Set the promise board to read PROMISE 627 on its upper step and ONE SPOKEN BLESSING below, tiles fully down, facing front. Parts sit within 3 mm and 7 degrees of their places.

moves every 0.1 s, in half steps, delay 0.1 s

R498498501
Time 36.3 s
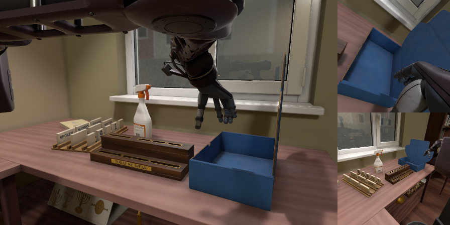C511 R523532380500600500574500567081t513490603i518589604m503590605r489590602l476588586e500481297

B500500502
B501501507
R496500501 B501501514
B502502522
B502502529
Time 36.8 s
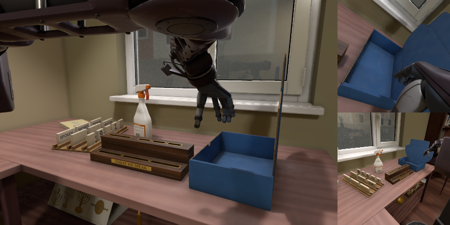C511 R522531383500600500573500568081t513490603i518589604m503590605r489590602l476588586e501481299

B503503535
B504504542
B505505548
B505505554
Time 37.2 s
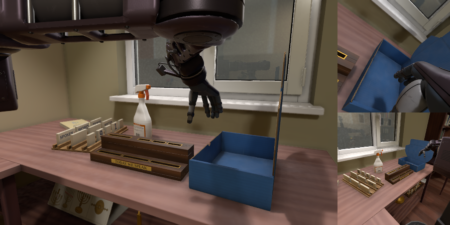C511 R516532401500600500564500576081t513490603i518589604m503590605r489590602l476588586e506481318

B505505560
B505506565
B506506569
B506507573
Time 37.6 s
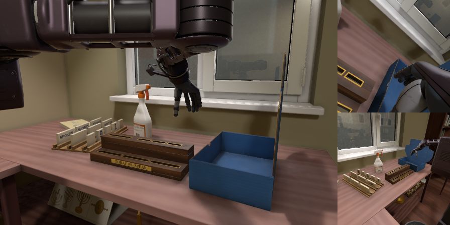C511 R503532426500600500550500587081t513490603i518589604m503590605r489590602l476588586e508481344

B506507577
B507508579
B507508582
B507508583
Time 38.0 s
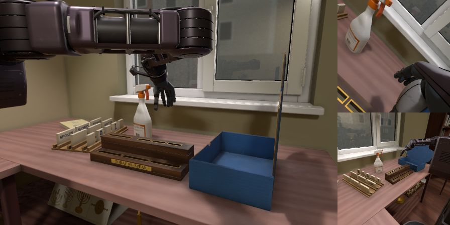C511 R484532451500600500531500595081t513490603i518589604m503590605r489590602l476588586e506481368

B507508586
B507508587
B507508587
B507507586
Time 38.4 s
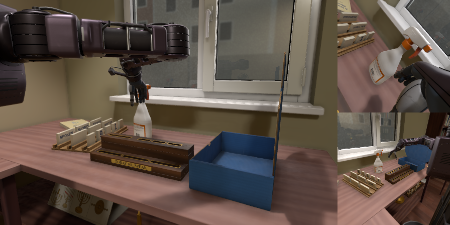C511 R454532476500600500507500600081t513490603i518589604m503590605r489590602l476588586e496481401

B507507583
B507508583
B507508580
B507507577
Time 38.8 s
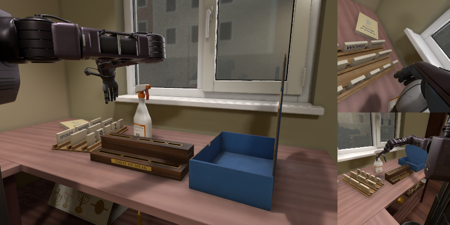C511 R418532493500600500482500598081t513490603i518589604m503590605r489590602l476588586e478481431

B506506573
B506506569
B505506564
B505506558
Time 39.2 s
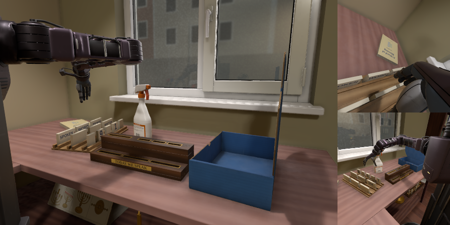C511 R384532500500600500460500592081t513490603i518589604m503590605r489590602l476588586e456481453

B505505554
B504504548
B503503541
B503503535
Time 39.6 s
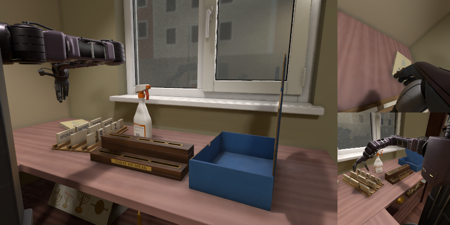C511 R358532500500600500446500584081t513490603i518589604m503590605r489590602l476588586e437481465

B503503528
B502502521
B501501514
B501500507
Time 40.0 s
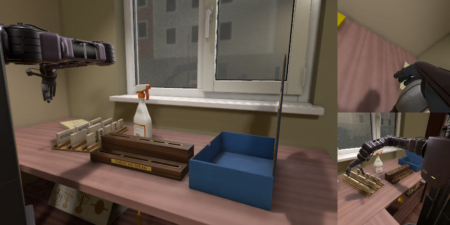C511 R345532499500600500439500579081t513490603i518589604m503590605r489590602l476588586e426481470

hold
hold
hold
hold
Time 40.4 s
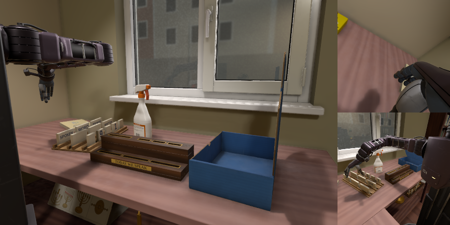C511 R343532499500600500438500578081t513490603i518589604m503590605r489590602l476588586e425481471

E497500
E483500
E459501
E428502
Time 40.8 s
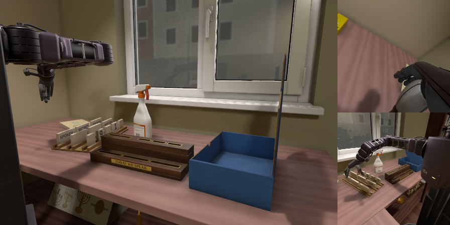C511 R343532499500600500438500578081t513490603i518589604m503590605r489590602l476588586e425481471

E398503
E372504
E352504
E338505
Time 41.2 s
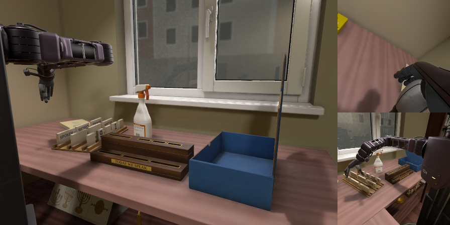C511 R343532499500600500438500578081t513490603i518589604m503590605r489590602l476588586e425481471

E333505
E336505
E347504
E365503
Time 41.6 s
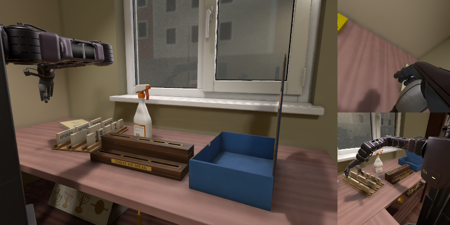C511 R343532499500600500438500578081t513490603i518589604m503590605r489590602l476588586e425481471

E390503
E420502
E453501
hold
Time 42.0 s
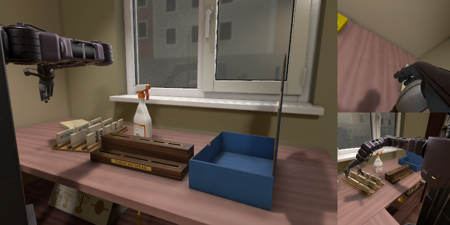C511 R343532499500600500438500578081t513490603i518589604m503590605r489590602l476588586e425481471

hold
hold
hold
hold
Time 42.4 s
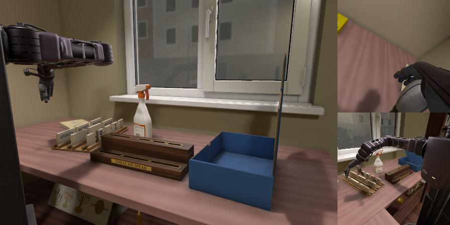C511 R343532499500600500438500578081t513490603i518589604m503590605r489590602l476588586e425481471

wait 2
Ri499500500m500494500r500499500
Ri497500500m500472495r500483501l501493503
Ri496500500m501453477r501456489l503469505
Ri496500500m502458464r502448464l506449488
Rm502478468r502466456l505456464
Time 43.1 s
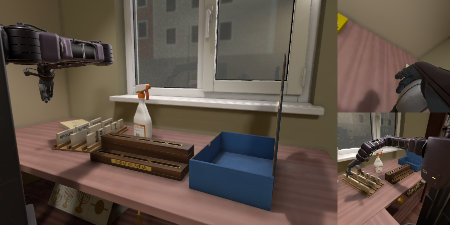C511 R343532499500600500438500578067t513490603i514589604m503549591r490556597l478566591e425481471

Rm501493482l504479461
Rm500498493r501499487l500498478
Rm500500495r500500496l500501493
R503500501501500497500t500505501i500492501r500500497l500500498
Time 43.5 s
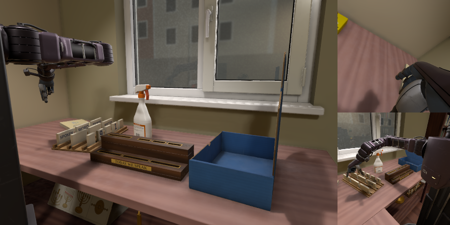C511 R343532499500600500438500578060t513489603i513589604m505536565r492534558l482533552e425481471

R520506511504506486500t500512501i500484501m500500498
R540512525505512474500t500515501i500485501r500500499l500500499
R565518536508516458500t500512500i500487500
R584524541508520447500t500512500i500487500
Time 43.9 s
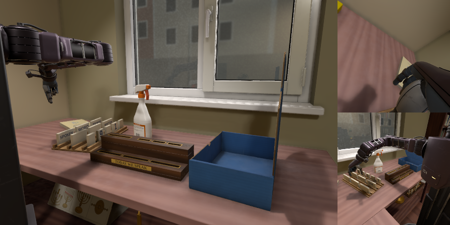C511 R350534503513599502443506582039t513503605i513573605m505537562r492534555l482533550e424481472

R591526537507522440500t500512500i500488500
R588526527503522442500t500511500i500495500e467452510
R575520517501520451500t500499500e457422509
R559512510501516462500t500503499i501493499m500500499r500500499l500500499e459432505
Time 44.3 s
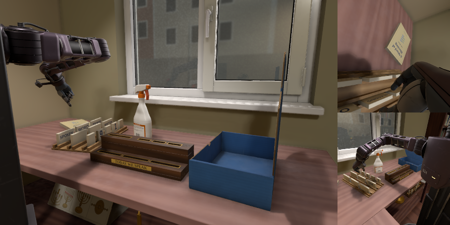C511 R370539510552586500462523590020t513516605i513561605m505536562r492534555l482533550e420477473

R535506505500510477500t500503500i500498500m500500501r499500500l501500500e471464503
R512500500m500500501r500500501l501500500
Rt500502500i500499500r500500501
Rt500506499i500493499m500500498r500500499l500500499
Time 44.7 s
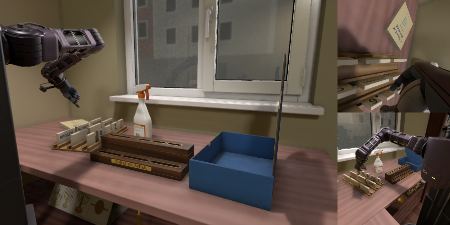C511 R376540511563578496471528592017t513518605i513559605m505536563r492533556l483533550e414468474

Rt500503500i500498500m500500499r500500499l499500500
Rt499500500i500503500m500501500
Rt500498500m500500501r500500501l500500501
R497498495m500500501
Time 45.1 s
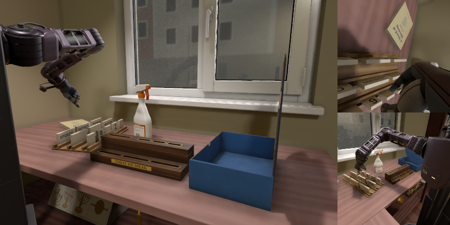C511 R376540511563578497471528592015t513520604i513559605m505537562r492533555l482533550e414468474

Ri499501500
hold
hold
R518508494500524507500e508498498
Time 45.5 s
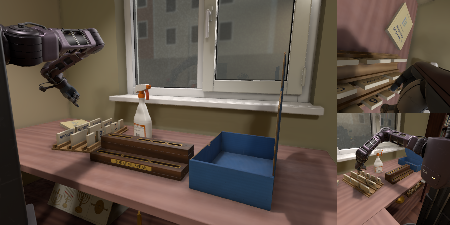C511 R376540511563578497471528592016t513519604i513560605m505536562r492533556l482533550e414468474

R537516492499548514500e516498495
R543518494500558516500e516500495
R542518496502562515500e516504495
R537518497505564516500e514506496
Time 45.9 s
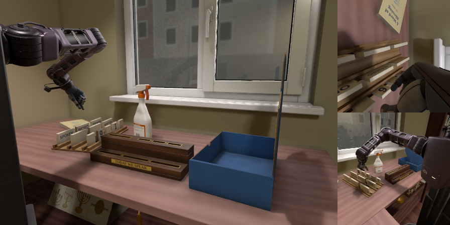C511 R383543509551583477500527596016t513519604i512560605m505536562r492533556l482533550e416468473

R532518500506564518500e519512496
R530518503507562517500e517514497
R528520504508562514500e512512497
R527520507510562513500
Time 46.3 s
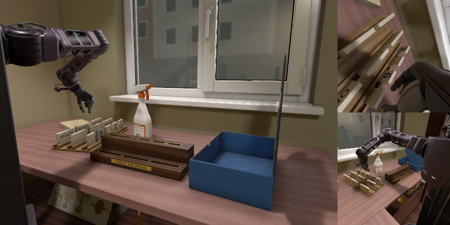C511 R389548509526589463541525588016t513519604i512560605m505536562r492533556l482533550e419470473

R526520513512562512500
R525518515513562511500
R526518517515564510500
R528518521517562509500
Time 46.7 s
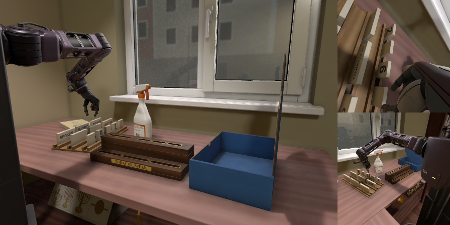C511 R395553513497594466578524558016t513519604i512560605m505536562r492533556l482533550e421474472

R529520522517562506500
R530520524516562504500
R531520526518562503500
R533524525517562502500
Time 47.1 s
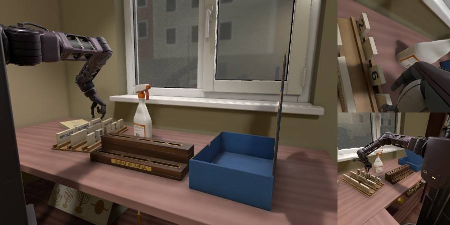C511 R401558519481597483595522520016t513519604i512560605m505536562r492533556l482533550e421477473

R535528524518560499500
R534534522517554497500
R529536518512546497500
R517522509508526498500
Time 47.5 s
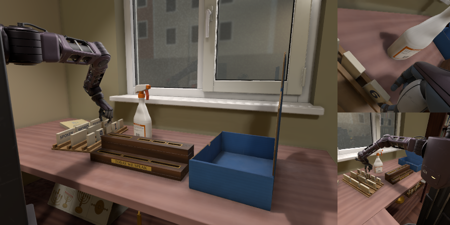C511 R407564525479598501597521487016t513519604i512560605m505536562r492533556l482533550e419481474

hold
hold
R500498496500500500500
hold
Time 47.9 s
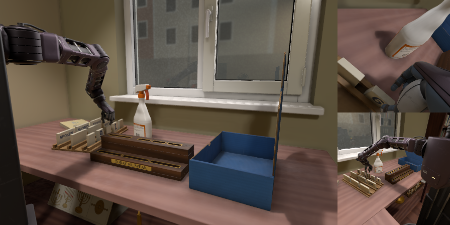C511 R409566526480598505596521480016t513519604i512560605m505536562r492533556l482533550e417484474

R499502498t500504500i500496500
R500518500
R502532503i500496500
R501530502t499503500i500496500
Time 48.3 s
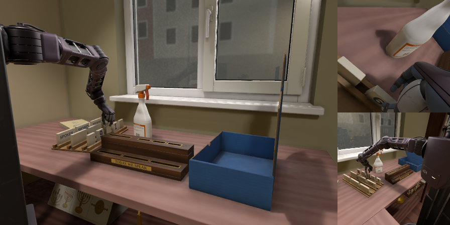C511 R409570526480598504596521479011t513523604i513556605m505536562r492533556l482533550e415486475

R499522498t499503500i500496500
Ri501496500
R501502497t500503500i500496500
R499498498t500503500i500496500
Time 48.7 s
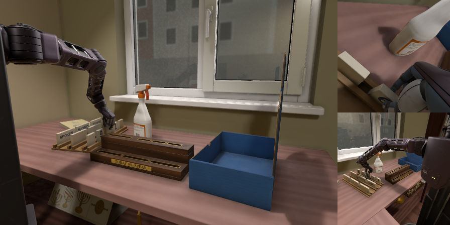C511 R409573526480598504596521480006t512526604i513552605m505536562r492533556l482533550e414488475

Rt500503500i500495500
Rt501502499i501497499r500500499l500500499
Rt501507498i501493497m500500498r500500498l500500498
Rt502512496i502489495m500500497r500500497l501500498
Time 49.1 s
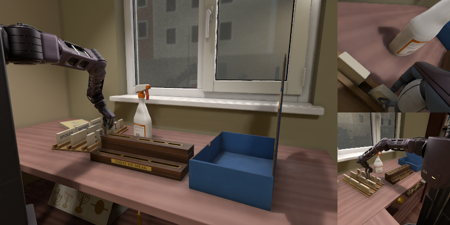C511 R409573526480598504596521480004t513526604i513550605m505536562r492533555l482533549e414488475

Ri502490496l501500498
R498496497t501511497m500500497r500500498l501501498
R498480497r500500498l501500498
R499460498501500502500m500500497r500500498l500500498
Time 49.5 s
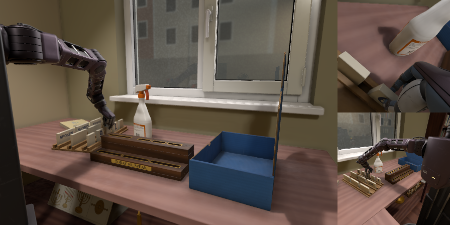C511 R409573526480598504596521480003t513527604i514549605m505537559r492533552l483533547e414488475

R500436500506498506500r500500498l500500498
R498420501513494511500
R498428497527484522500m500500498r500500498l500500498
R502448483534472531500e624494434
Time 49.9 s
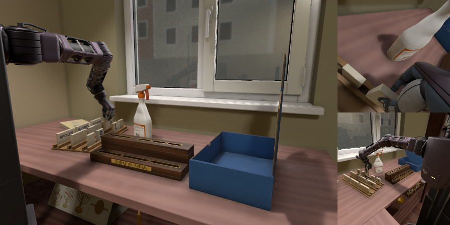C511 R408559527474596510595528485003t513528604i514549605m505537556r492533550l482533545e422481472

R516468449528458532500
R533478414517448525500m500500498r500501499l500501499
R543484391508446514500e616542377
R551486385500448504500e590524380
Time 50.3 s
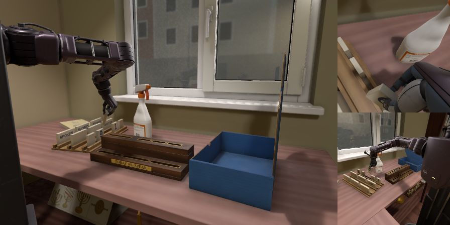C511 R414552512450586512585546525003t513528604i514549605m505537554r492534548l482534543e455486447

R554488387496450498500m500501499r500501499l500501499e567504389
R556490390495452496500e554492390
R559492391494454494500e544488386
R561494390494454494500e534490383
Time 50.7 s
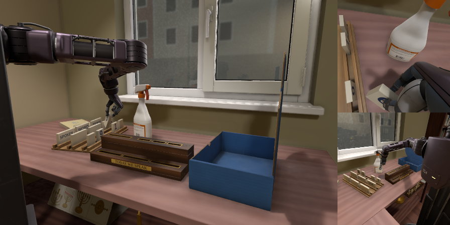C511 R425550491451587495574545549003t513528604i514549605m505538553r492535547l482535543e465486429

R565496393495454491500r499501500e523486385
R571496400496454486500e514474390
R580496411499454478500e505466397
R587494423501458469500e497468407
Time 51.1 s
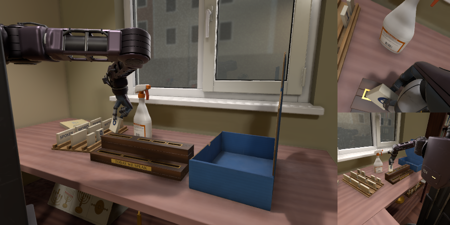C511 R440549468463590478558541571003t513528604i514549605m505538553r491536547l482535542e471482404

R592496439504460463500e492464426
R592496455508464458500e489444449
R580496474510470462500e488434479
R560498488510478469500e490448494
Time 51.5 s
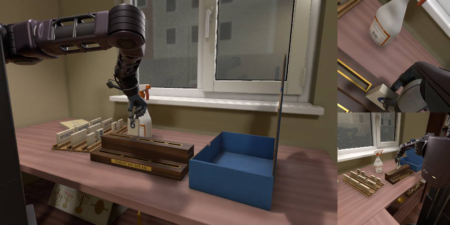C511 R463548456498597477543521588003t513528604i514549605m505538553r491536547l482535542e468470386

R530506496506488483500e495472507
R507512500e500492512
R498510501499500498500e502500508
Re501502506
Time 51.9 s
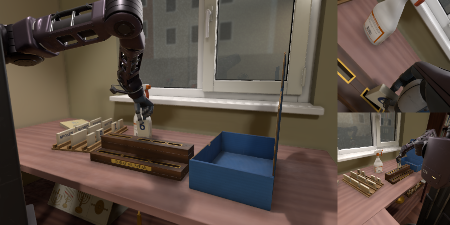C511 R468550456507598480540516590003t513528604i514549605m505538553r491536547l482535542e468466387

hold
Rt503510497i501490497r500501499
hold
hold
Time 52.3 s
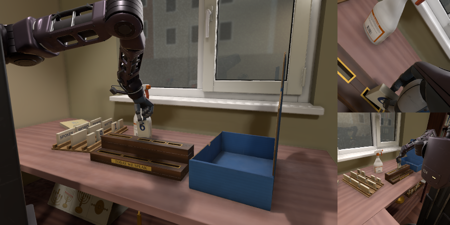C511 R468550456507598480540516590003t513528604i514550605m505538553r491536547l482535542e468466388

hold
R495500503
Rt500510497
R497498502
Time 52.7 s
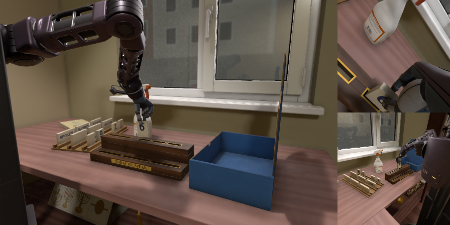C511 R468550456507598480540516590003t514528604i514550605m505538553r491536547l482535542e468466388

hold
hold
R497500499503500498500
R496502498506498494500e500504496
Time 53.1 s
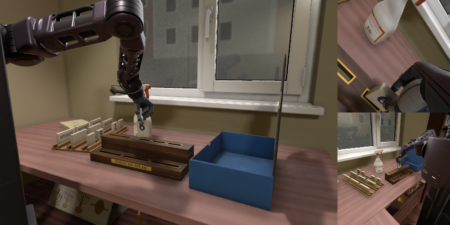C511 R468550456507598480540516590003t513528604i514550605m505538553r491536547l482535542e468466388

R496506498506496494500
R497508499502498496500e501502502
R497510499e501500506
R496510500e502500511
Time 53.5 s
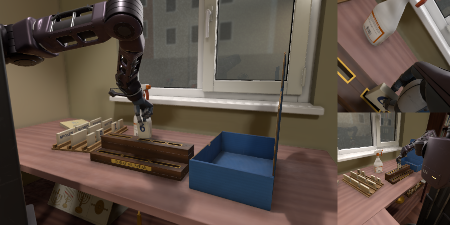C511 R468551456511598483539512591003t513528604i514550605m505538553r491536547l482535542e468467387

R496508500e502502511
R494506501
R496504500501500502500
R497504499502500503500
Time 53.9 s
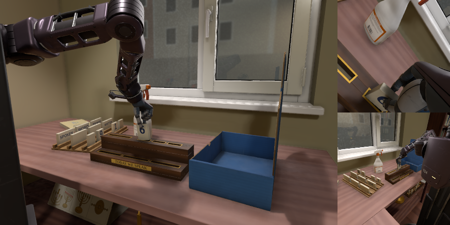C511 R468553456510598483539512591003t513528604i514550605m505538553r491536547l482535542e468468389

R502506499504500507500
R503506498506500510500
R505506497506500515500e497488499
R505508497505500513500
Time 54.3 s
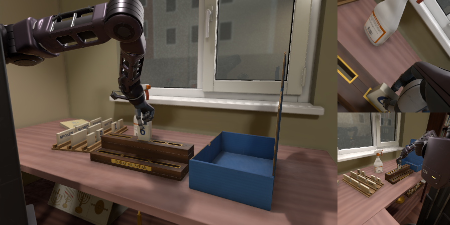C511 R468555456504599486539511592003t513528604i514550605m505538553r491536547l482535542e468468387

R505508497506500510500e499488505
R503508498504500507500
R499510498
R497510499
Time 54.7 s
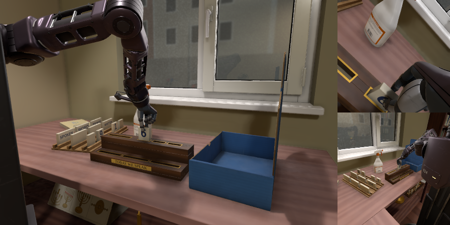C511 R470557455497599489538511592003t513528604i514550605m505538553r491536547l482535542e468466388

R497508499500500500500
R497506499
R496504500
hold
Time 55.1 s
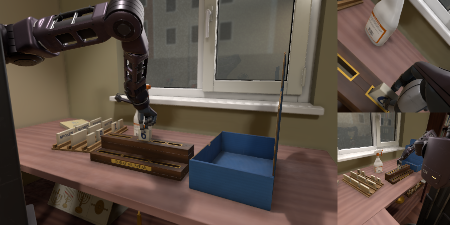C511 R470559455497599489538511592003t513528604i514550605m505538553r491536547l482535542e468468388

hold
R498500501
hold
Rt500505498i501494498
R497498499t500501500i500499500
R497492499t500498500i500502500
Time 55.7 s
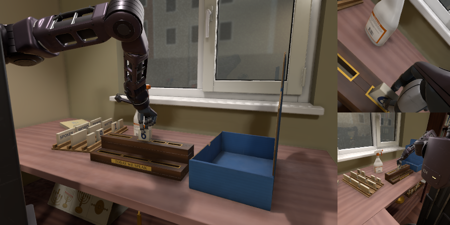C511 R470558455497599489538511592004t513527604i514550605m505538553r491536547l482535542e468467388

R496482500t500496500i500504500
R499468505500510500500t500493500i500508500m500500502r500500501l500500501
R505454516500532500500i499507500m500499504r500499504l500499503
R510456524502550499500m500498506r500497504l501498505
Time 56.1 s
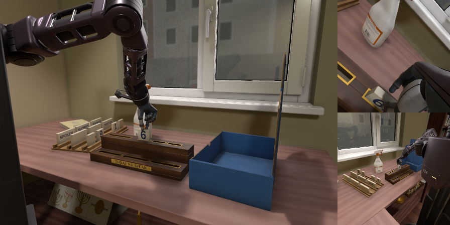C511 R470554456496599490543511590012t513522604i514556606m505537554r491536547l481535543e468464388

R512472528502562499500m500499506r500499504l500499503
R510488524502566499500m500500505r500500502
R507496519502568499500m500501503r500500502l500500501e510536533
R502498515502568499500
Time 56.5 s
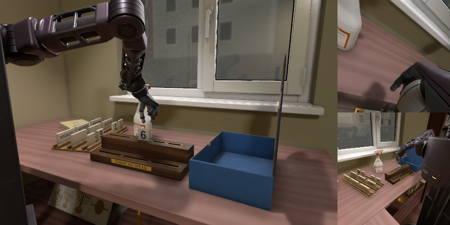C511 R473548461493599493578510562015t513520604i513559605m505536561r491535552l481534547e469466391

R499500510501566497500m500500501r500500502l501500501e505504555
R495498507501566497500l501500501e497476574
R489500504501568497500r500500502l500500501e490464582
R483500503501568497500l500500501e486466580
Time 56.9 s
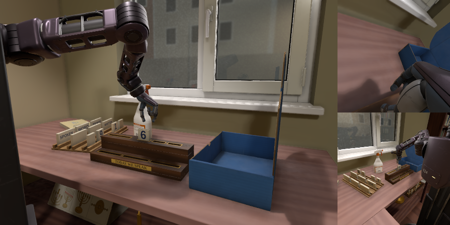C511 R473548463491600498598509518015t513520604i513559605m505536562r491534554l482533548e469467402

R477500500499568498500l500500501e483470577
R471500498500566500500e480476572
R467500499501566497500e478482569
R461498500499568498500l500500501e475484568
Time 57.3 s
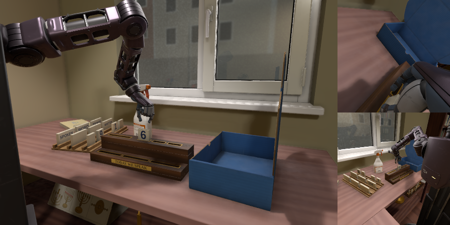C511 R468549463492600502595508468015t513520604i513559605m505536562r492534555l482533549e466461418

R454500501499566498500e473488565
R448500503499568498500e473494560
R443502506500566500500e474500555
R437504511500566500500e475504552
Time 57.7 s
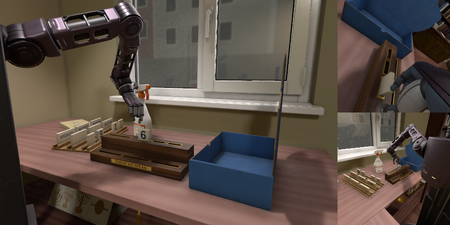C511 R459549464496600504568506427015t513520604i513559605m505536562r492534555l482533550e460458431

R432506514500566500500e475508549
R429508518498568501500e474512547
R425510523498568501500e475516545
R422512529498566501500e475522545
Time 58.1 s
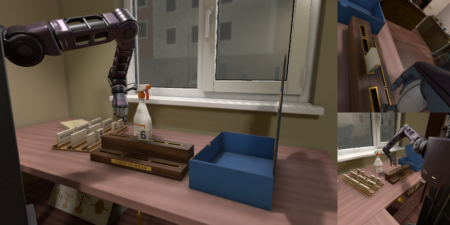C511 R445550467498600505525505403015t513520604i513559605m505536562r492534555l482533550e455459442

R421512535500566500500e480526537
R419512540500568500500e481530534
R419512547498568501500e485540530
R421514555499566503500
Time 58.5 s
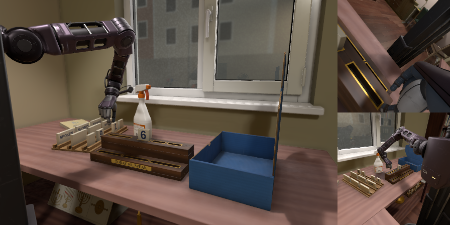C511 R426553476501600503470504405015t513520604i513559605m505536562r492534555l482533550e449467452

R423514562501566502500
R422514569501568502500
R425514574501568502500
R431516580501566502500e482608506
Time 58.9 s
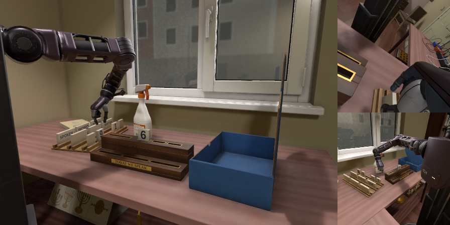C511 R410557491502600501428502431015t513520604i513559605m505536562r492534555l482533550e450487453

R432516586501566502500e464584518
R434514592503566501500e455558526
R439514598503568501500e448548530
R448514598503566501500
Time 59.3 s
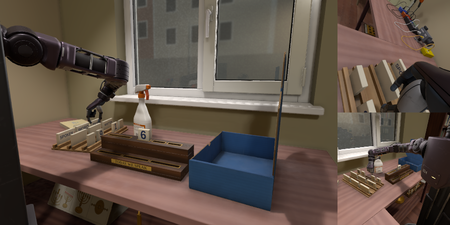C511 R397560509501600500404501473015t513520604i513559605m505536562r492534555l482533550e441502458

R456516600503564501500
R465518590504558500500
R475522572504546500500
R487518549503532498500
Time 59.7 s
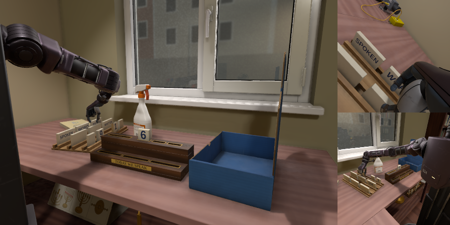C511 R390564526500600499401500511015t513520604i513559605m505536562r492534555l482533550e431507463

R495508524
R499500505
hold
hold
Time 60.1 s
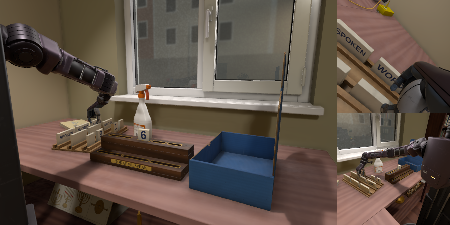C511 R389566531500600500402500521015t513520604i513559605m505536562r492534555l482533550e425509465

hold
hold
R501498497
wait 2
R500498496
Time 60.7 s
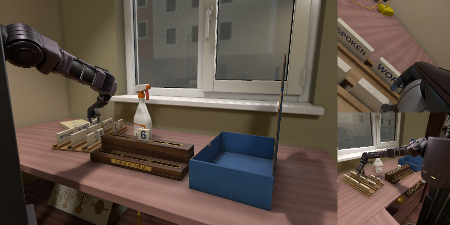C511 R389566531500600500402500521015t513520604i513559605m505536562r492534555l482533550e426509465

hold
Rt500504501i500495500
R500514496501500502500
R500530496499500503500t500504500i500494500
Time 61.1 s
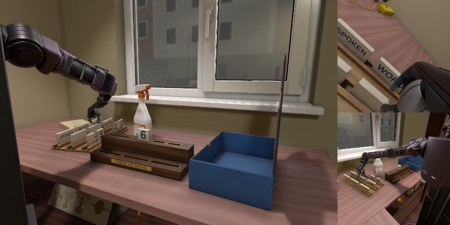C511 R389566531500600500402500521014t513520604i513558606m505536562r492534555l482533550e426509465

R498532497t499505500i500494500
R498522497t499506500i500494500
R498512497t500505500i501494500
Rt500504500
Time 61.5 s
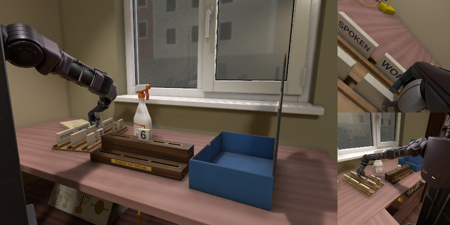C511 R389572531499600500402499521004t512527605i513551606m505536562r492534555l482533550e423512465

Rt501505498i501494498
Rt501510496i501490496m500500498r500500498l501500498
Rt502513495i502487495m500500497
Rr500500498
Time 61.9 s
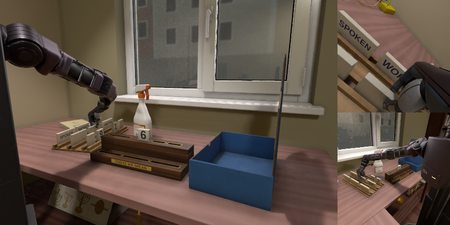C511 R389572531499600500402499521003t512528604i513549606m505536561r492534554l482533549e423512465

Rm500500497r500500498l501500498
Rr500500498
Rm500500497r500500498l500500498
hold
R501496497m500500497r500500498l500500498
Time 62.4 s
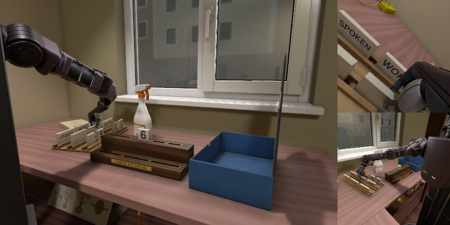C511 R389572531499600500402499521002t513528604i513549606m506537557r492534551l482533546e423512465

R501484497
R498464497
R500436493m500501498r500501498l500501498
R506414487500498500500
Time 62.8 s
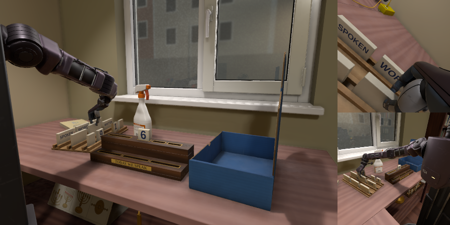C511 R389568531499600500402499521002t513528604i513549606m506537554r492534550l482533545e425511465

R519402473500492500500
R532398456502486499500
R546412436503478501500r500501499l500501500
R560432421501472502500
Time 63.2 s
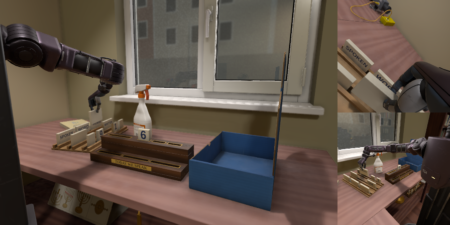C511 R396546522500600501401500511003t513528604i513549606m506538553r492535548l482535543e441496459

R570458410500468500500
R573480406500468500500
R575490403500466500500e529382455
R579492405500466500500e520410456
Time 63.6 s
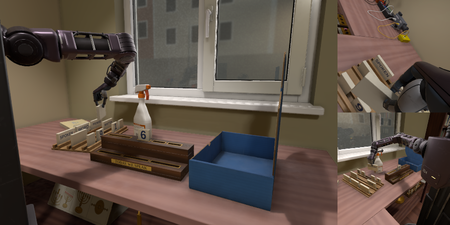C511 R412540503500600502401500488003t513528604i513549606m506538553r492536547l482535543e452470449

R582494406501468502500e520434451
R584496407501468502500
R584496407502466499500
R584496409502466499500
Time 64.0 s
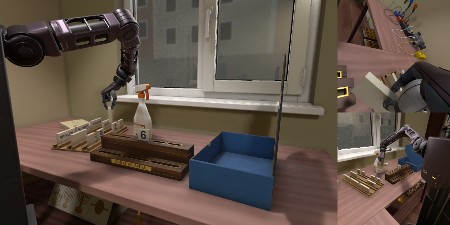C511 R427539486499600503405500468003t513528604i513549606m506538553r492536547l482535543e455460441

R584494409500466500500
R585494411500466500500
R587496412500466500500
R587498412502466499500
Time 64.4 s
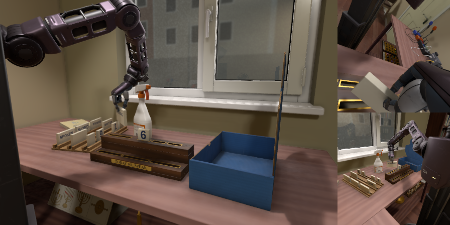C511 R445538467497600504416500446003t513528604i513549606m506538553r492536547l482535543e458452431

R588500413502466499500
R589504415500466500500e497486488
R589514418500468500500e495492503
R588526421500468500500
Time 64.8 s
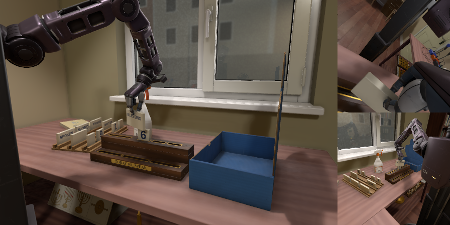C511 R464538449496600505431500428003t513528604i513549606m506538553r492536547l482535543e459448424

R586542424502468499500
R580558430502470499500
R572568437500474500500
R562570447499476498500
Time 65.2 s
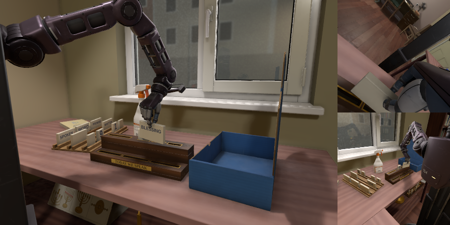C511 R481548433494600505447501415003t513528604i513549606m506538553r492536547l482535543e461452424

R548562460501480497500
R533550474501486497500
R517536485499492498500
R506522494499496498500
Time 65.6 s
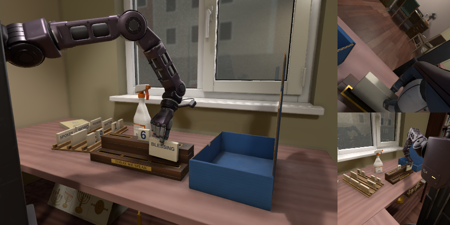C511 R491561425493600504457501410003t513528604i513549606m506538553r492536547l482535543e464464426

R500510500
hold
hold
hold
hold
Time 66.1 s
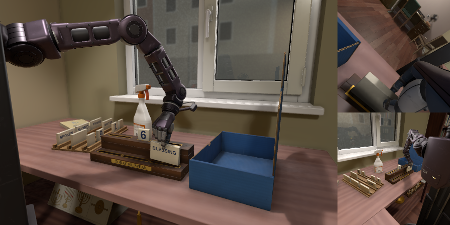C511 R491563425494600504458501409003t513528604i513549606m506538553r492536547l482535543e465467427

hold
R494498501
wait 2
R496498500
hold
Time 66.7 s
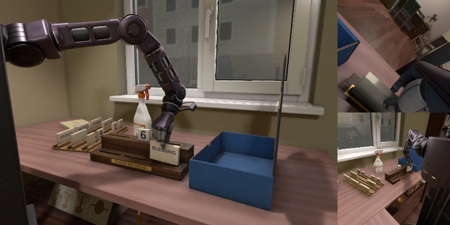C511 R491563425494600504458501409003t513528604i513549606m506538553r492536547l482535543e464467427

hold
R498500504497498502500
R500500507495498503500t501511497
R500504507495500503500
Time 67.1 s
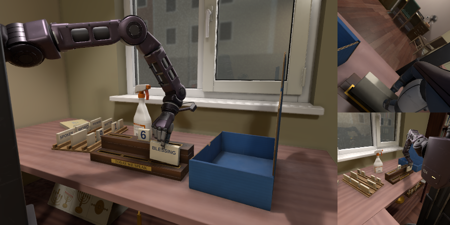C511 R491563425493600502459499409003t513528604i513549606m506538553r492536547l482535543e464467427

R498508504498500501500
R496510500
R496508498
R499506498
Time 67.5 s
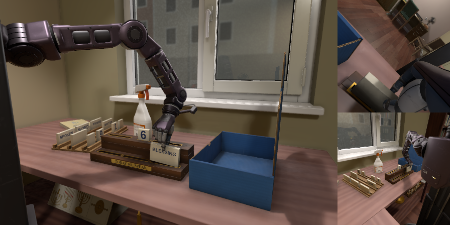C511 R491565426492600501459498409003t513528605i513549605m506538553r492536547l482535543e464471429

R500504500
R497502499
R496504500498500497500
R494506501497500495500
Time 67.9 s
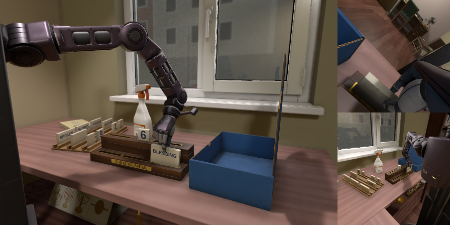C511 R492566426492600501459498409003t513528605i513549605m506538553r492536547l482535543e464472430

R492508502498500492500
R490508503498500492500
R489508502497500495500
R494508501500500496500
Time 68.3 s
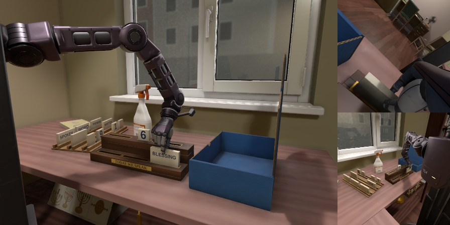C511 R491569426497600499459498409003t513528605i513549605m506538553r492536547l482535543e464472431

R496508500504500495500
R495510499509500495500
R495508499
R497504499
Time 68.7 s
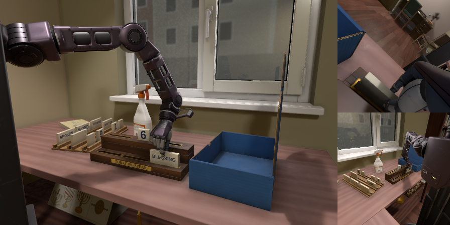C511 R491571426500600503459502409003t513527605i513549605m506538553r492536547l482535543e464472432

hold
hold
R496500500t501509498i502491497
R495496499t500503499i500497499
R495486499t500499500i500501500
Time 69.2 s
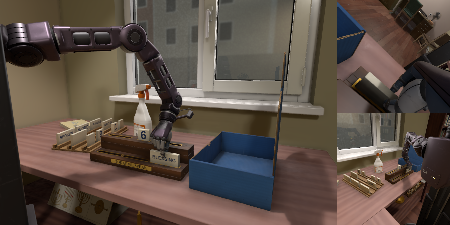C511 R491571426500600503459502409003t513527605i514549606m506538553r492536547l482535543e464472431

R494472497t500497500i499503500
R482454506499506498500t500495500i499506500
R465444516498514497500t500492500i499510500m500499504r500499504l500500502
R439458534498524497500t500495500i500508500r500499503l500498504
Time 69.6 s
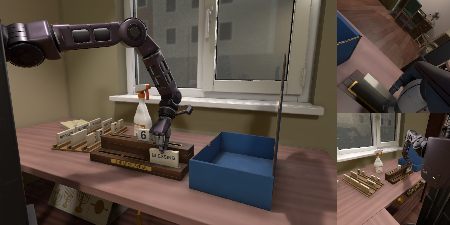C511 R489566426500600503458503410008t512524605i513552606m506538553r492536547l482535543e463467430

R414478551497534495500i500504500m500499506r500498504l501497504e491476505
R399492561494542494500m500500505r500499504l501499504e491488512
R395498566494546494500m500500505l500500502e491496519
R393500567493546495500m500500502r500500503e491504524
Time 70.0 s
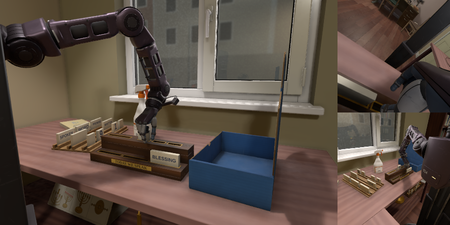C511 R474560436505600499438502422016t512519605i513560606m506536559r492534552l482533548e461459430

R393500567493544495500m500500501l500500501
R393500567494544497500
R394500569494544497500l501500501
R395500571492546498500
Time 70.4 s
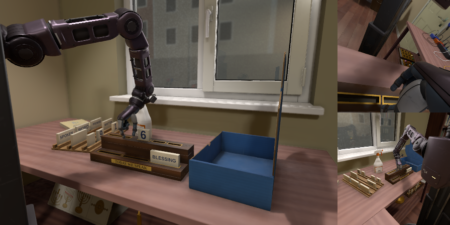C511 R452560450508599492416502445016t512519605i513560606m506536562r492534555l482533549e459460435

R398500571493544500500
R397500574493544500500
R399502573493544500500
R402504574493544500500
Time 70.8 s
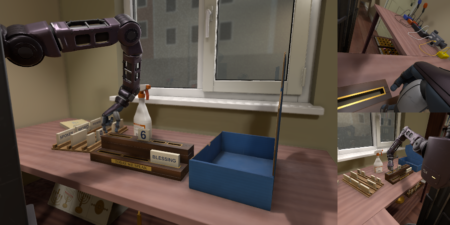C511 R428560467505598482402501478016t512519605i513560606m506536562r492534555l483533550e456466443

R403506575494542501500
R408512572494540501500
R418518566494536501500
R436524554497530502500
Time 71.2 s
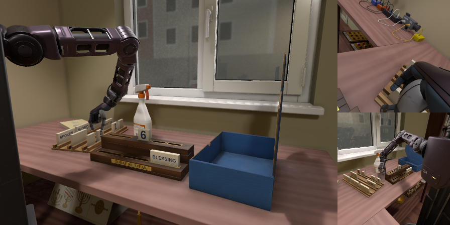C511 R410561480499597476400500504016t512519605i513560606m506536562r492534555l483533550e454474448

R453528539498522501500
R474518520
R490506506501504502500
hold
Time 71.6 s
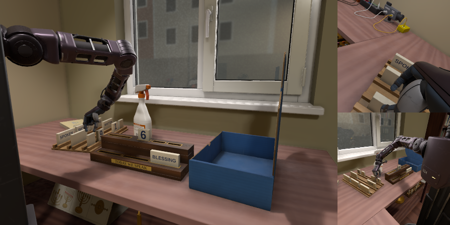C511 R400566489495596474402500520016t512519605i513560606m506536562r492534555l483533550e451484452

hold
hold
hold
R501500497
hold
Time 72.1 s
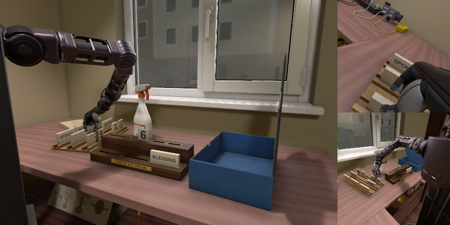C511 R400566489494597475402499521016t512519605i513560606m506536562r492534555l483533550e451484452

hold
hold
R499516498t500506500i500494500
R501530497501500497500
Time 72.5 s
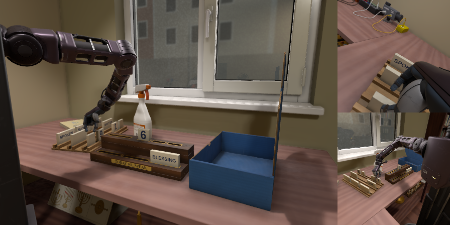C511 R400566489494597475402499521016t512519605i513560606m506536562r492534555l483533550e451484452

R500532496t500506500i500493500
R499524498t500505500i501493500m499500501
Rt500505500i501493500
Rt500505500i501493500
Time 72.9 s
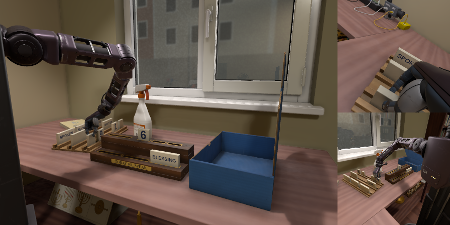C511 R401572488495597475402500521006t513526605i513552606m505536562r492534555l483533550e450487453

R499500498500500500500t500503499i500495499
Rt501508497i502491496m500500498r500500499l500500499
Rt501513495i502488494m501500497r500500497l500500498
Rt501514495i502488495
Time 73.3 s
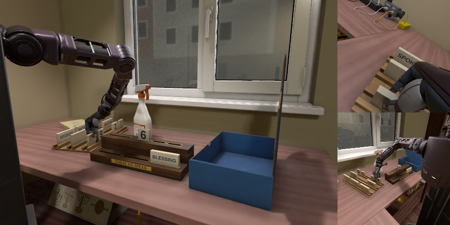C511 R401573488495597475402500521003t513527605i514548606m505536561r492534555l482533549e450488453

Rm500500497l500500498
Rt501512496m500500497r500500498l500500498
Rr500500498
Rt502512496m500500497r500500498l500500498
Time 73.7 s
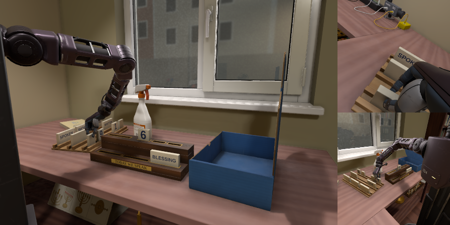C511 R401573488495597475402500521002t512528604i513549606m505536558r492534552l482533546e450488453

R497496499
R497482499m500500497r500500498l500501498
R501462497500498500500
R509438488500494500500
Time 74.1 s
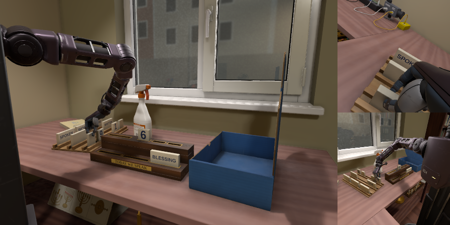C511 R401569488495597475402500520002t513528604i513549606m506537554r492533549l482534544e451485452

R523420475498488501500m500501499r499501499l500501499
R546420457497476499500e521434469
R569428439495464499500
R581434432495460499500
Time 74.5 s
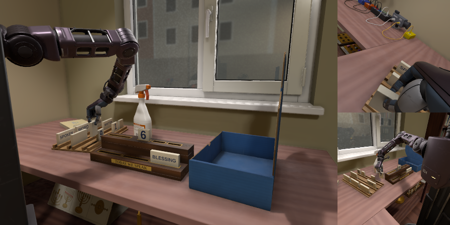C511 R410553480500596473400501504003t513528604i513549606m506537553r491534548l482535543e455470446

R586438433495460499500m500500499r500501499
R589442434494460497500
R593446437494458497500
R598462438494456497500
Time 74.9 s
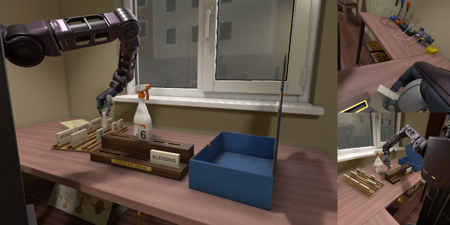C511 R427542468508595471402502479003t513528604i513549606m506537553r491535547l482535543e457460439

R606478440494456497500e488460491
R612490442493456495500e472458512
R612496446494456494500e465464527
R613498452494454494500e463474536
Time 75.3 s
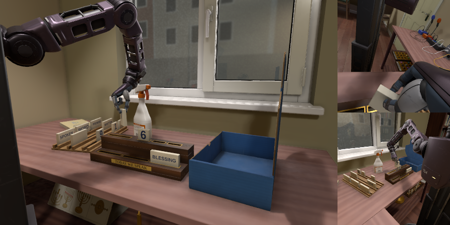C511 R453538454520594473416502446003t513528604i513549606m506537552r491535547l482535543e453448437

R617498455496454493500e468488537
R617502459497454495500e480506533
R619510463497454495500e496520521
R612526469496458493500
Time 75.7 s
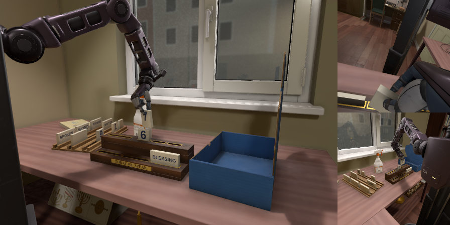C511 R479538446531593479437503422003t513528604i513549606m506537552r491535547l482535543e448448443

R601540475498462492500
R580542483499470494500
R556536488500478496500
R529528494501486497500
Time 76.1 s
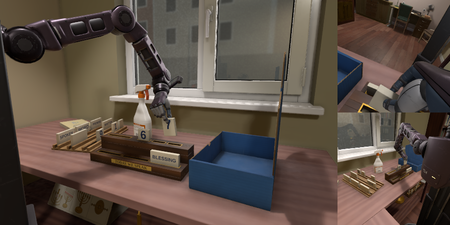C511 R495545442537592485454504411003t513528604i513549606m506537552r491535547l482535543e451455444

R508520498
R499512498499498498500
hold
hold
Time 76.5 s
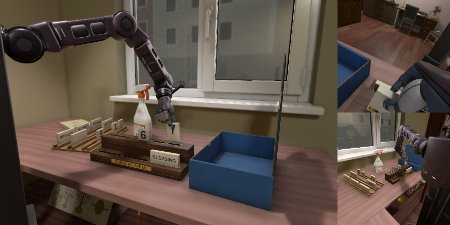C511 R498549442538591486458504409003t513528604i513549606m506537552r491535547l482535543e452460445

hold
hold
R496498500
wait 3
R496500500
R495504499497502502500
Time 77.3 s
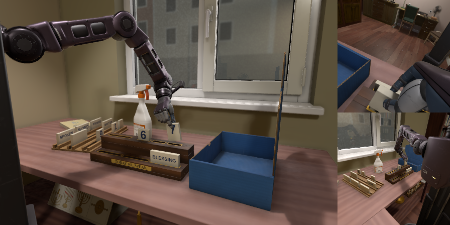C511 R498549442538591486458504409003t513528604i513549606m506537552r491535547l482535543e452459445

R495508499495502503500
R497510499
R497510499
R497510499
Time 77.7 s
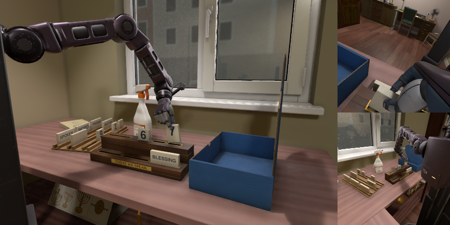C511 R498551442537592484457501410003t513528604i513549606m506537552r491535547l482535543e453462446

R496508500
R494506501
hold
R497502499501500502500
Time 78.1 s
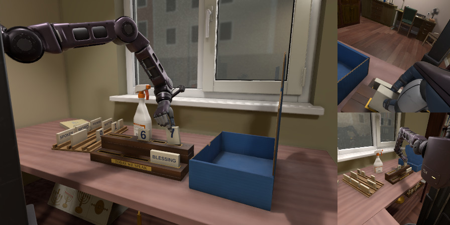C511 R497553442537592484457501410003t513528604i513549606m506537552r491535547l482535543e453464446

R501504497504500507500
R504506495505500513500
R507506496506500515500
R504508495506500515500
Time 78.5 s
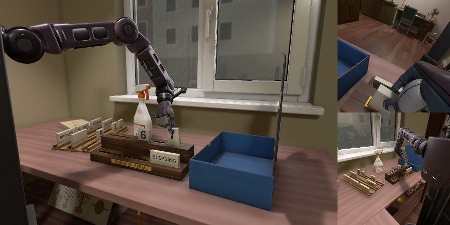C511 R498554441531594486457501410003t513528604i513549606m506537552r491535547l482535543e454465445

R504508495506500510500
R503508498504500507500
R499508498
R497510499
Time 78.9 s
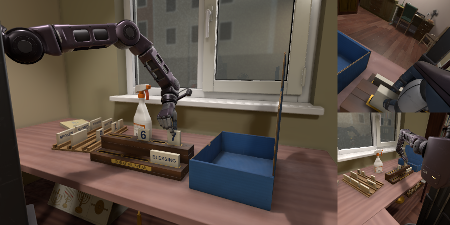C511 R499556441524597490457501410003t513528604i513549606m506537552r491535547l482535543e455468445

R496508500
R496506500
hold
R497500499
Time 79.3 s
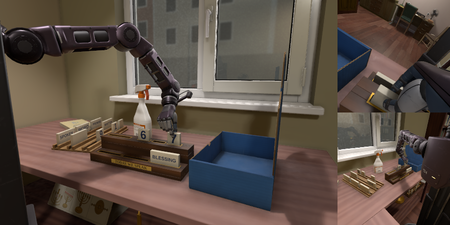C511 R499558441524597490457501410003t513528604i513549606m506537552r491535547l482535543e455469445

hold
hold
Rt501508498i502491497r500501500
R497494499t500502499i500497499r500501500
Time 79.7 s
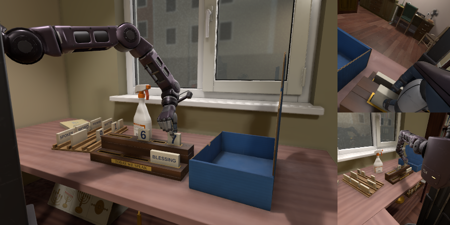C511 R499558441524597490457501410003t513528604i513549606m506537552r491535547l482535543e455469445

R497484499t500499500i500501500r500499500
R493472500t500497500i499503500r500499500
R477460500501508502500t500495500i499506500m500500501
R456454500501520502500t500491500i499510500m500500502r500499503l500500502
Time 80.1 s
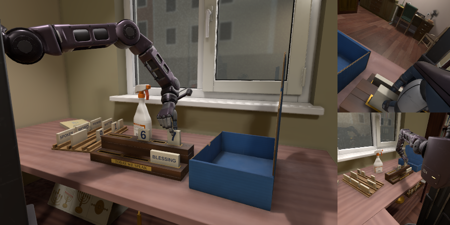C511 R498553441523597490455501411008t513524604i513553606m506537553r492535548l482535543e455464444

R427466501502536503500t500495500i500507500m500499506l500498504
R404484505504548507500m500499504r500501504l500499503
R392496514505554509500m500499506r500500505l501499504
R389500521507558508500m500500505l501499503
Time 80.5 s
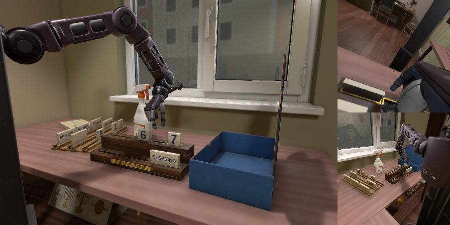C511 R480549442516598486430501429016t513519604i513560606m506536558r492534552l482534547e453455442

R391500527507560508500
R393500535509560507500r500500501l500500501
R398500543510562506500r500500501l500500501
R407502547509562504500
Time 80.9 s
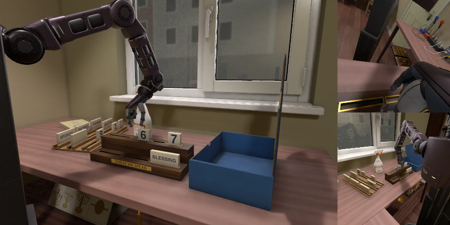C511 R457549449506599487406501465016t513519604i513560606m506536562r492534555l482533550e452450440

R416502551509560504500
R425504551509558504500
R439504547508550502500
R455502538507540500500
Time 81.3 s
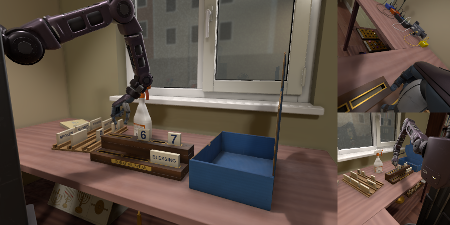C511 R442550460500600491400501505016t513519604i513560606m506536562r492534555l482533550e452447437

R474500522504524500500
hold
hold
hold
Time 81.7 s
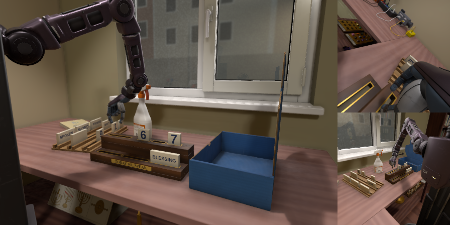C511 R439550463499600493401501516016t513519604i513560606m506536562r492534555l482533550e452447437

hold
hold
B501499507
B504498521
B507497538
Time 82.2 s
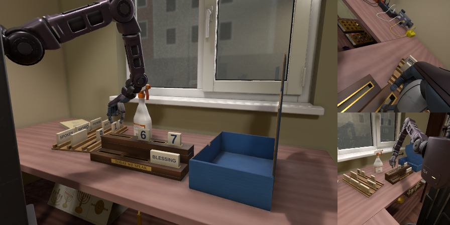C511 R439550463499600493401500515016t513519604i513560606m506536562r492534555l482533550e452447437

B509496553
B510495563
B512495569
B512495568
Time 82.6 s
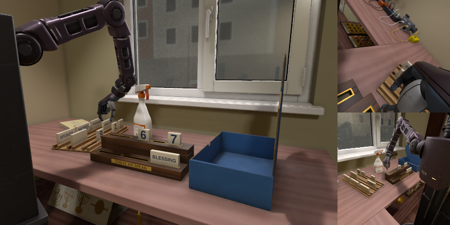C511 R419550478501600493400500498016t513519604i513560606m506536562r492534555l482533550e434447456

B511496563
B509496553
B507497540
B504498522
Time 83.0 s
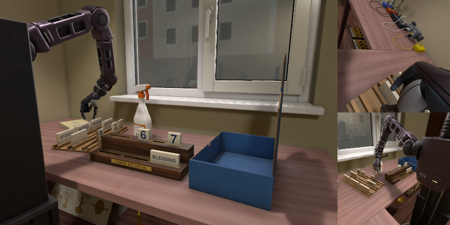C511 R396550488502600493402501481016t513519604i513560606m506536562r492534555l482533550e417447469

hold
hold
hold
hold
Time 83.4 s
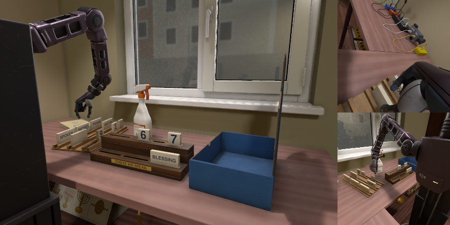C511 R394550489502600493402500478016t513519604i513560606m506536562r492534555l482533550e416447470

hold
R481518507502514500500
R466536515504528501500
R457552523506540501500
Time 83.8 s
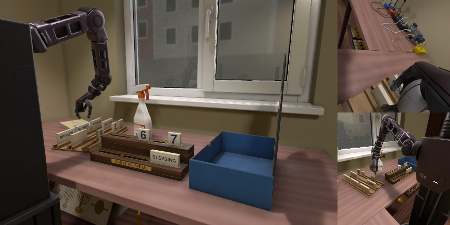C511 R392551490502600494402501482016t513519604i513560606m506536562r492534555l482533550e416448470

R454560527508548501500
R461556524508544499500
R471546519506534499500
R483528509504518499500
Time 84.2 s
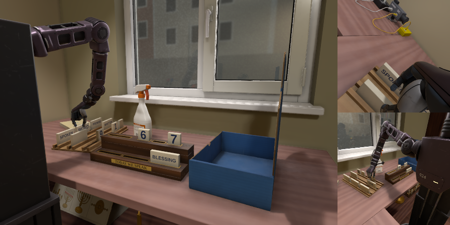C511 R384563496500600498401500513016t513519604i513560606m506536562r492534555l482533550e420458472

hold
hold
hold
hold
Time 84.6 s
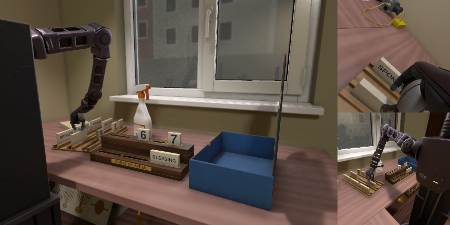C511 R382566497500600499402500521016t513519604i513560606m506536562r492534555l482533550e422462472

hold
R498514500502500500500t500505500i500494500
R498528498
R498530498t500505500i500493500
R498524498t500504500i501493500
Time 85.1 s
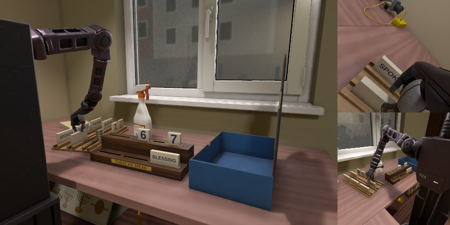C511 R382569497500600500402500521011t513523604i513556606m506536562r492534555l482533550e422465473

R498514498t500504500i501493500
Rt500504500i501493500
Rt500501500i500496499
Rt500506498i501493497m500500499r500500499l500500499
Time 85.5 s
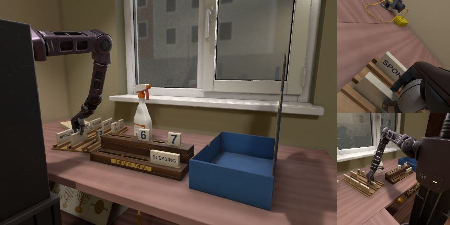C511 R382573497500600500402500521004t513526605i513549607m506536562r492534555l482533550e422468474

Rt501511496i502489495m500500497r500500497l500500498
Rt501513495i502488495l501500498
Rt501513496m500500497r500500498l501500498
Rm500500497r500500498l501500498
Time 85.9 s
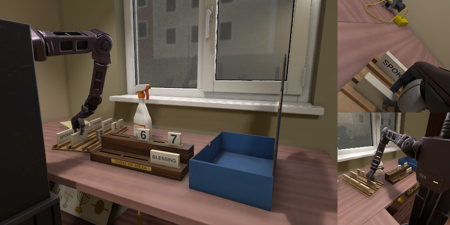C511 R382573497500600500402500521003t513527604i513548605m506537559r492534553l482533548e422468474

Rr500500498
Rm500500497r500500498l500500498
R498496498
R498482498m500500498r500500498l500500498
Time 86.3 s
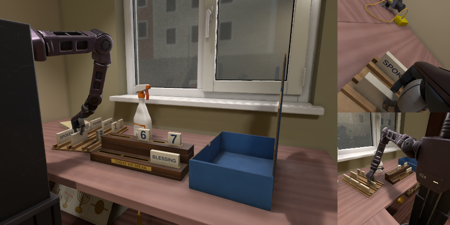C511 R382573497500600500402500521003t513527604i513548605m506537556r492534551l483533546e422468474

R499464496m500500498r500500498
R508448485500492500500
R519444469502478500500
R536460448502462500500m500501499r500501499l500501499
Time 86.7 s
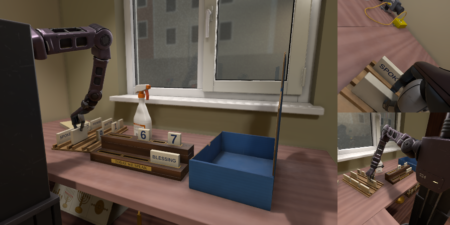C511 R383566496500600500402500519003t513527604i513548605m506537554r492534549l482533544e422462472

R554480429502448500500
R566492419502438500500
R576498415502436500500
R580500417504436499500r499501499l500501499
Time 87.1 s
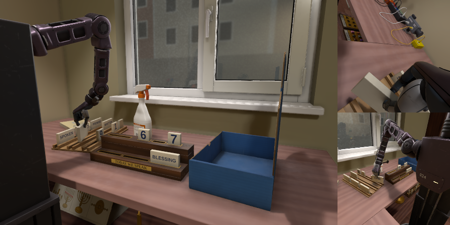C511 R396560481499600503402500478003t513527604i513548605m506538553r492534548l482534543e423453467

R584500418504434499500
R589500421502434500500
R592500427502434500500
R591500435502438500500
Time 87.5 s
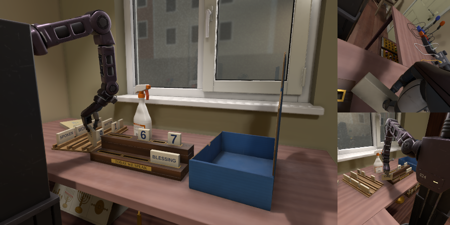C511 R412560466497600506420501441003t513527604i513548605m506538553r491535547l482535543e424452466

R586502442502442500500e511508494
R572502452500452500500
R554504467500464500500
R530510483500480500500
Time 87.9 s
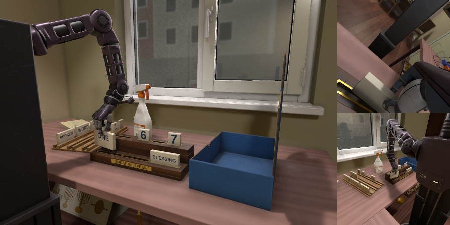C511 R431560453494600505453502412003t513527604i513548605m506538553r491535547l482535543e426453464

R507514495
R498510498
R496504499500500498500
hold
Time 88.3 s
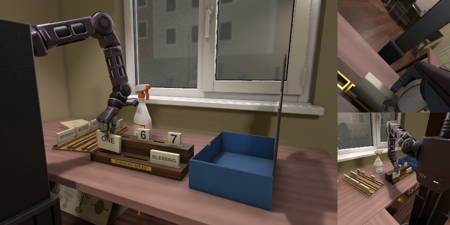C511 R434563452493600505458502409003t513527604i513548605m506538553r491535547l482535543e426455465

hold
R498500500
R498502500
R498506500
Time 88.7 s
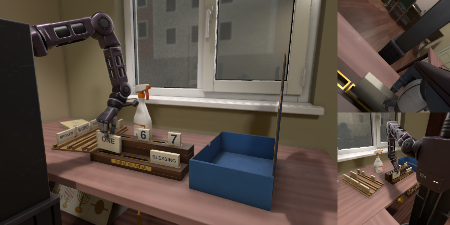C511 R434563452494600505458502409003t513527604i513548605m506538553r491535547l482535543e426455465

R498508500
R498510498
R496510499
R498508498
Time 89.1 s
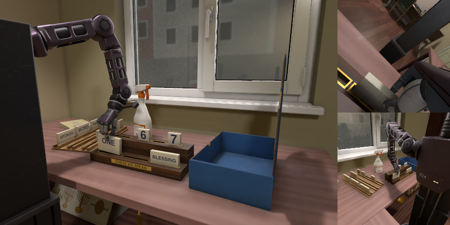C511 R434565452493600505458502409003t513527604i513548605m506538553r491535547l482535543e426457466

R500506498
R500504498
R500504498
R498506498498500498500
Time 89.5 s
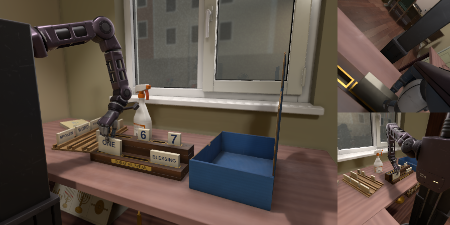C511 R434567451493600505458502409003t513527604i513548605m506538553r491535547l482535543e427459467

R494508501497500494500
R492508501497500492500
R492508501497500492500
R492510501497500494500
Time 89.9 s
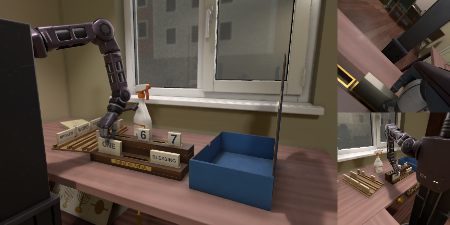C511 R434569452498600503458501409003t513527604i513548605m506538553r491535547l482535543e425460469

R494510501501500496500
R496510499505500495500
R495510497507500495500
R496508499506500497500
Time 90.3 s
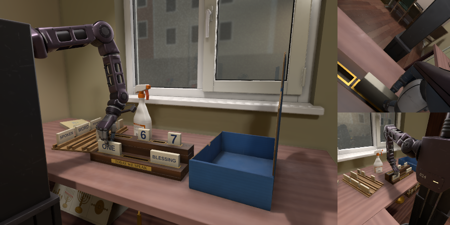C511 R433571452501600504458504409003t513527604i513548605m506538553r491535547l482535543e424462470

R496506501
R498502500502500500500
hold
hold
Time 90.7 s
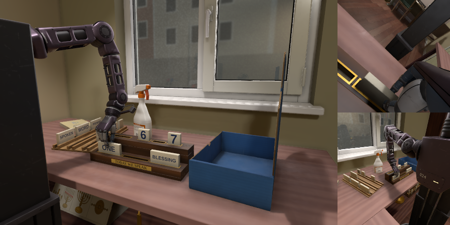C511 R433572452501600507458507409004t513527604i513548605m506538553r491535547l482535543e425462470

R496500499t501511497i501490497r500501500
R496496499t501504499i501496499
R495486497t500499500i500501500r500499500
R493472497500502500500t500497500i500502500r500499500
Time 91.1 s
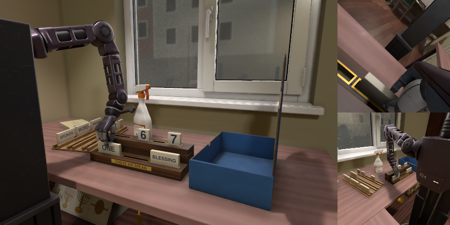C511 R433571452501600507458507409004t513526604i513548606m506538553r491536547l482535543e425462470

R485454506500506502500t500496500i499504500
R471442523501510504500t500492500i499511499m500499503r500500503l500499501
R449456550503520506500t500495500i499509500m500498504r500499503l500499504
R429478574505530509500t500498500i500506500m500498504r500499506
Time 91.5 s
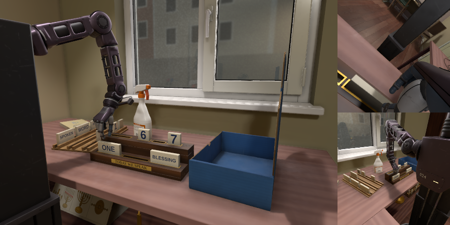C511 R429562455500600507453506412014t513520604i513556605m506537555r491535549l482534543e424453467

R419492592506536513500m499500505l501499505
R418500598508538515500m499501505
R420504599510538513500r500500502
R423504603510538513500m500500502r500500502l500500502
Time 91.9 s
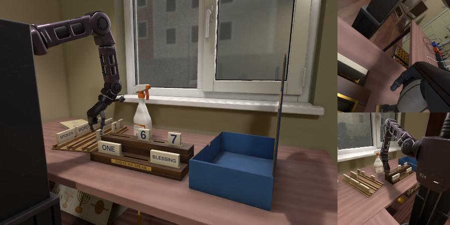C511 R411560477494599514429505430016t513519604i513560606m505536561r492534554l482533549e422453468

R428504606510536511500m500500501
R430504610512538510500
R434504611514538510500
R439504615514538510500
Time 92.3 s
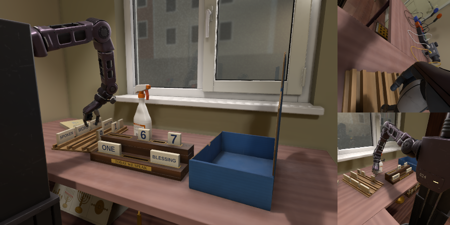C511 R398561498491597521414504449016t513519604i513560606m505536562r492534556l482533550e421458471

R445506616513538508500
R448506619515538506500
R452504621515538506500
R458504622517538505500
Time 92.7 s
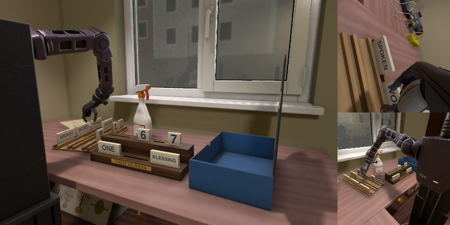C511 R386562526494594533403502477016t513519604i513560606m505536562r492534556l482533550e418468477

R463506623517538503500
R466506623517540503500
R472506620516540501500
R479506611516536500500
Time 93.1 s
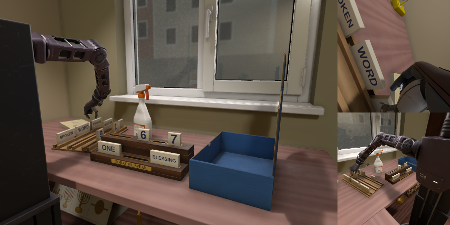C511 R380563552503590543400501505016t513519604i513560606m505536562r492534556l482533550e411481483

R486514589514530500500
R490518564512524500500
R493514535
hold
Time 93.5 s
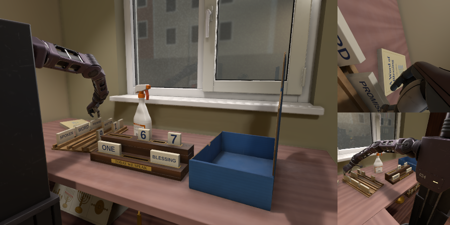C511 R378566567510587549402500521016t513519604i513560606m505536562r492534556l482533550e403494485

hold
hold
hold
hold
R500500498
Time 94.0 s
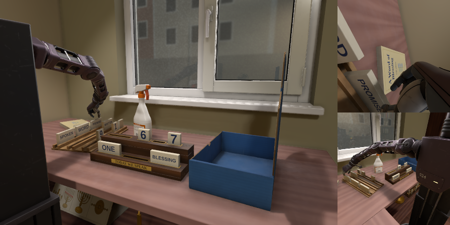C511 R378566567510586549402500521016t513519604i513560606m505536562r492534556l482533550e403494485

hold
hold
hold
R495516497t500505500i500494500
R493532497
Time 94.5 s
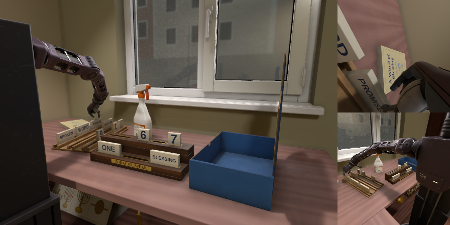C511 R378566568510586549402500521016t513519604i513560606m505536562r492534556l482533550e402496485

R493532497i500494500
R495522497t500504500i500494500
R499510496t500504500i501494500
R499502496t500504500i501493500
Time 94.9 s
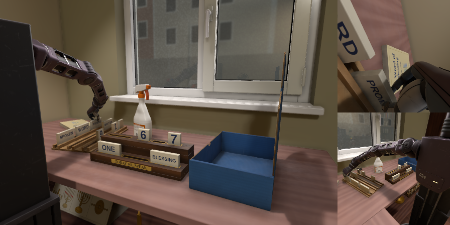C511 R377572568510586549402500521007t513524604i513553606m505536562r492534556l482533550e399500485

Rt500504500
Rt500504499i500495498
Rt501508497i501491496m500500498r500500498l500500498
R499498496498498500500t501512496i502488495m500500497l501500498
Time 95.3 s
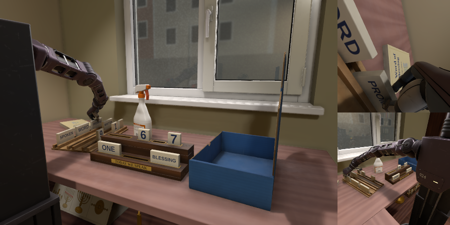C511 R377573567510586549402500521004t513526605i513549606m505536562r492534556l482533550e399501485

R499498496r500500497
R499498496500500500500t501513496i502488496m500500497l501500498
Rr500500498
Rm500500497r500500498l500500498
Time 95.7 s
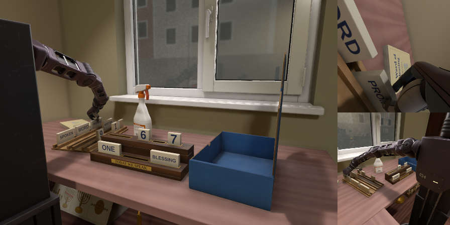C511 R377573567510587549402500521003t513527604i513548605m505537559r492534553l483533548e398501485

hold
Rt501512496m500500497r500500498l500500498
R497488496
R497472496m500500498r500500498l500501498
R501448494500502500500
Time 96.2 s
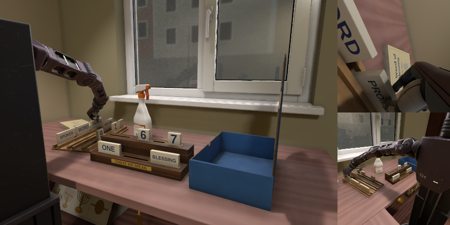C511 R377572568510587549402500521003t513527604i513548606m505537555r492533550l482533545e400499486

R505424491500506500500m500501498r500501498
R517416479500516500500
R536430460498530500500
R556450441498544500500
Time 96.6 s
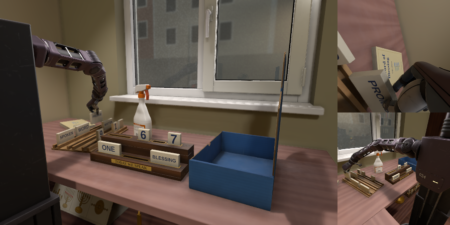C511 R380557565515587548404500529003t513527604i513548606m505538553r492534548l482534544e411480483

R567472423498556500500
R573488412498560500500e525412466
R575494409496560501500e512426472
R575494407496558503500e506434473
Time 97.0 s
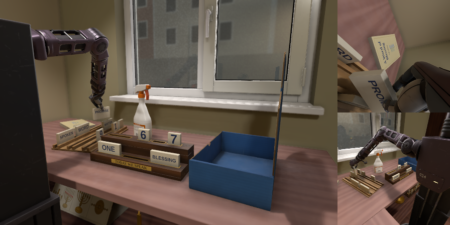C511 R394552551530587539420500561003t513527604i513548606m505538553r492534548l482534544e417465477

R572494404498556500500e506446473
R569496400498554500500e508456472
R567496400496552501500
R563494399496550501500
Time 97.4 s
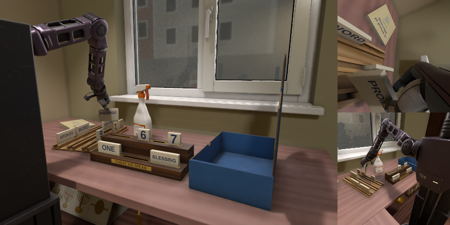C511 R410551530541588523452500588003t513527604i513548606m505538553r492534548l482534544e419452471

R561496397498550500500
R556496394498550502500
R552496393498548502500
R552496391498548500500
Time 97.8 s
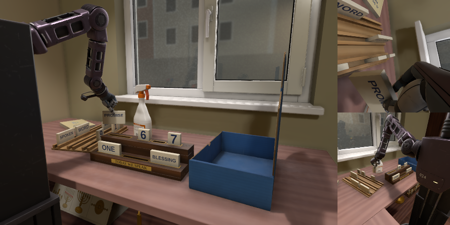C511 R425549505545589503492500600003t513527604i513548606m505538553r492534548l482534544e423445462

R550496389496546501500e509484478
R544496390496546503500
R539496397498544502500
R531498410498536500500
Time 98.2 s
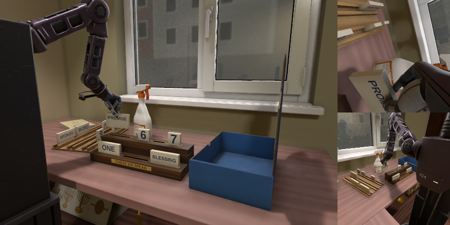C511 R435548484543590489522501598003t513527604i513548606m505538553r492534548l482534544e425442458

R521498428498528500500
R513502451498520500500
R503512479
R497514496
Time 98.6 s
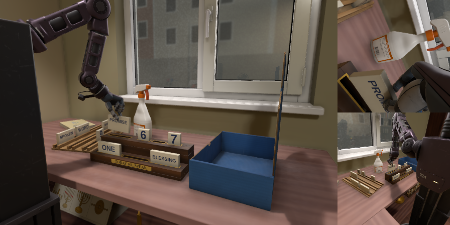C511 R441547468539590480542502591003t513527604i513548606m505538553r492534548l482534544e428442453

hold
hold
hold
hold
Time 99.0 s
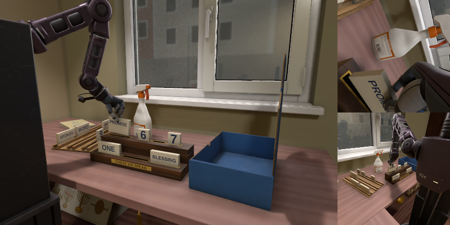C511 R441549468539590479543502590003t513527604i513548606m505538553r492534548l482534544e428443454

R498500498
R498502498502498500500
R498504498506496499500
R498508498508496499500
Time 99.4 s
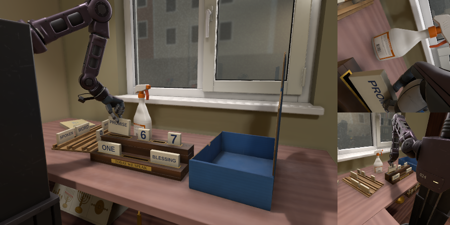C511 R441550468539590480542501591003t513527604i513548606m505538553r492534548l482534544e429444454

R498510498
R496510499
R496510499
R498508500
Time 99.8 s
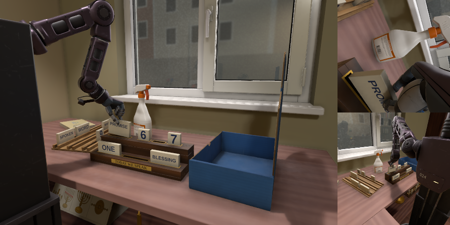C511 R441552468540590484541499591003t513527604i513548606m505538553r492534548l482534544e430447455

R502504498
R502504498
R500504498500500498500
R496506501499500494500
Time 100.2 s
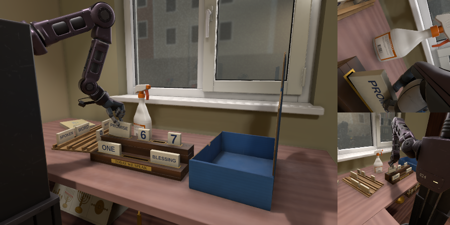C511 R441553468540590484541499591003t513527604i513548606m505538553r492534548l482534544e431449455

R492508501497500492500
R490510502497500492500
R492510499497500492500
R494510501
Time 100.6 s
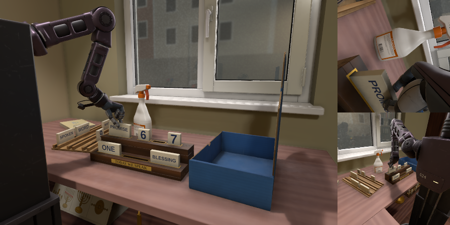C511 R441555468544588482541498591003t513527604i513548606m505538553r492534548l482534544e430452459

R494510501
R496510499
R498510498
R498508498
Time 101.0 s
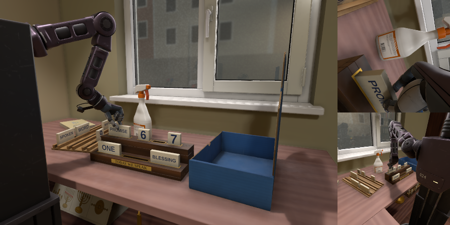C511 R440558468545587481541498591003t513527604i513548606m505538553r492534548l482534544e430456462

hold
R498502498
hold
hold
R498500500t502509497i502489496r500501499l500501499
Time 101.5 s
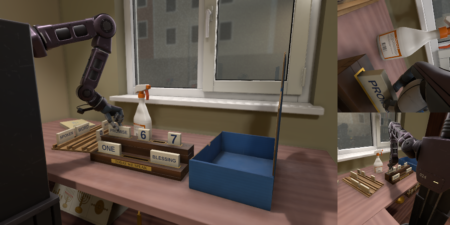C511 R440559468545587481541498591003t512528604i513548606m505538553r492534548l482534544e430456462

R498498500t501504499i501495499
R498486498t500499500i500501500r500499500l500500501
R496474501500502500500t500498500i500503500r500499501l500499501
R489460518501512508500t500496500i499505500
R478452540505524517500t500491500i499511499m500499504r500500502l501499502
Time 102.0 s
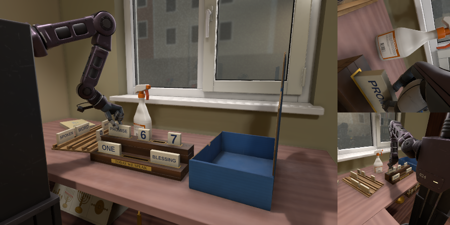C511 R440556468545587481541498591006t513525604i513550606m505538553r492534548l482534544e430453460

R464466568512538526500t500494500i499509499m500499503r500501504l501498502
R454488592517548532500t500497500i500505499m500499506r500500504l500499504
R450504607519550533500i500501500m500499505r500500502l500500503
R450512611521550533500m500500505r500500502l500500502
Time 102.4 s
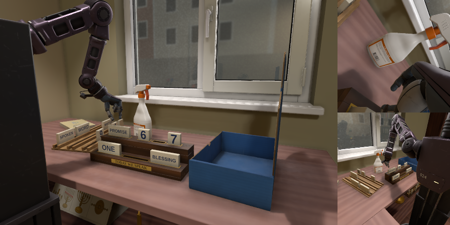C511 R433550482524595479563501578017t513519604i512560605m505537557r492534551l482532546e428445456

R455516612525548531500m500500502l501500501
R460518609526546526500i500499500m500500502r500500502l500500502
R465520611526544522500
R469520612527544520500r500500502
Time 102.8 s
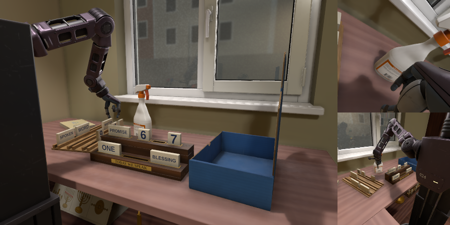C511 R423553506496600492586507551017t513519604i513560605m505536561r492534554l482532549e428454463

R473520615529544518500m500501501
R479520615531542515500
R486520616532542513500
R490520615532542509500
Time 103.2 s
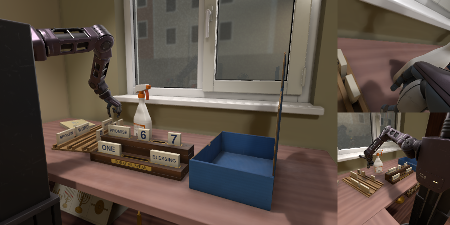C511 R417558532483597515596513523017t513519604i513559605m505536562r492534555l482533550e423467473

R495522610531540507500
R500524601531538503500
R502528577525530502500
R502530552518520499500
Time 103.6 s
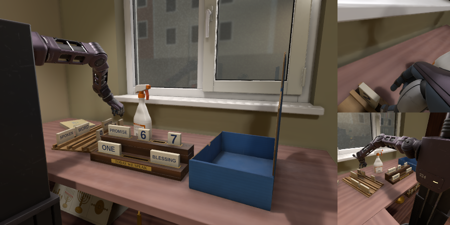C511 R416563559486589543598518495017t513519604i513559605m505537562r492534555l482533550e408487484

R504520524510510498500
hold
R501498496502500498500
hold
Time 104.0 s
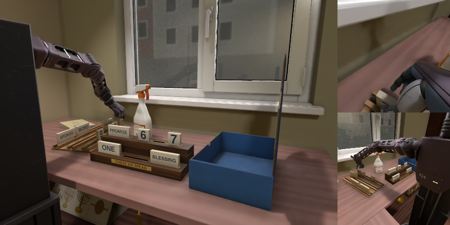C511 R417567564489586549598519489017t513519604i513559605m505537563r492534555l482533550e403492486

hold
R500516498t500504500i500496500
R502532498500502498500
R500532498t500504500i500495500
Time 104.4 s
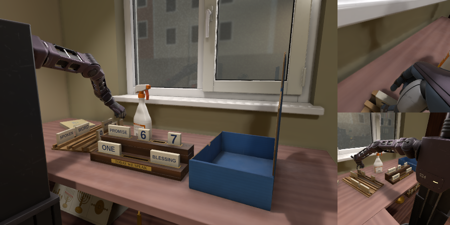C511 R417569564489586549598518489014t513521604i513558605m505537563r492534555l482533550e401494486

R497522496t500504500i500495500
R497510496i500495500
Rt500503500i501495500
Rt500504500i501495500
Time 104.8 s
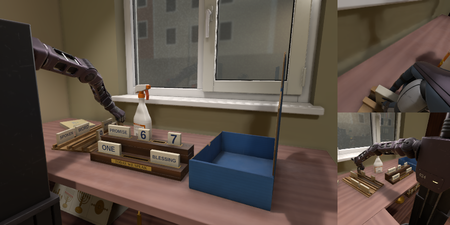C511 R417573565490586549598518488007t513525604i513552605m505537563r492534555l482533550e399497486

Rt500504500i501495500
Rt500502499i500497499
Rt501507498i501493497m500500498r500500499l501500499
Rt501511496i502489495m500500497r500500497l501500498
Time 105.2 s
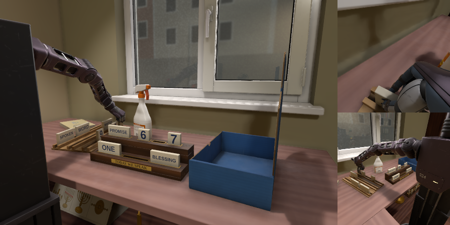C511 R417573564490586549598518488005t513526605i513550606m505537563r492534555l482533550e399498486

Rt501512496
Ri501489496m500500497l501500498
Rr499500498l501500498
Rt501511497m500500497r499500498
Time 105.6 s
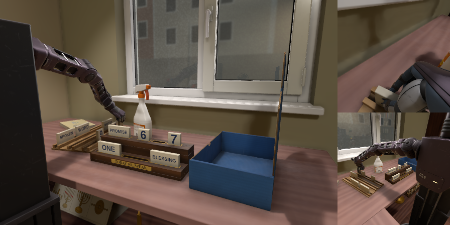C511 R417573565490586549598518488003t513527604i514549605m505537559r492534553l483533548e399498486

Ri502489496r500500498l500500498
hold
R497496494m500500498r500500498l500500498
hold
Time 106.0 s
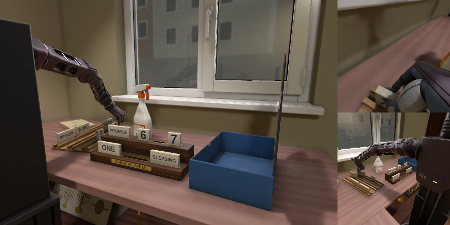C511 R417573565490586549598518488003t513527604i513549605m505537557r492534550l483533545e399498486

hold
Rm500500498r500501498l500501499
hold
R497488496
R497472496
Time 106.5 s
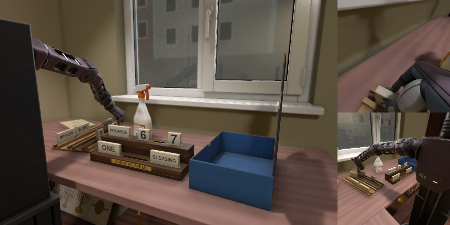C511 R417573564490586549598518488003t513527604i513549605m506537554r492535548l482534544e400496486

R499450494500498500500
R499428492500496500500
R497418478498490500500
R495420454498478500500
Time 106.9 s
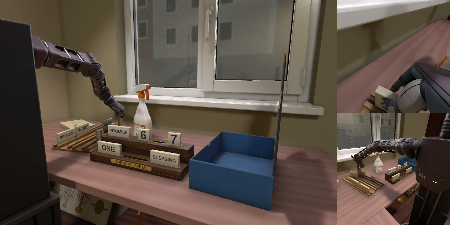C511 R417563564490586549598517490003t513527604i513549605m506537554r492535548l482534544e405489485

R493430430498466500500
R490448408496454501500e577416437
R488460395494450499500e570422428
R485466389492448499500e559426424
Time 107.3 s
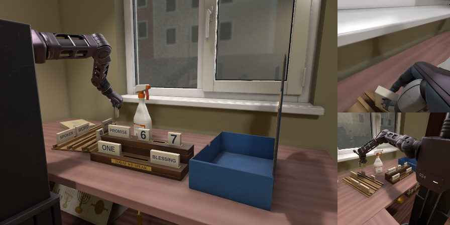C511 R415549551479587544598517512003t513527604i513549605m506537554r492535548l482534544e422471475

R483468389492450499500
R483468389494452499500
R486468395494454499500
R487470401494458499500
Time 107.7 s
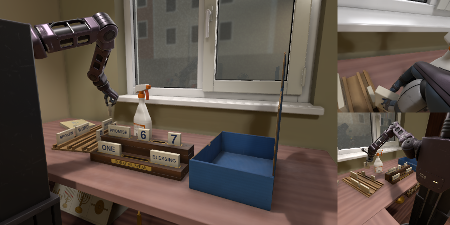C511 R412542527467589531588517545003t513527604i513549605m506537554r492535548l482534544e433456458

R489474415496464499500
R490480433498472498500
R493488455498482498500
hold
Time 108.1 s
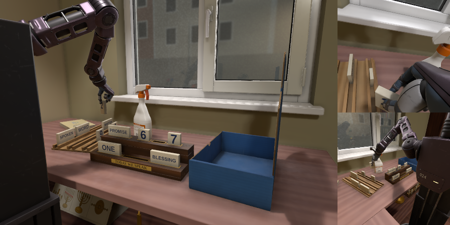C511 R410536508461590519572517567003t513527604i513549605m506537554r492535548l482534544e437446442

R497500496498498500500
hold
hold
B500500496
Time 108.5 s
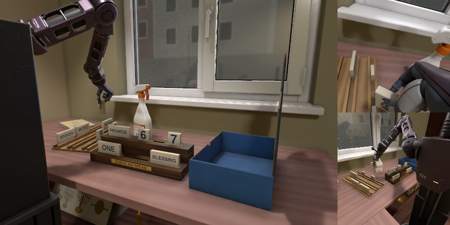C511 R410536507461590518571517568003t513527604i513549605m506537554r492535548l482534544e437446442

B499501486
B497503471
B495504456
B494505443
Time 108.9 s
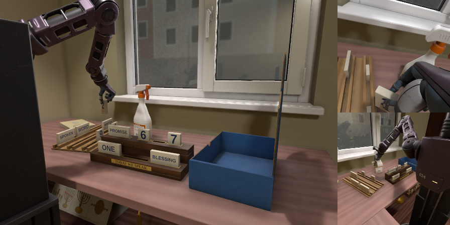C511 R415536505462590519574517565003t513527604i513549605m506537554r492535548l482534544e440446438

B493505434
B493506429
B493506428
B493506429
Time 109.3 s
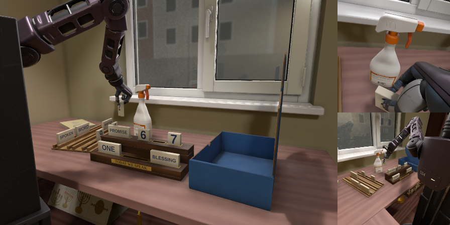C511 R441535489466590526585518550003t513527604i513549605m506537554r492535548l482534544e452445420

B494506434
B495505442
B496504455
B497502469
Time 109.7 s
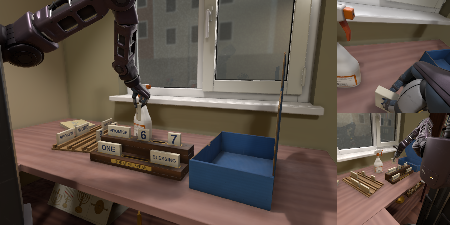C511 R464535469472590532593518533003t513527604i513549605m506537554r492535548l482534544e461446399

B498501485
hold
hold
hold
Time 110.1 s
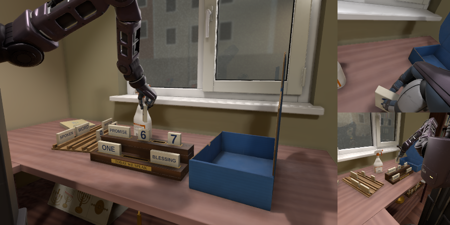C511 R470536463473590534595518527003t513527604i513549605m506537554r492535548l482534544e463446393

hold
R496498498
hold
hold
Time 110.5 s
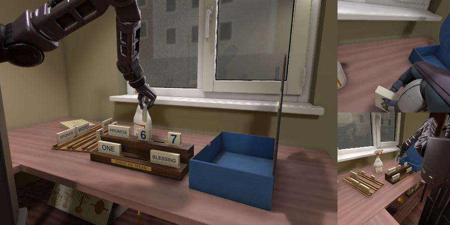C511 R470535463474590534595518527003t513527604i513549605m506537554r492535548l482534544e463446393

R509502496497476500500t502511496m500501499r500501499l500501499
R523504488496450498500
R530502480495438496500
R528502474495438496500
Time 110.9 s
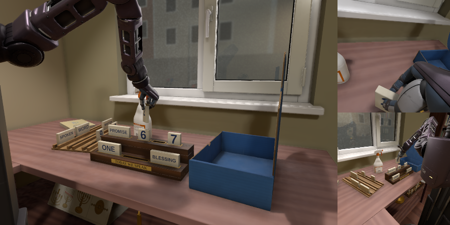C511 R473536461467591525586518548003t513527604i513549605m506538553r492536547l482535543e461442394

R530504470495438496500
R529508469496438495500
R528524464496442495500
R525538464498448497500
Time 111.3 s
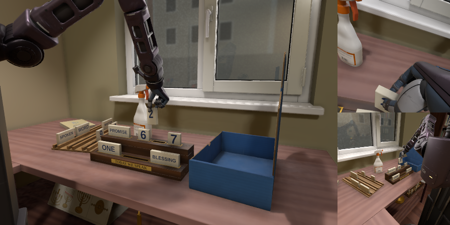C511 R479537455463593508561517577003t513528604i513549605m506538553r492536547l482535543e460440398

R517548475499466498500
R506550491499484498500
R497538500
R496524501
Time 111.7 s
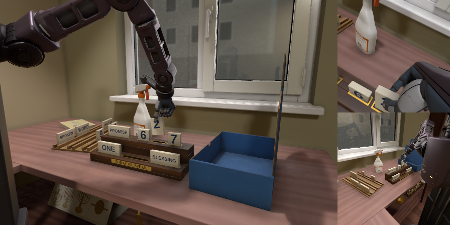C511 R483547449464593498538517591003t513528604i513549605m506538553r492536547l482535543e465449399

hold
hold
hold
R497500502
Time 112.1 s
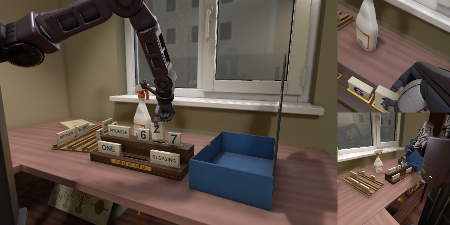C511 R483550449464593497538517591003t513528604i513549605m506538553r492536547l482535543e466452399

hold
R498500501508500497500
R497502500514500495500
R496506498
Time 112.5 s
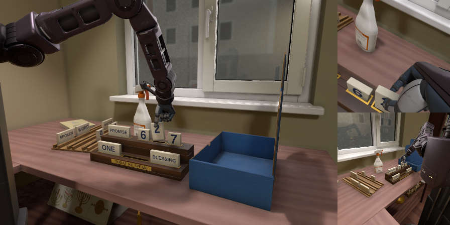C511 R484551450466594501539514591003t513528604i513549605m506538553r492536547l482535543e467452397

R497510500
R497512502
R497510502
R496506501
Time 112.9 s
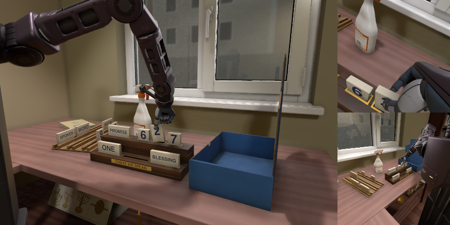C511 R484553449466594503539511592003t513528604i513549605m506538553r492536547l482535543e468456394

R493504500
R496504501502500503500
R500504500505500506500
R503506498504500509500e507522492
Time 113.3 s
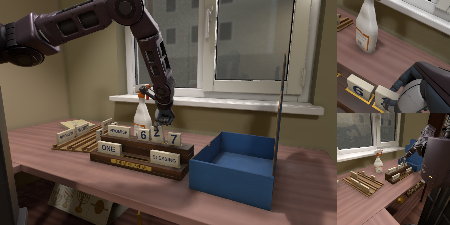C511 R483554449465593504539511592003t513528604i513549605m506538553r492536547l482535543e468457393

R505508496505500514500
R505508496505502514500
R505508496506502511500
R503508498504500509500
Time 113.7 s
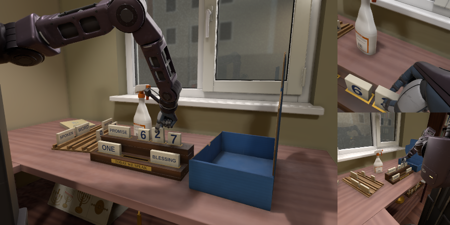C511 R485556449456589508538511592003t513528604i513549605m506538553r492536547l482535543e470463392

R500508500
R498510501
R497510500
R497508500
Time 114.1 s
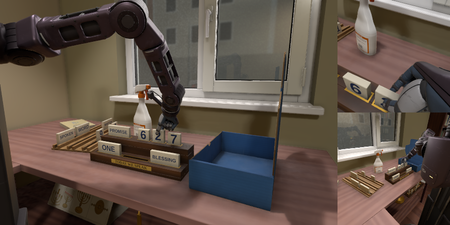C511 R485558449453588509537510592003t513528604i513549605m506538553r492536547l482535543e470465392

R497504500
hold
Rt500510497
R497502502
hold
Rt500508498i501492497
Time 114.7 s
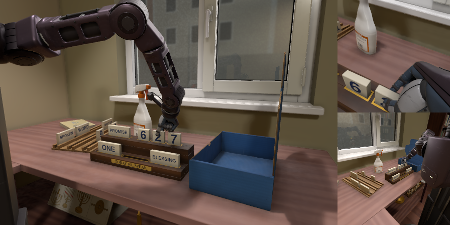C511 R485559448453588509538510592003t514527604i514549605m506538553r492536547l482535543e471466392

R497500500t500503499i500497499
R496496501t500499500i500501500
R497486502t500497500i500503500
R494474502t500495500i500505500
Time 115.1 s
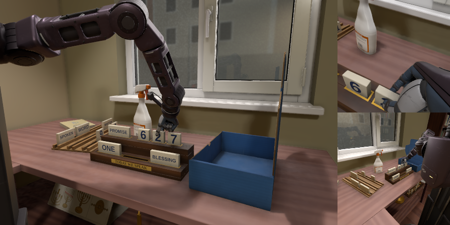C511 R485558449453588509538511592007t513525604i513551605m506538553r492536547l482535543e470465392

R478458497500494497500t500493500i500509500m500498503r500500503l500500502
R455450496501484494500t499496500i499507500m500499503r500499503l500499503
R420462497502472489500m500499507r500498506l500498505
R392482498501462484500m500499506r500500503l500499503
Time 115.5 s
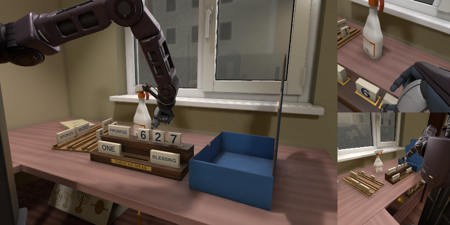C511 R476549448457590504528509596015t513520604i513559605m506537557r492534551l482533546e467456390

R378496503501456482500m500500505r500500503l500500503
R374504508503454480500
R373510517505452479500r500499503l501500502
R373512524507452480500m500500501
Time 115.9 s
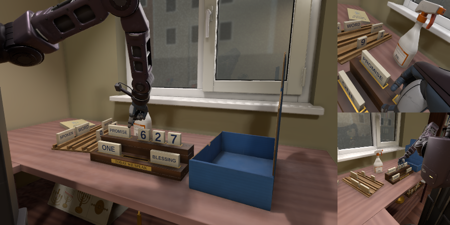C511 R451550449471596494496505600015t512520604i512559605m506536561r492534554l482533549e467453390

R375514530509450481500
R377514536510450483500
R381514544512452483500
R384514549514452485500
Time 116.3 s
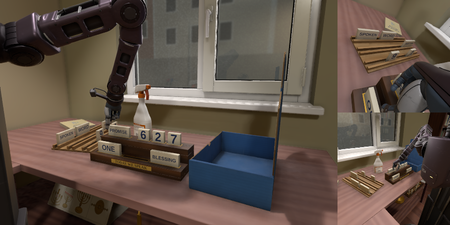C511 R429553455485599493465501594015t512520604i512559605m506536562r492534555l482533550e468457400

R389514555515452486500
R390516559516454488500
R392516563517456490500
R397514566518456491500
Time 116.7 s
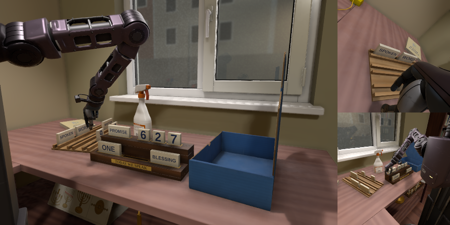C511 R406556467497600501435497576015t512520604i512559605m506536562r492534555l482533550e466466424

R400514569518456491500
R399514572518458494500
R402514575519458496500
R406514575520458497500
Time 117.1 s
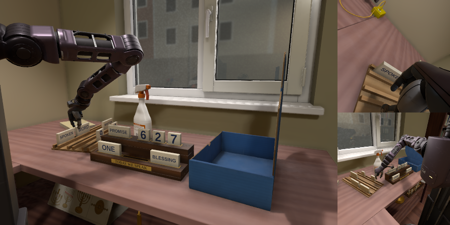C511 R382560484500599515412493547015t512520604i512559605m506536562r492534555l482533550e457486445

R412514573519460499500
R421514568517466500500
R438520554514472499500
R456524538510480500500
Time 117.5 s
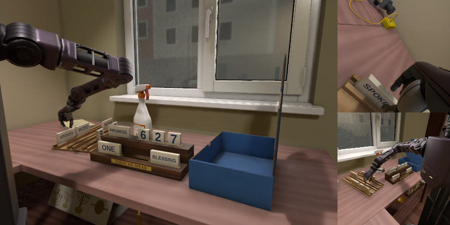C511 R366564499495597525403489522015t512520604i512559605m506536562r492534555l482533550e445501454

R477516519507490500500
hold
hold
hold
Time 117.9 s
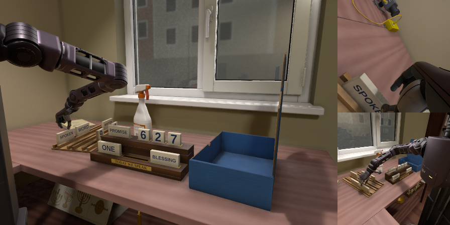C511 R363566502494596527402489518015t512520604i512559605m506536562r492534555l482533550e442503456

hold
hold
R502502499
hold
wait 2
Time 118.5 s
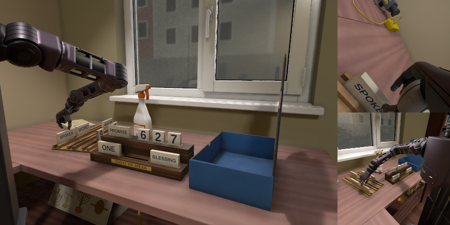C511 R363567502494596528402489518015t512520604i512559605m506536562r492534555l482533550e442503456

R498516494500498500500t500504500i500496500
R498530491500498503500
R497530492i500496500
R498522497t500503500i500496500
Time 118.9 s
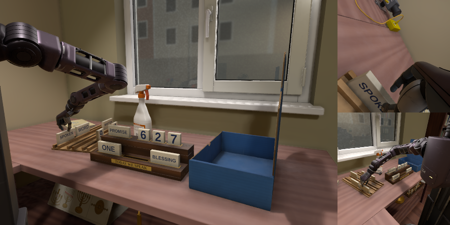C511 R363570501493596527402488517011t513522604i513557605m506536562r492534555l482533550e442504456

R498512497i500496500
Rt500502500i500496500
Rt500503500i501496500
Ri501495500
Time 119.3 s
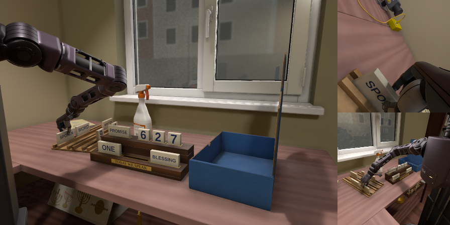C511 R363573501492596527402487517006t513525604i513552605m506536562r492534555l482533550e441506456

Rt500503500i501495500
Rt500501500i500497499
R499500498t501506498i501494497m500500499r500500499l500500499
Rt501511497i501490496m500500497r500500497l500500498
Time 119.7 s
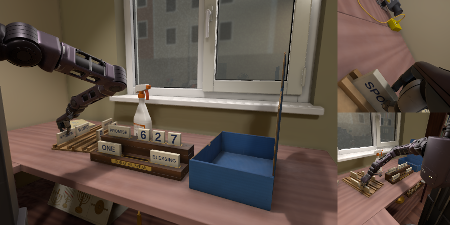C511 R363573501492596527402487517004t513526604i513549606m506536562r492534555l482533550e441506456

Rt501511496
Rt501511497i502490497m500500497r500500497l500500498
R499496498m500500497l500500498
R499482498i502489496r500500498
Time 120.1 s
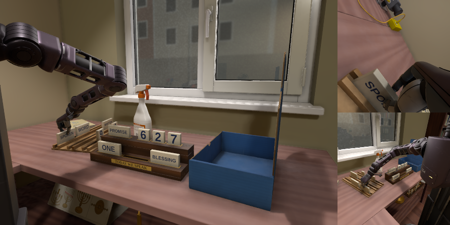C511 R363573501492596527402487517003t513528604i514549605m506536559r492534552l482533547e441506456

R502462499m500500497r499500498l501501498
R516442498500506500500
R535432497499516498500m500500497r500500498l500500498
R568438497499530498500
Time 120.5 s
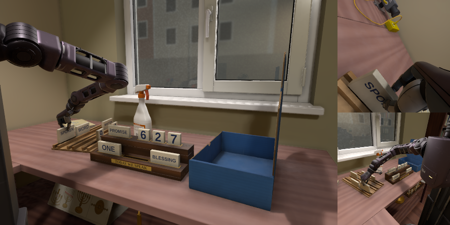C511 R366564501493596527403488520003t513527604i514549605m506537555r492534550l482534545e446499454

R595450494497542500500
R612458489497548500500m500501499r500501499l500501499
R615462484497550500500
R612464477497550500500
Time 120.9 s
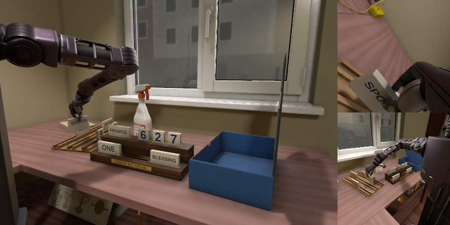C511 R387554500503596527413489549003t513527604i514548605m506537553r492534548l482534543e458482444

R610464471496550501500e536418434
R609462462496550501500r499501499e531428425
R607462456496552501500
R605464450496552501500
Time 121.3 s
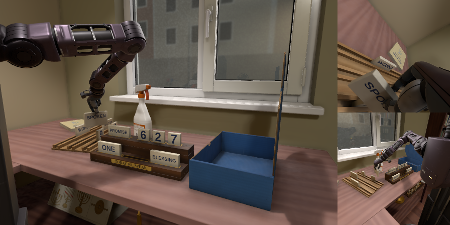C511 R408547494510597522433490574003t513527604i514548605m506538553r492535548l482535543e463469432

R602466442496552501500
R596472434496550501500
R595478427496550501500
R589486419496550501500
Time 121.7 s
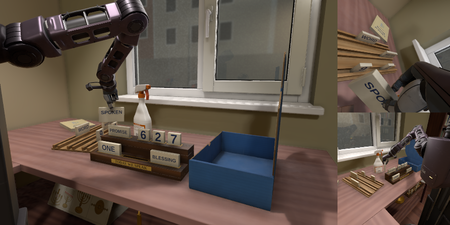C511 R433539480517598514470492595003t513527604i514548605m506538553r491535547l482535543e467456408

R585494412497552502500
R578498407498550501500
R570504403497548500500
R561526405496546501500
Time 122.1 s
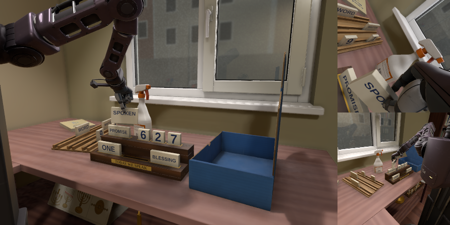C511 R450538463518598507502493600003t513527604i514548605m506538553r491535547l482535543e466453391

R552552409497542502500e498526440
R538576427498532501500e508536477
R524586448497522500500e518542507
R511578472497512500500e520542530
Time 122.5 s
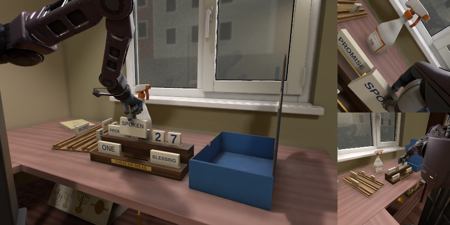C511 R461548444518598501532494595003t513527604i514548605m506538553r491535547l482535543e466458378

R503564488e518532541
R498542497e513522538
R496524501e507514527
R496510501e504506515
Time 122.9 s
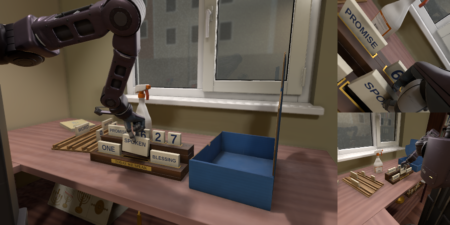C511 R463562440518598499537495593003t513527604i514548605m506538553r491535547l482535543e469466384

Re502500506
hold
hold
hold
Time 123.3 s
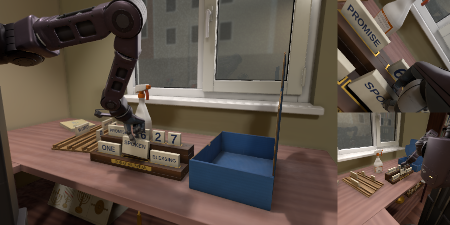C511 R463563440518598498537495593003t513527604i514548605m506538553r491535547l482535543e470467386

hold
R497498502500502500500
hold
hold
hold
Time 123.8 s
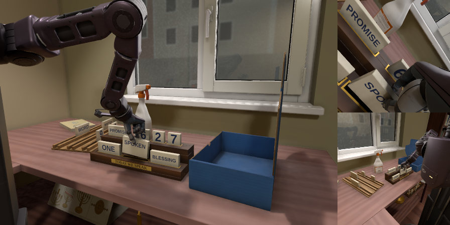C511 R463563440518598498538495593003t513527604i514548605m506538553r491535547l482535543e470467386

R496500501502502499500t501512496i501490496r500501499
R494502499503506498500e502508506
R494504499502506496500e504506515
R494508499
R496510501e502510513
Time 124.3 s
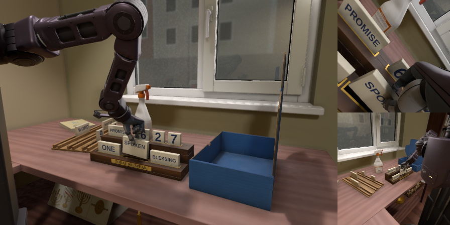C511 R463564440519598499540493591003t513528604i513549605m506538553r491536547l482535543e470468388

R497510500e502506513
R499508498e502504509
R500506500e501504504
R500504500e500506503
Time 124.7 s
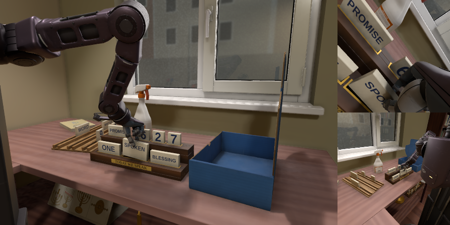C511 R463566440519598499540493591003t513528604i513549605m506538553r491536547l482535543e471469389

R498504501500500497500e502504503
R496506501499500496500
R492510503497500492500
R492510503497500492500
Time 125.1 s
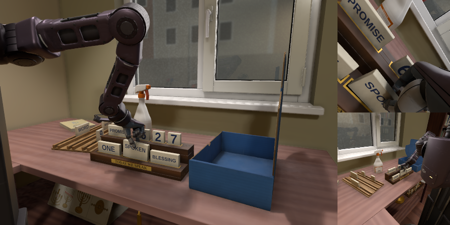C511 R463567440521598499540492591003t513528604i513549605m506538553r491536547l482535543e471470390

R492510503497500492500
R494510502498502494500e503510528
R496510501504502495500e502504543
R496512498506500495500e500502554
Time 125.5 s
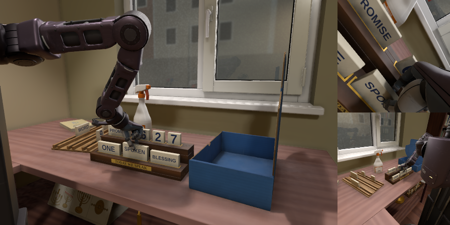C511 R462570440526597497540492591003t513528604i513549605m506538553r491536547l482535543e472473395

R496510501508498497500e497502560
R496506501e496500548
R496504501e497500530
Re498502514
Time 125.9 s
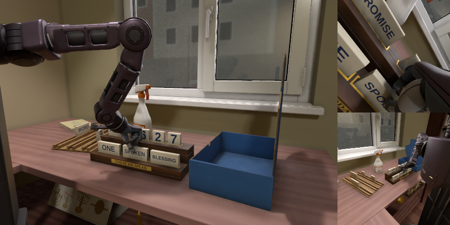C511 R462572440528596501540487591003t512528604i513549605m506538553r491536547l482535543e471474406

hold
hold
Rt502509497i501491497
R497496500t501504499i501496499
R496486498t500499500i500501500
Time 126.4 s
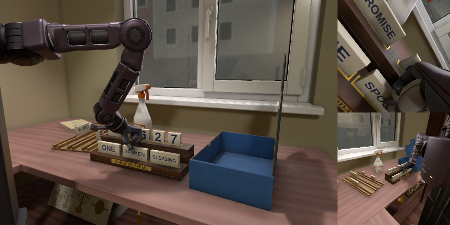C511 R462572440528596501540487591003t512528604i513549605m506538553r491536547l482535543e471474408

R496470498t500497500i500503500
R498444494500498497500t500496500i500504500
R501422492501494494500t500489500i499513500m500500502r500499503l500500501
R511416482500482487500t500491500i499511500m500499506l500499505
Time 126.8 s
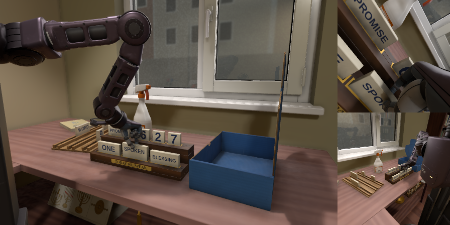C511 R462565439528596501539487591008t512525604i513552605m506538553r491536547l482535543e471468403

R520424473501470482500m500498506r500499506e471414454
R525440469503462478500m499499506r500500504l500499502e470428480
R525456469505460476500r500500502l500500501e477446502
R520466470505462476500m500501503r500500502l500500501e485466514
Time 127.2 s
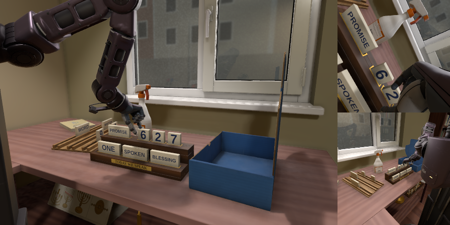C511 R467548434540591511515482597021t512516604i512563605m505536560r491535552l481533547e464448395

R514472472507466480500e491480519
R505482484505478486500l501500501e496492515
Rr500500501l501500501e499500506
R496500501502498499500
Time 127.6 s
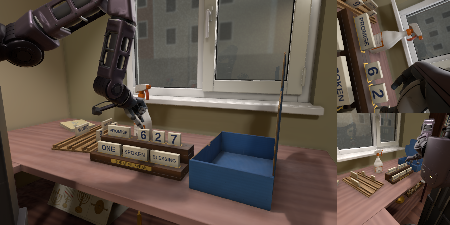C511 R470543429548585522494478597022t512516604i512563605m506537562r491535554l481533548e463445398

Rl500500501
R497498500500500500500r500499501
hold
hold
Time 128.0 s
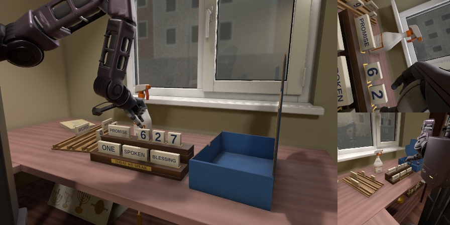C511 R470543429548585523493477597022t512516604i512563605m506537562r492534555l482533550e463445397

R497500502l501499500
hold
hold
hold
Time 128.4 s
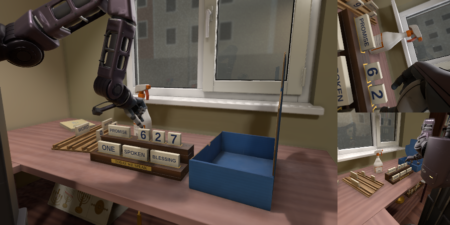C511 R470543429548585523493477597022t512516604i512563605m506537562r492534556l482533550e463445397

hold
hold
hold
hold
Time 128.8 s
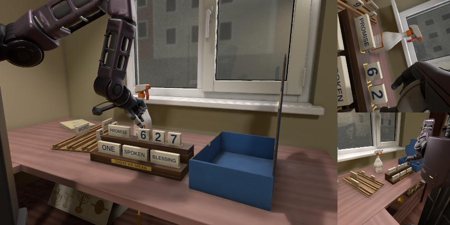C511 R470543429548585523493477597022t512516604i512563605m506537562r492533556l482533550e463445397

done
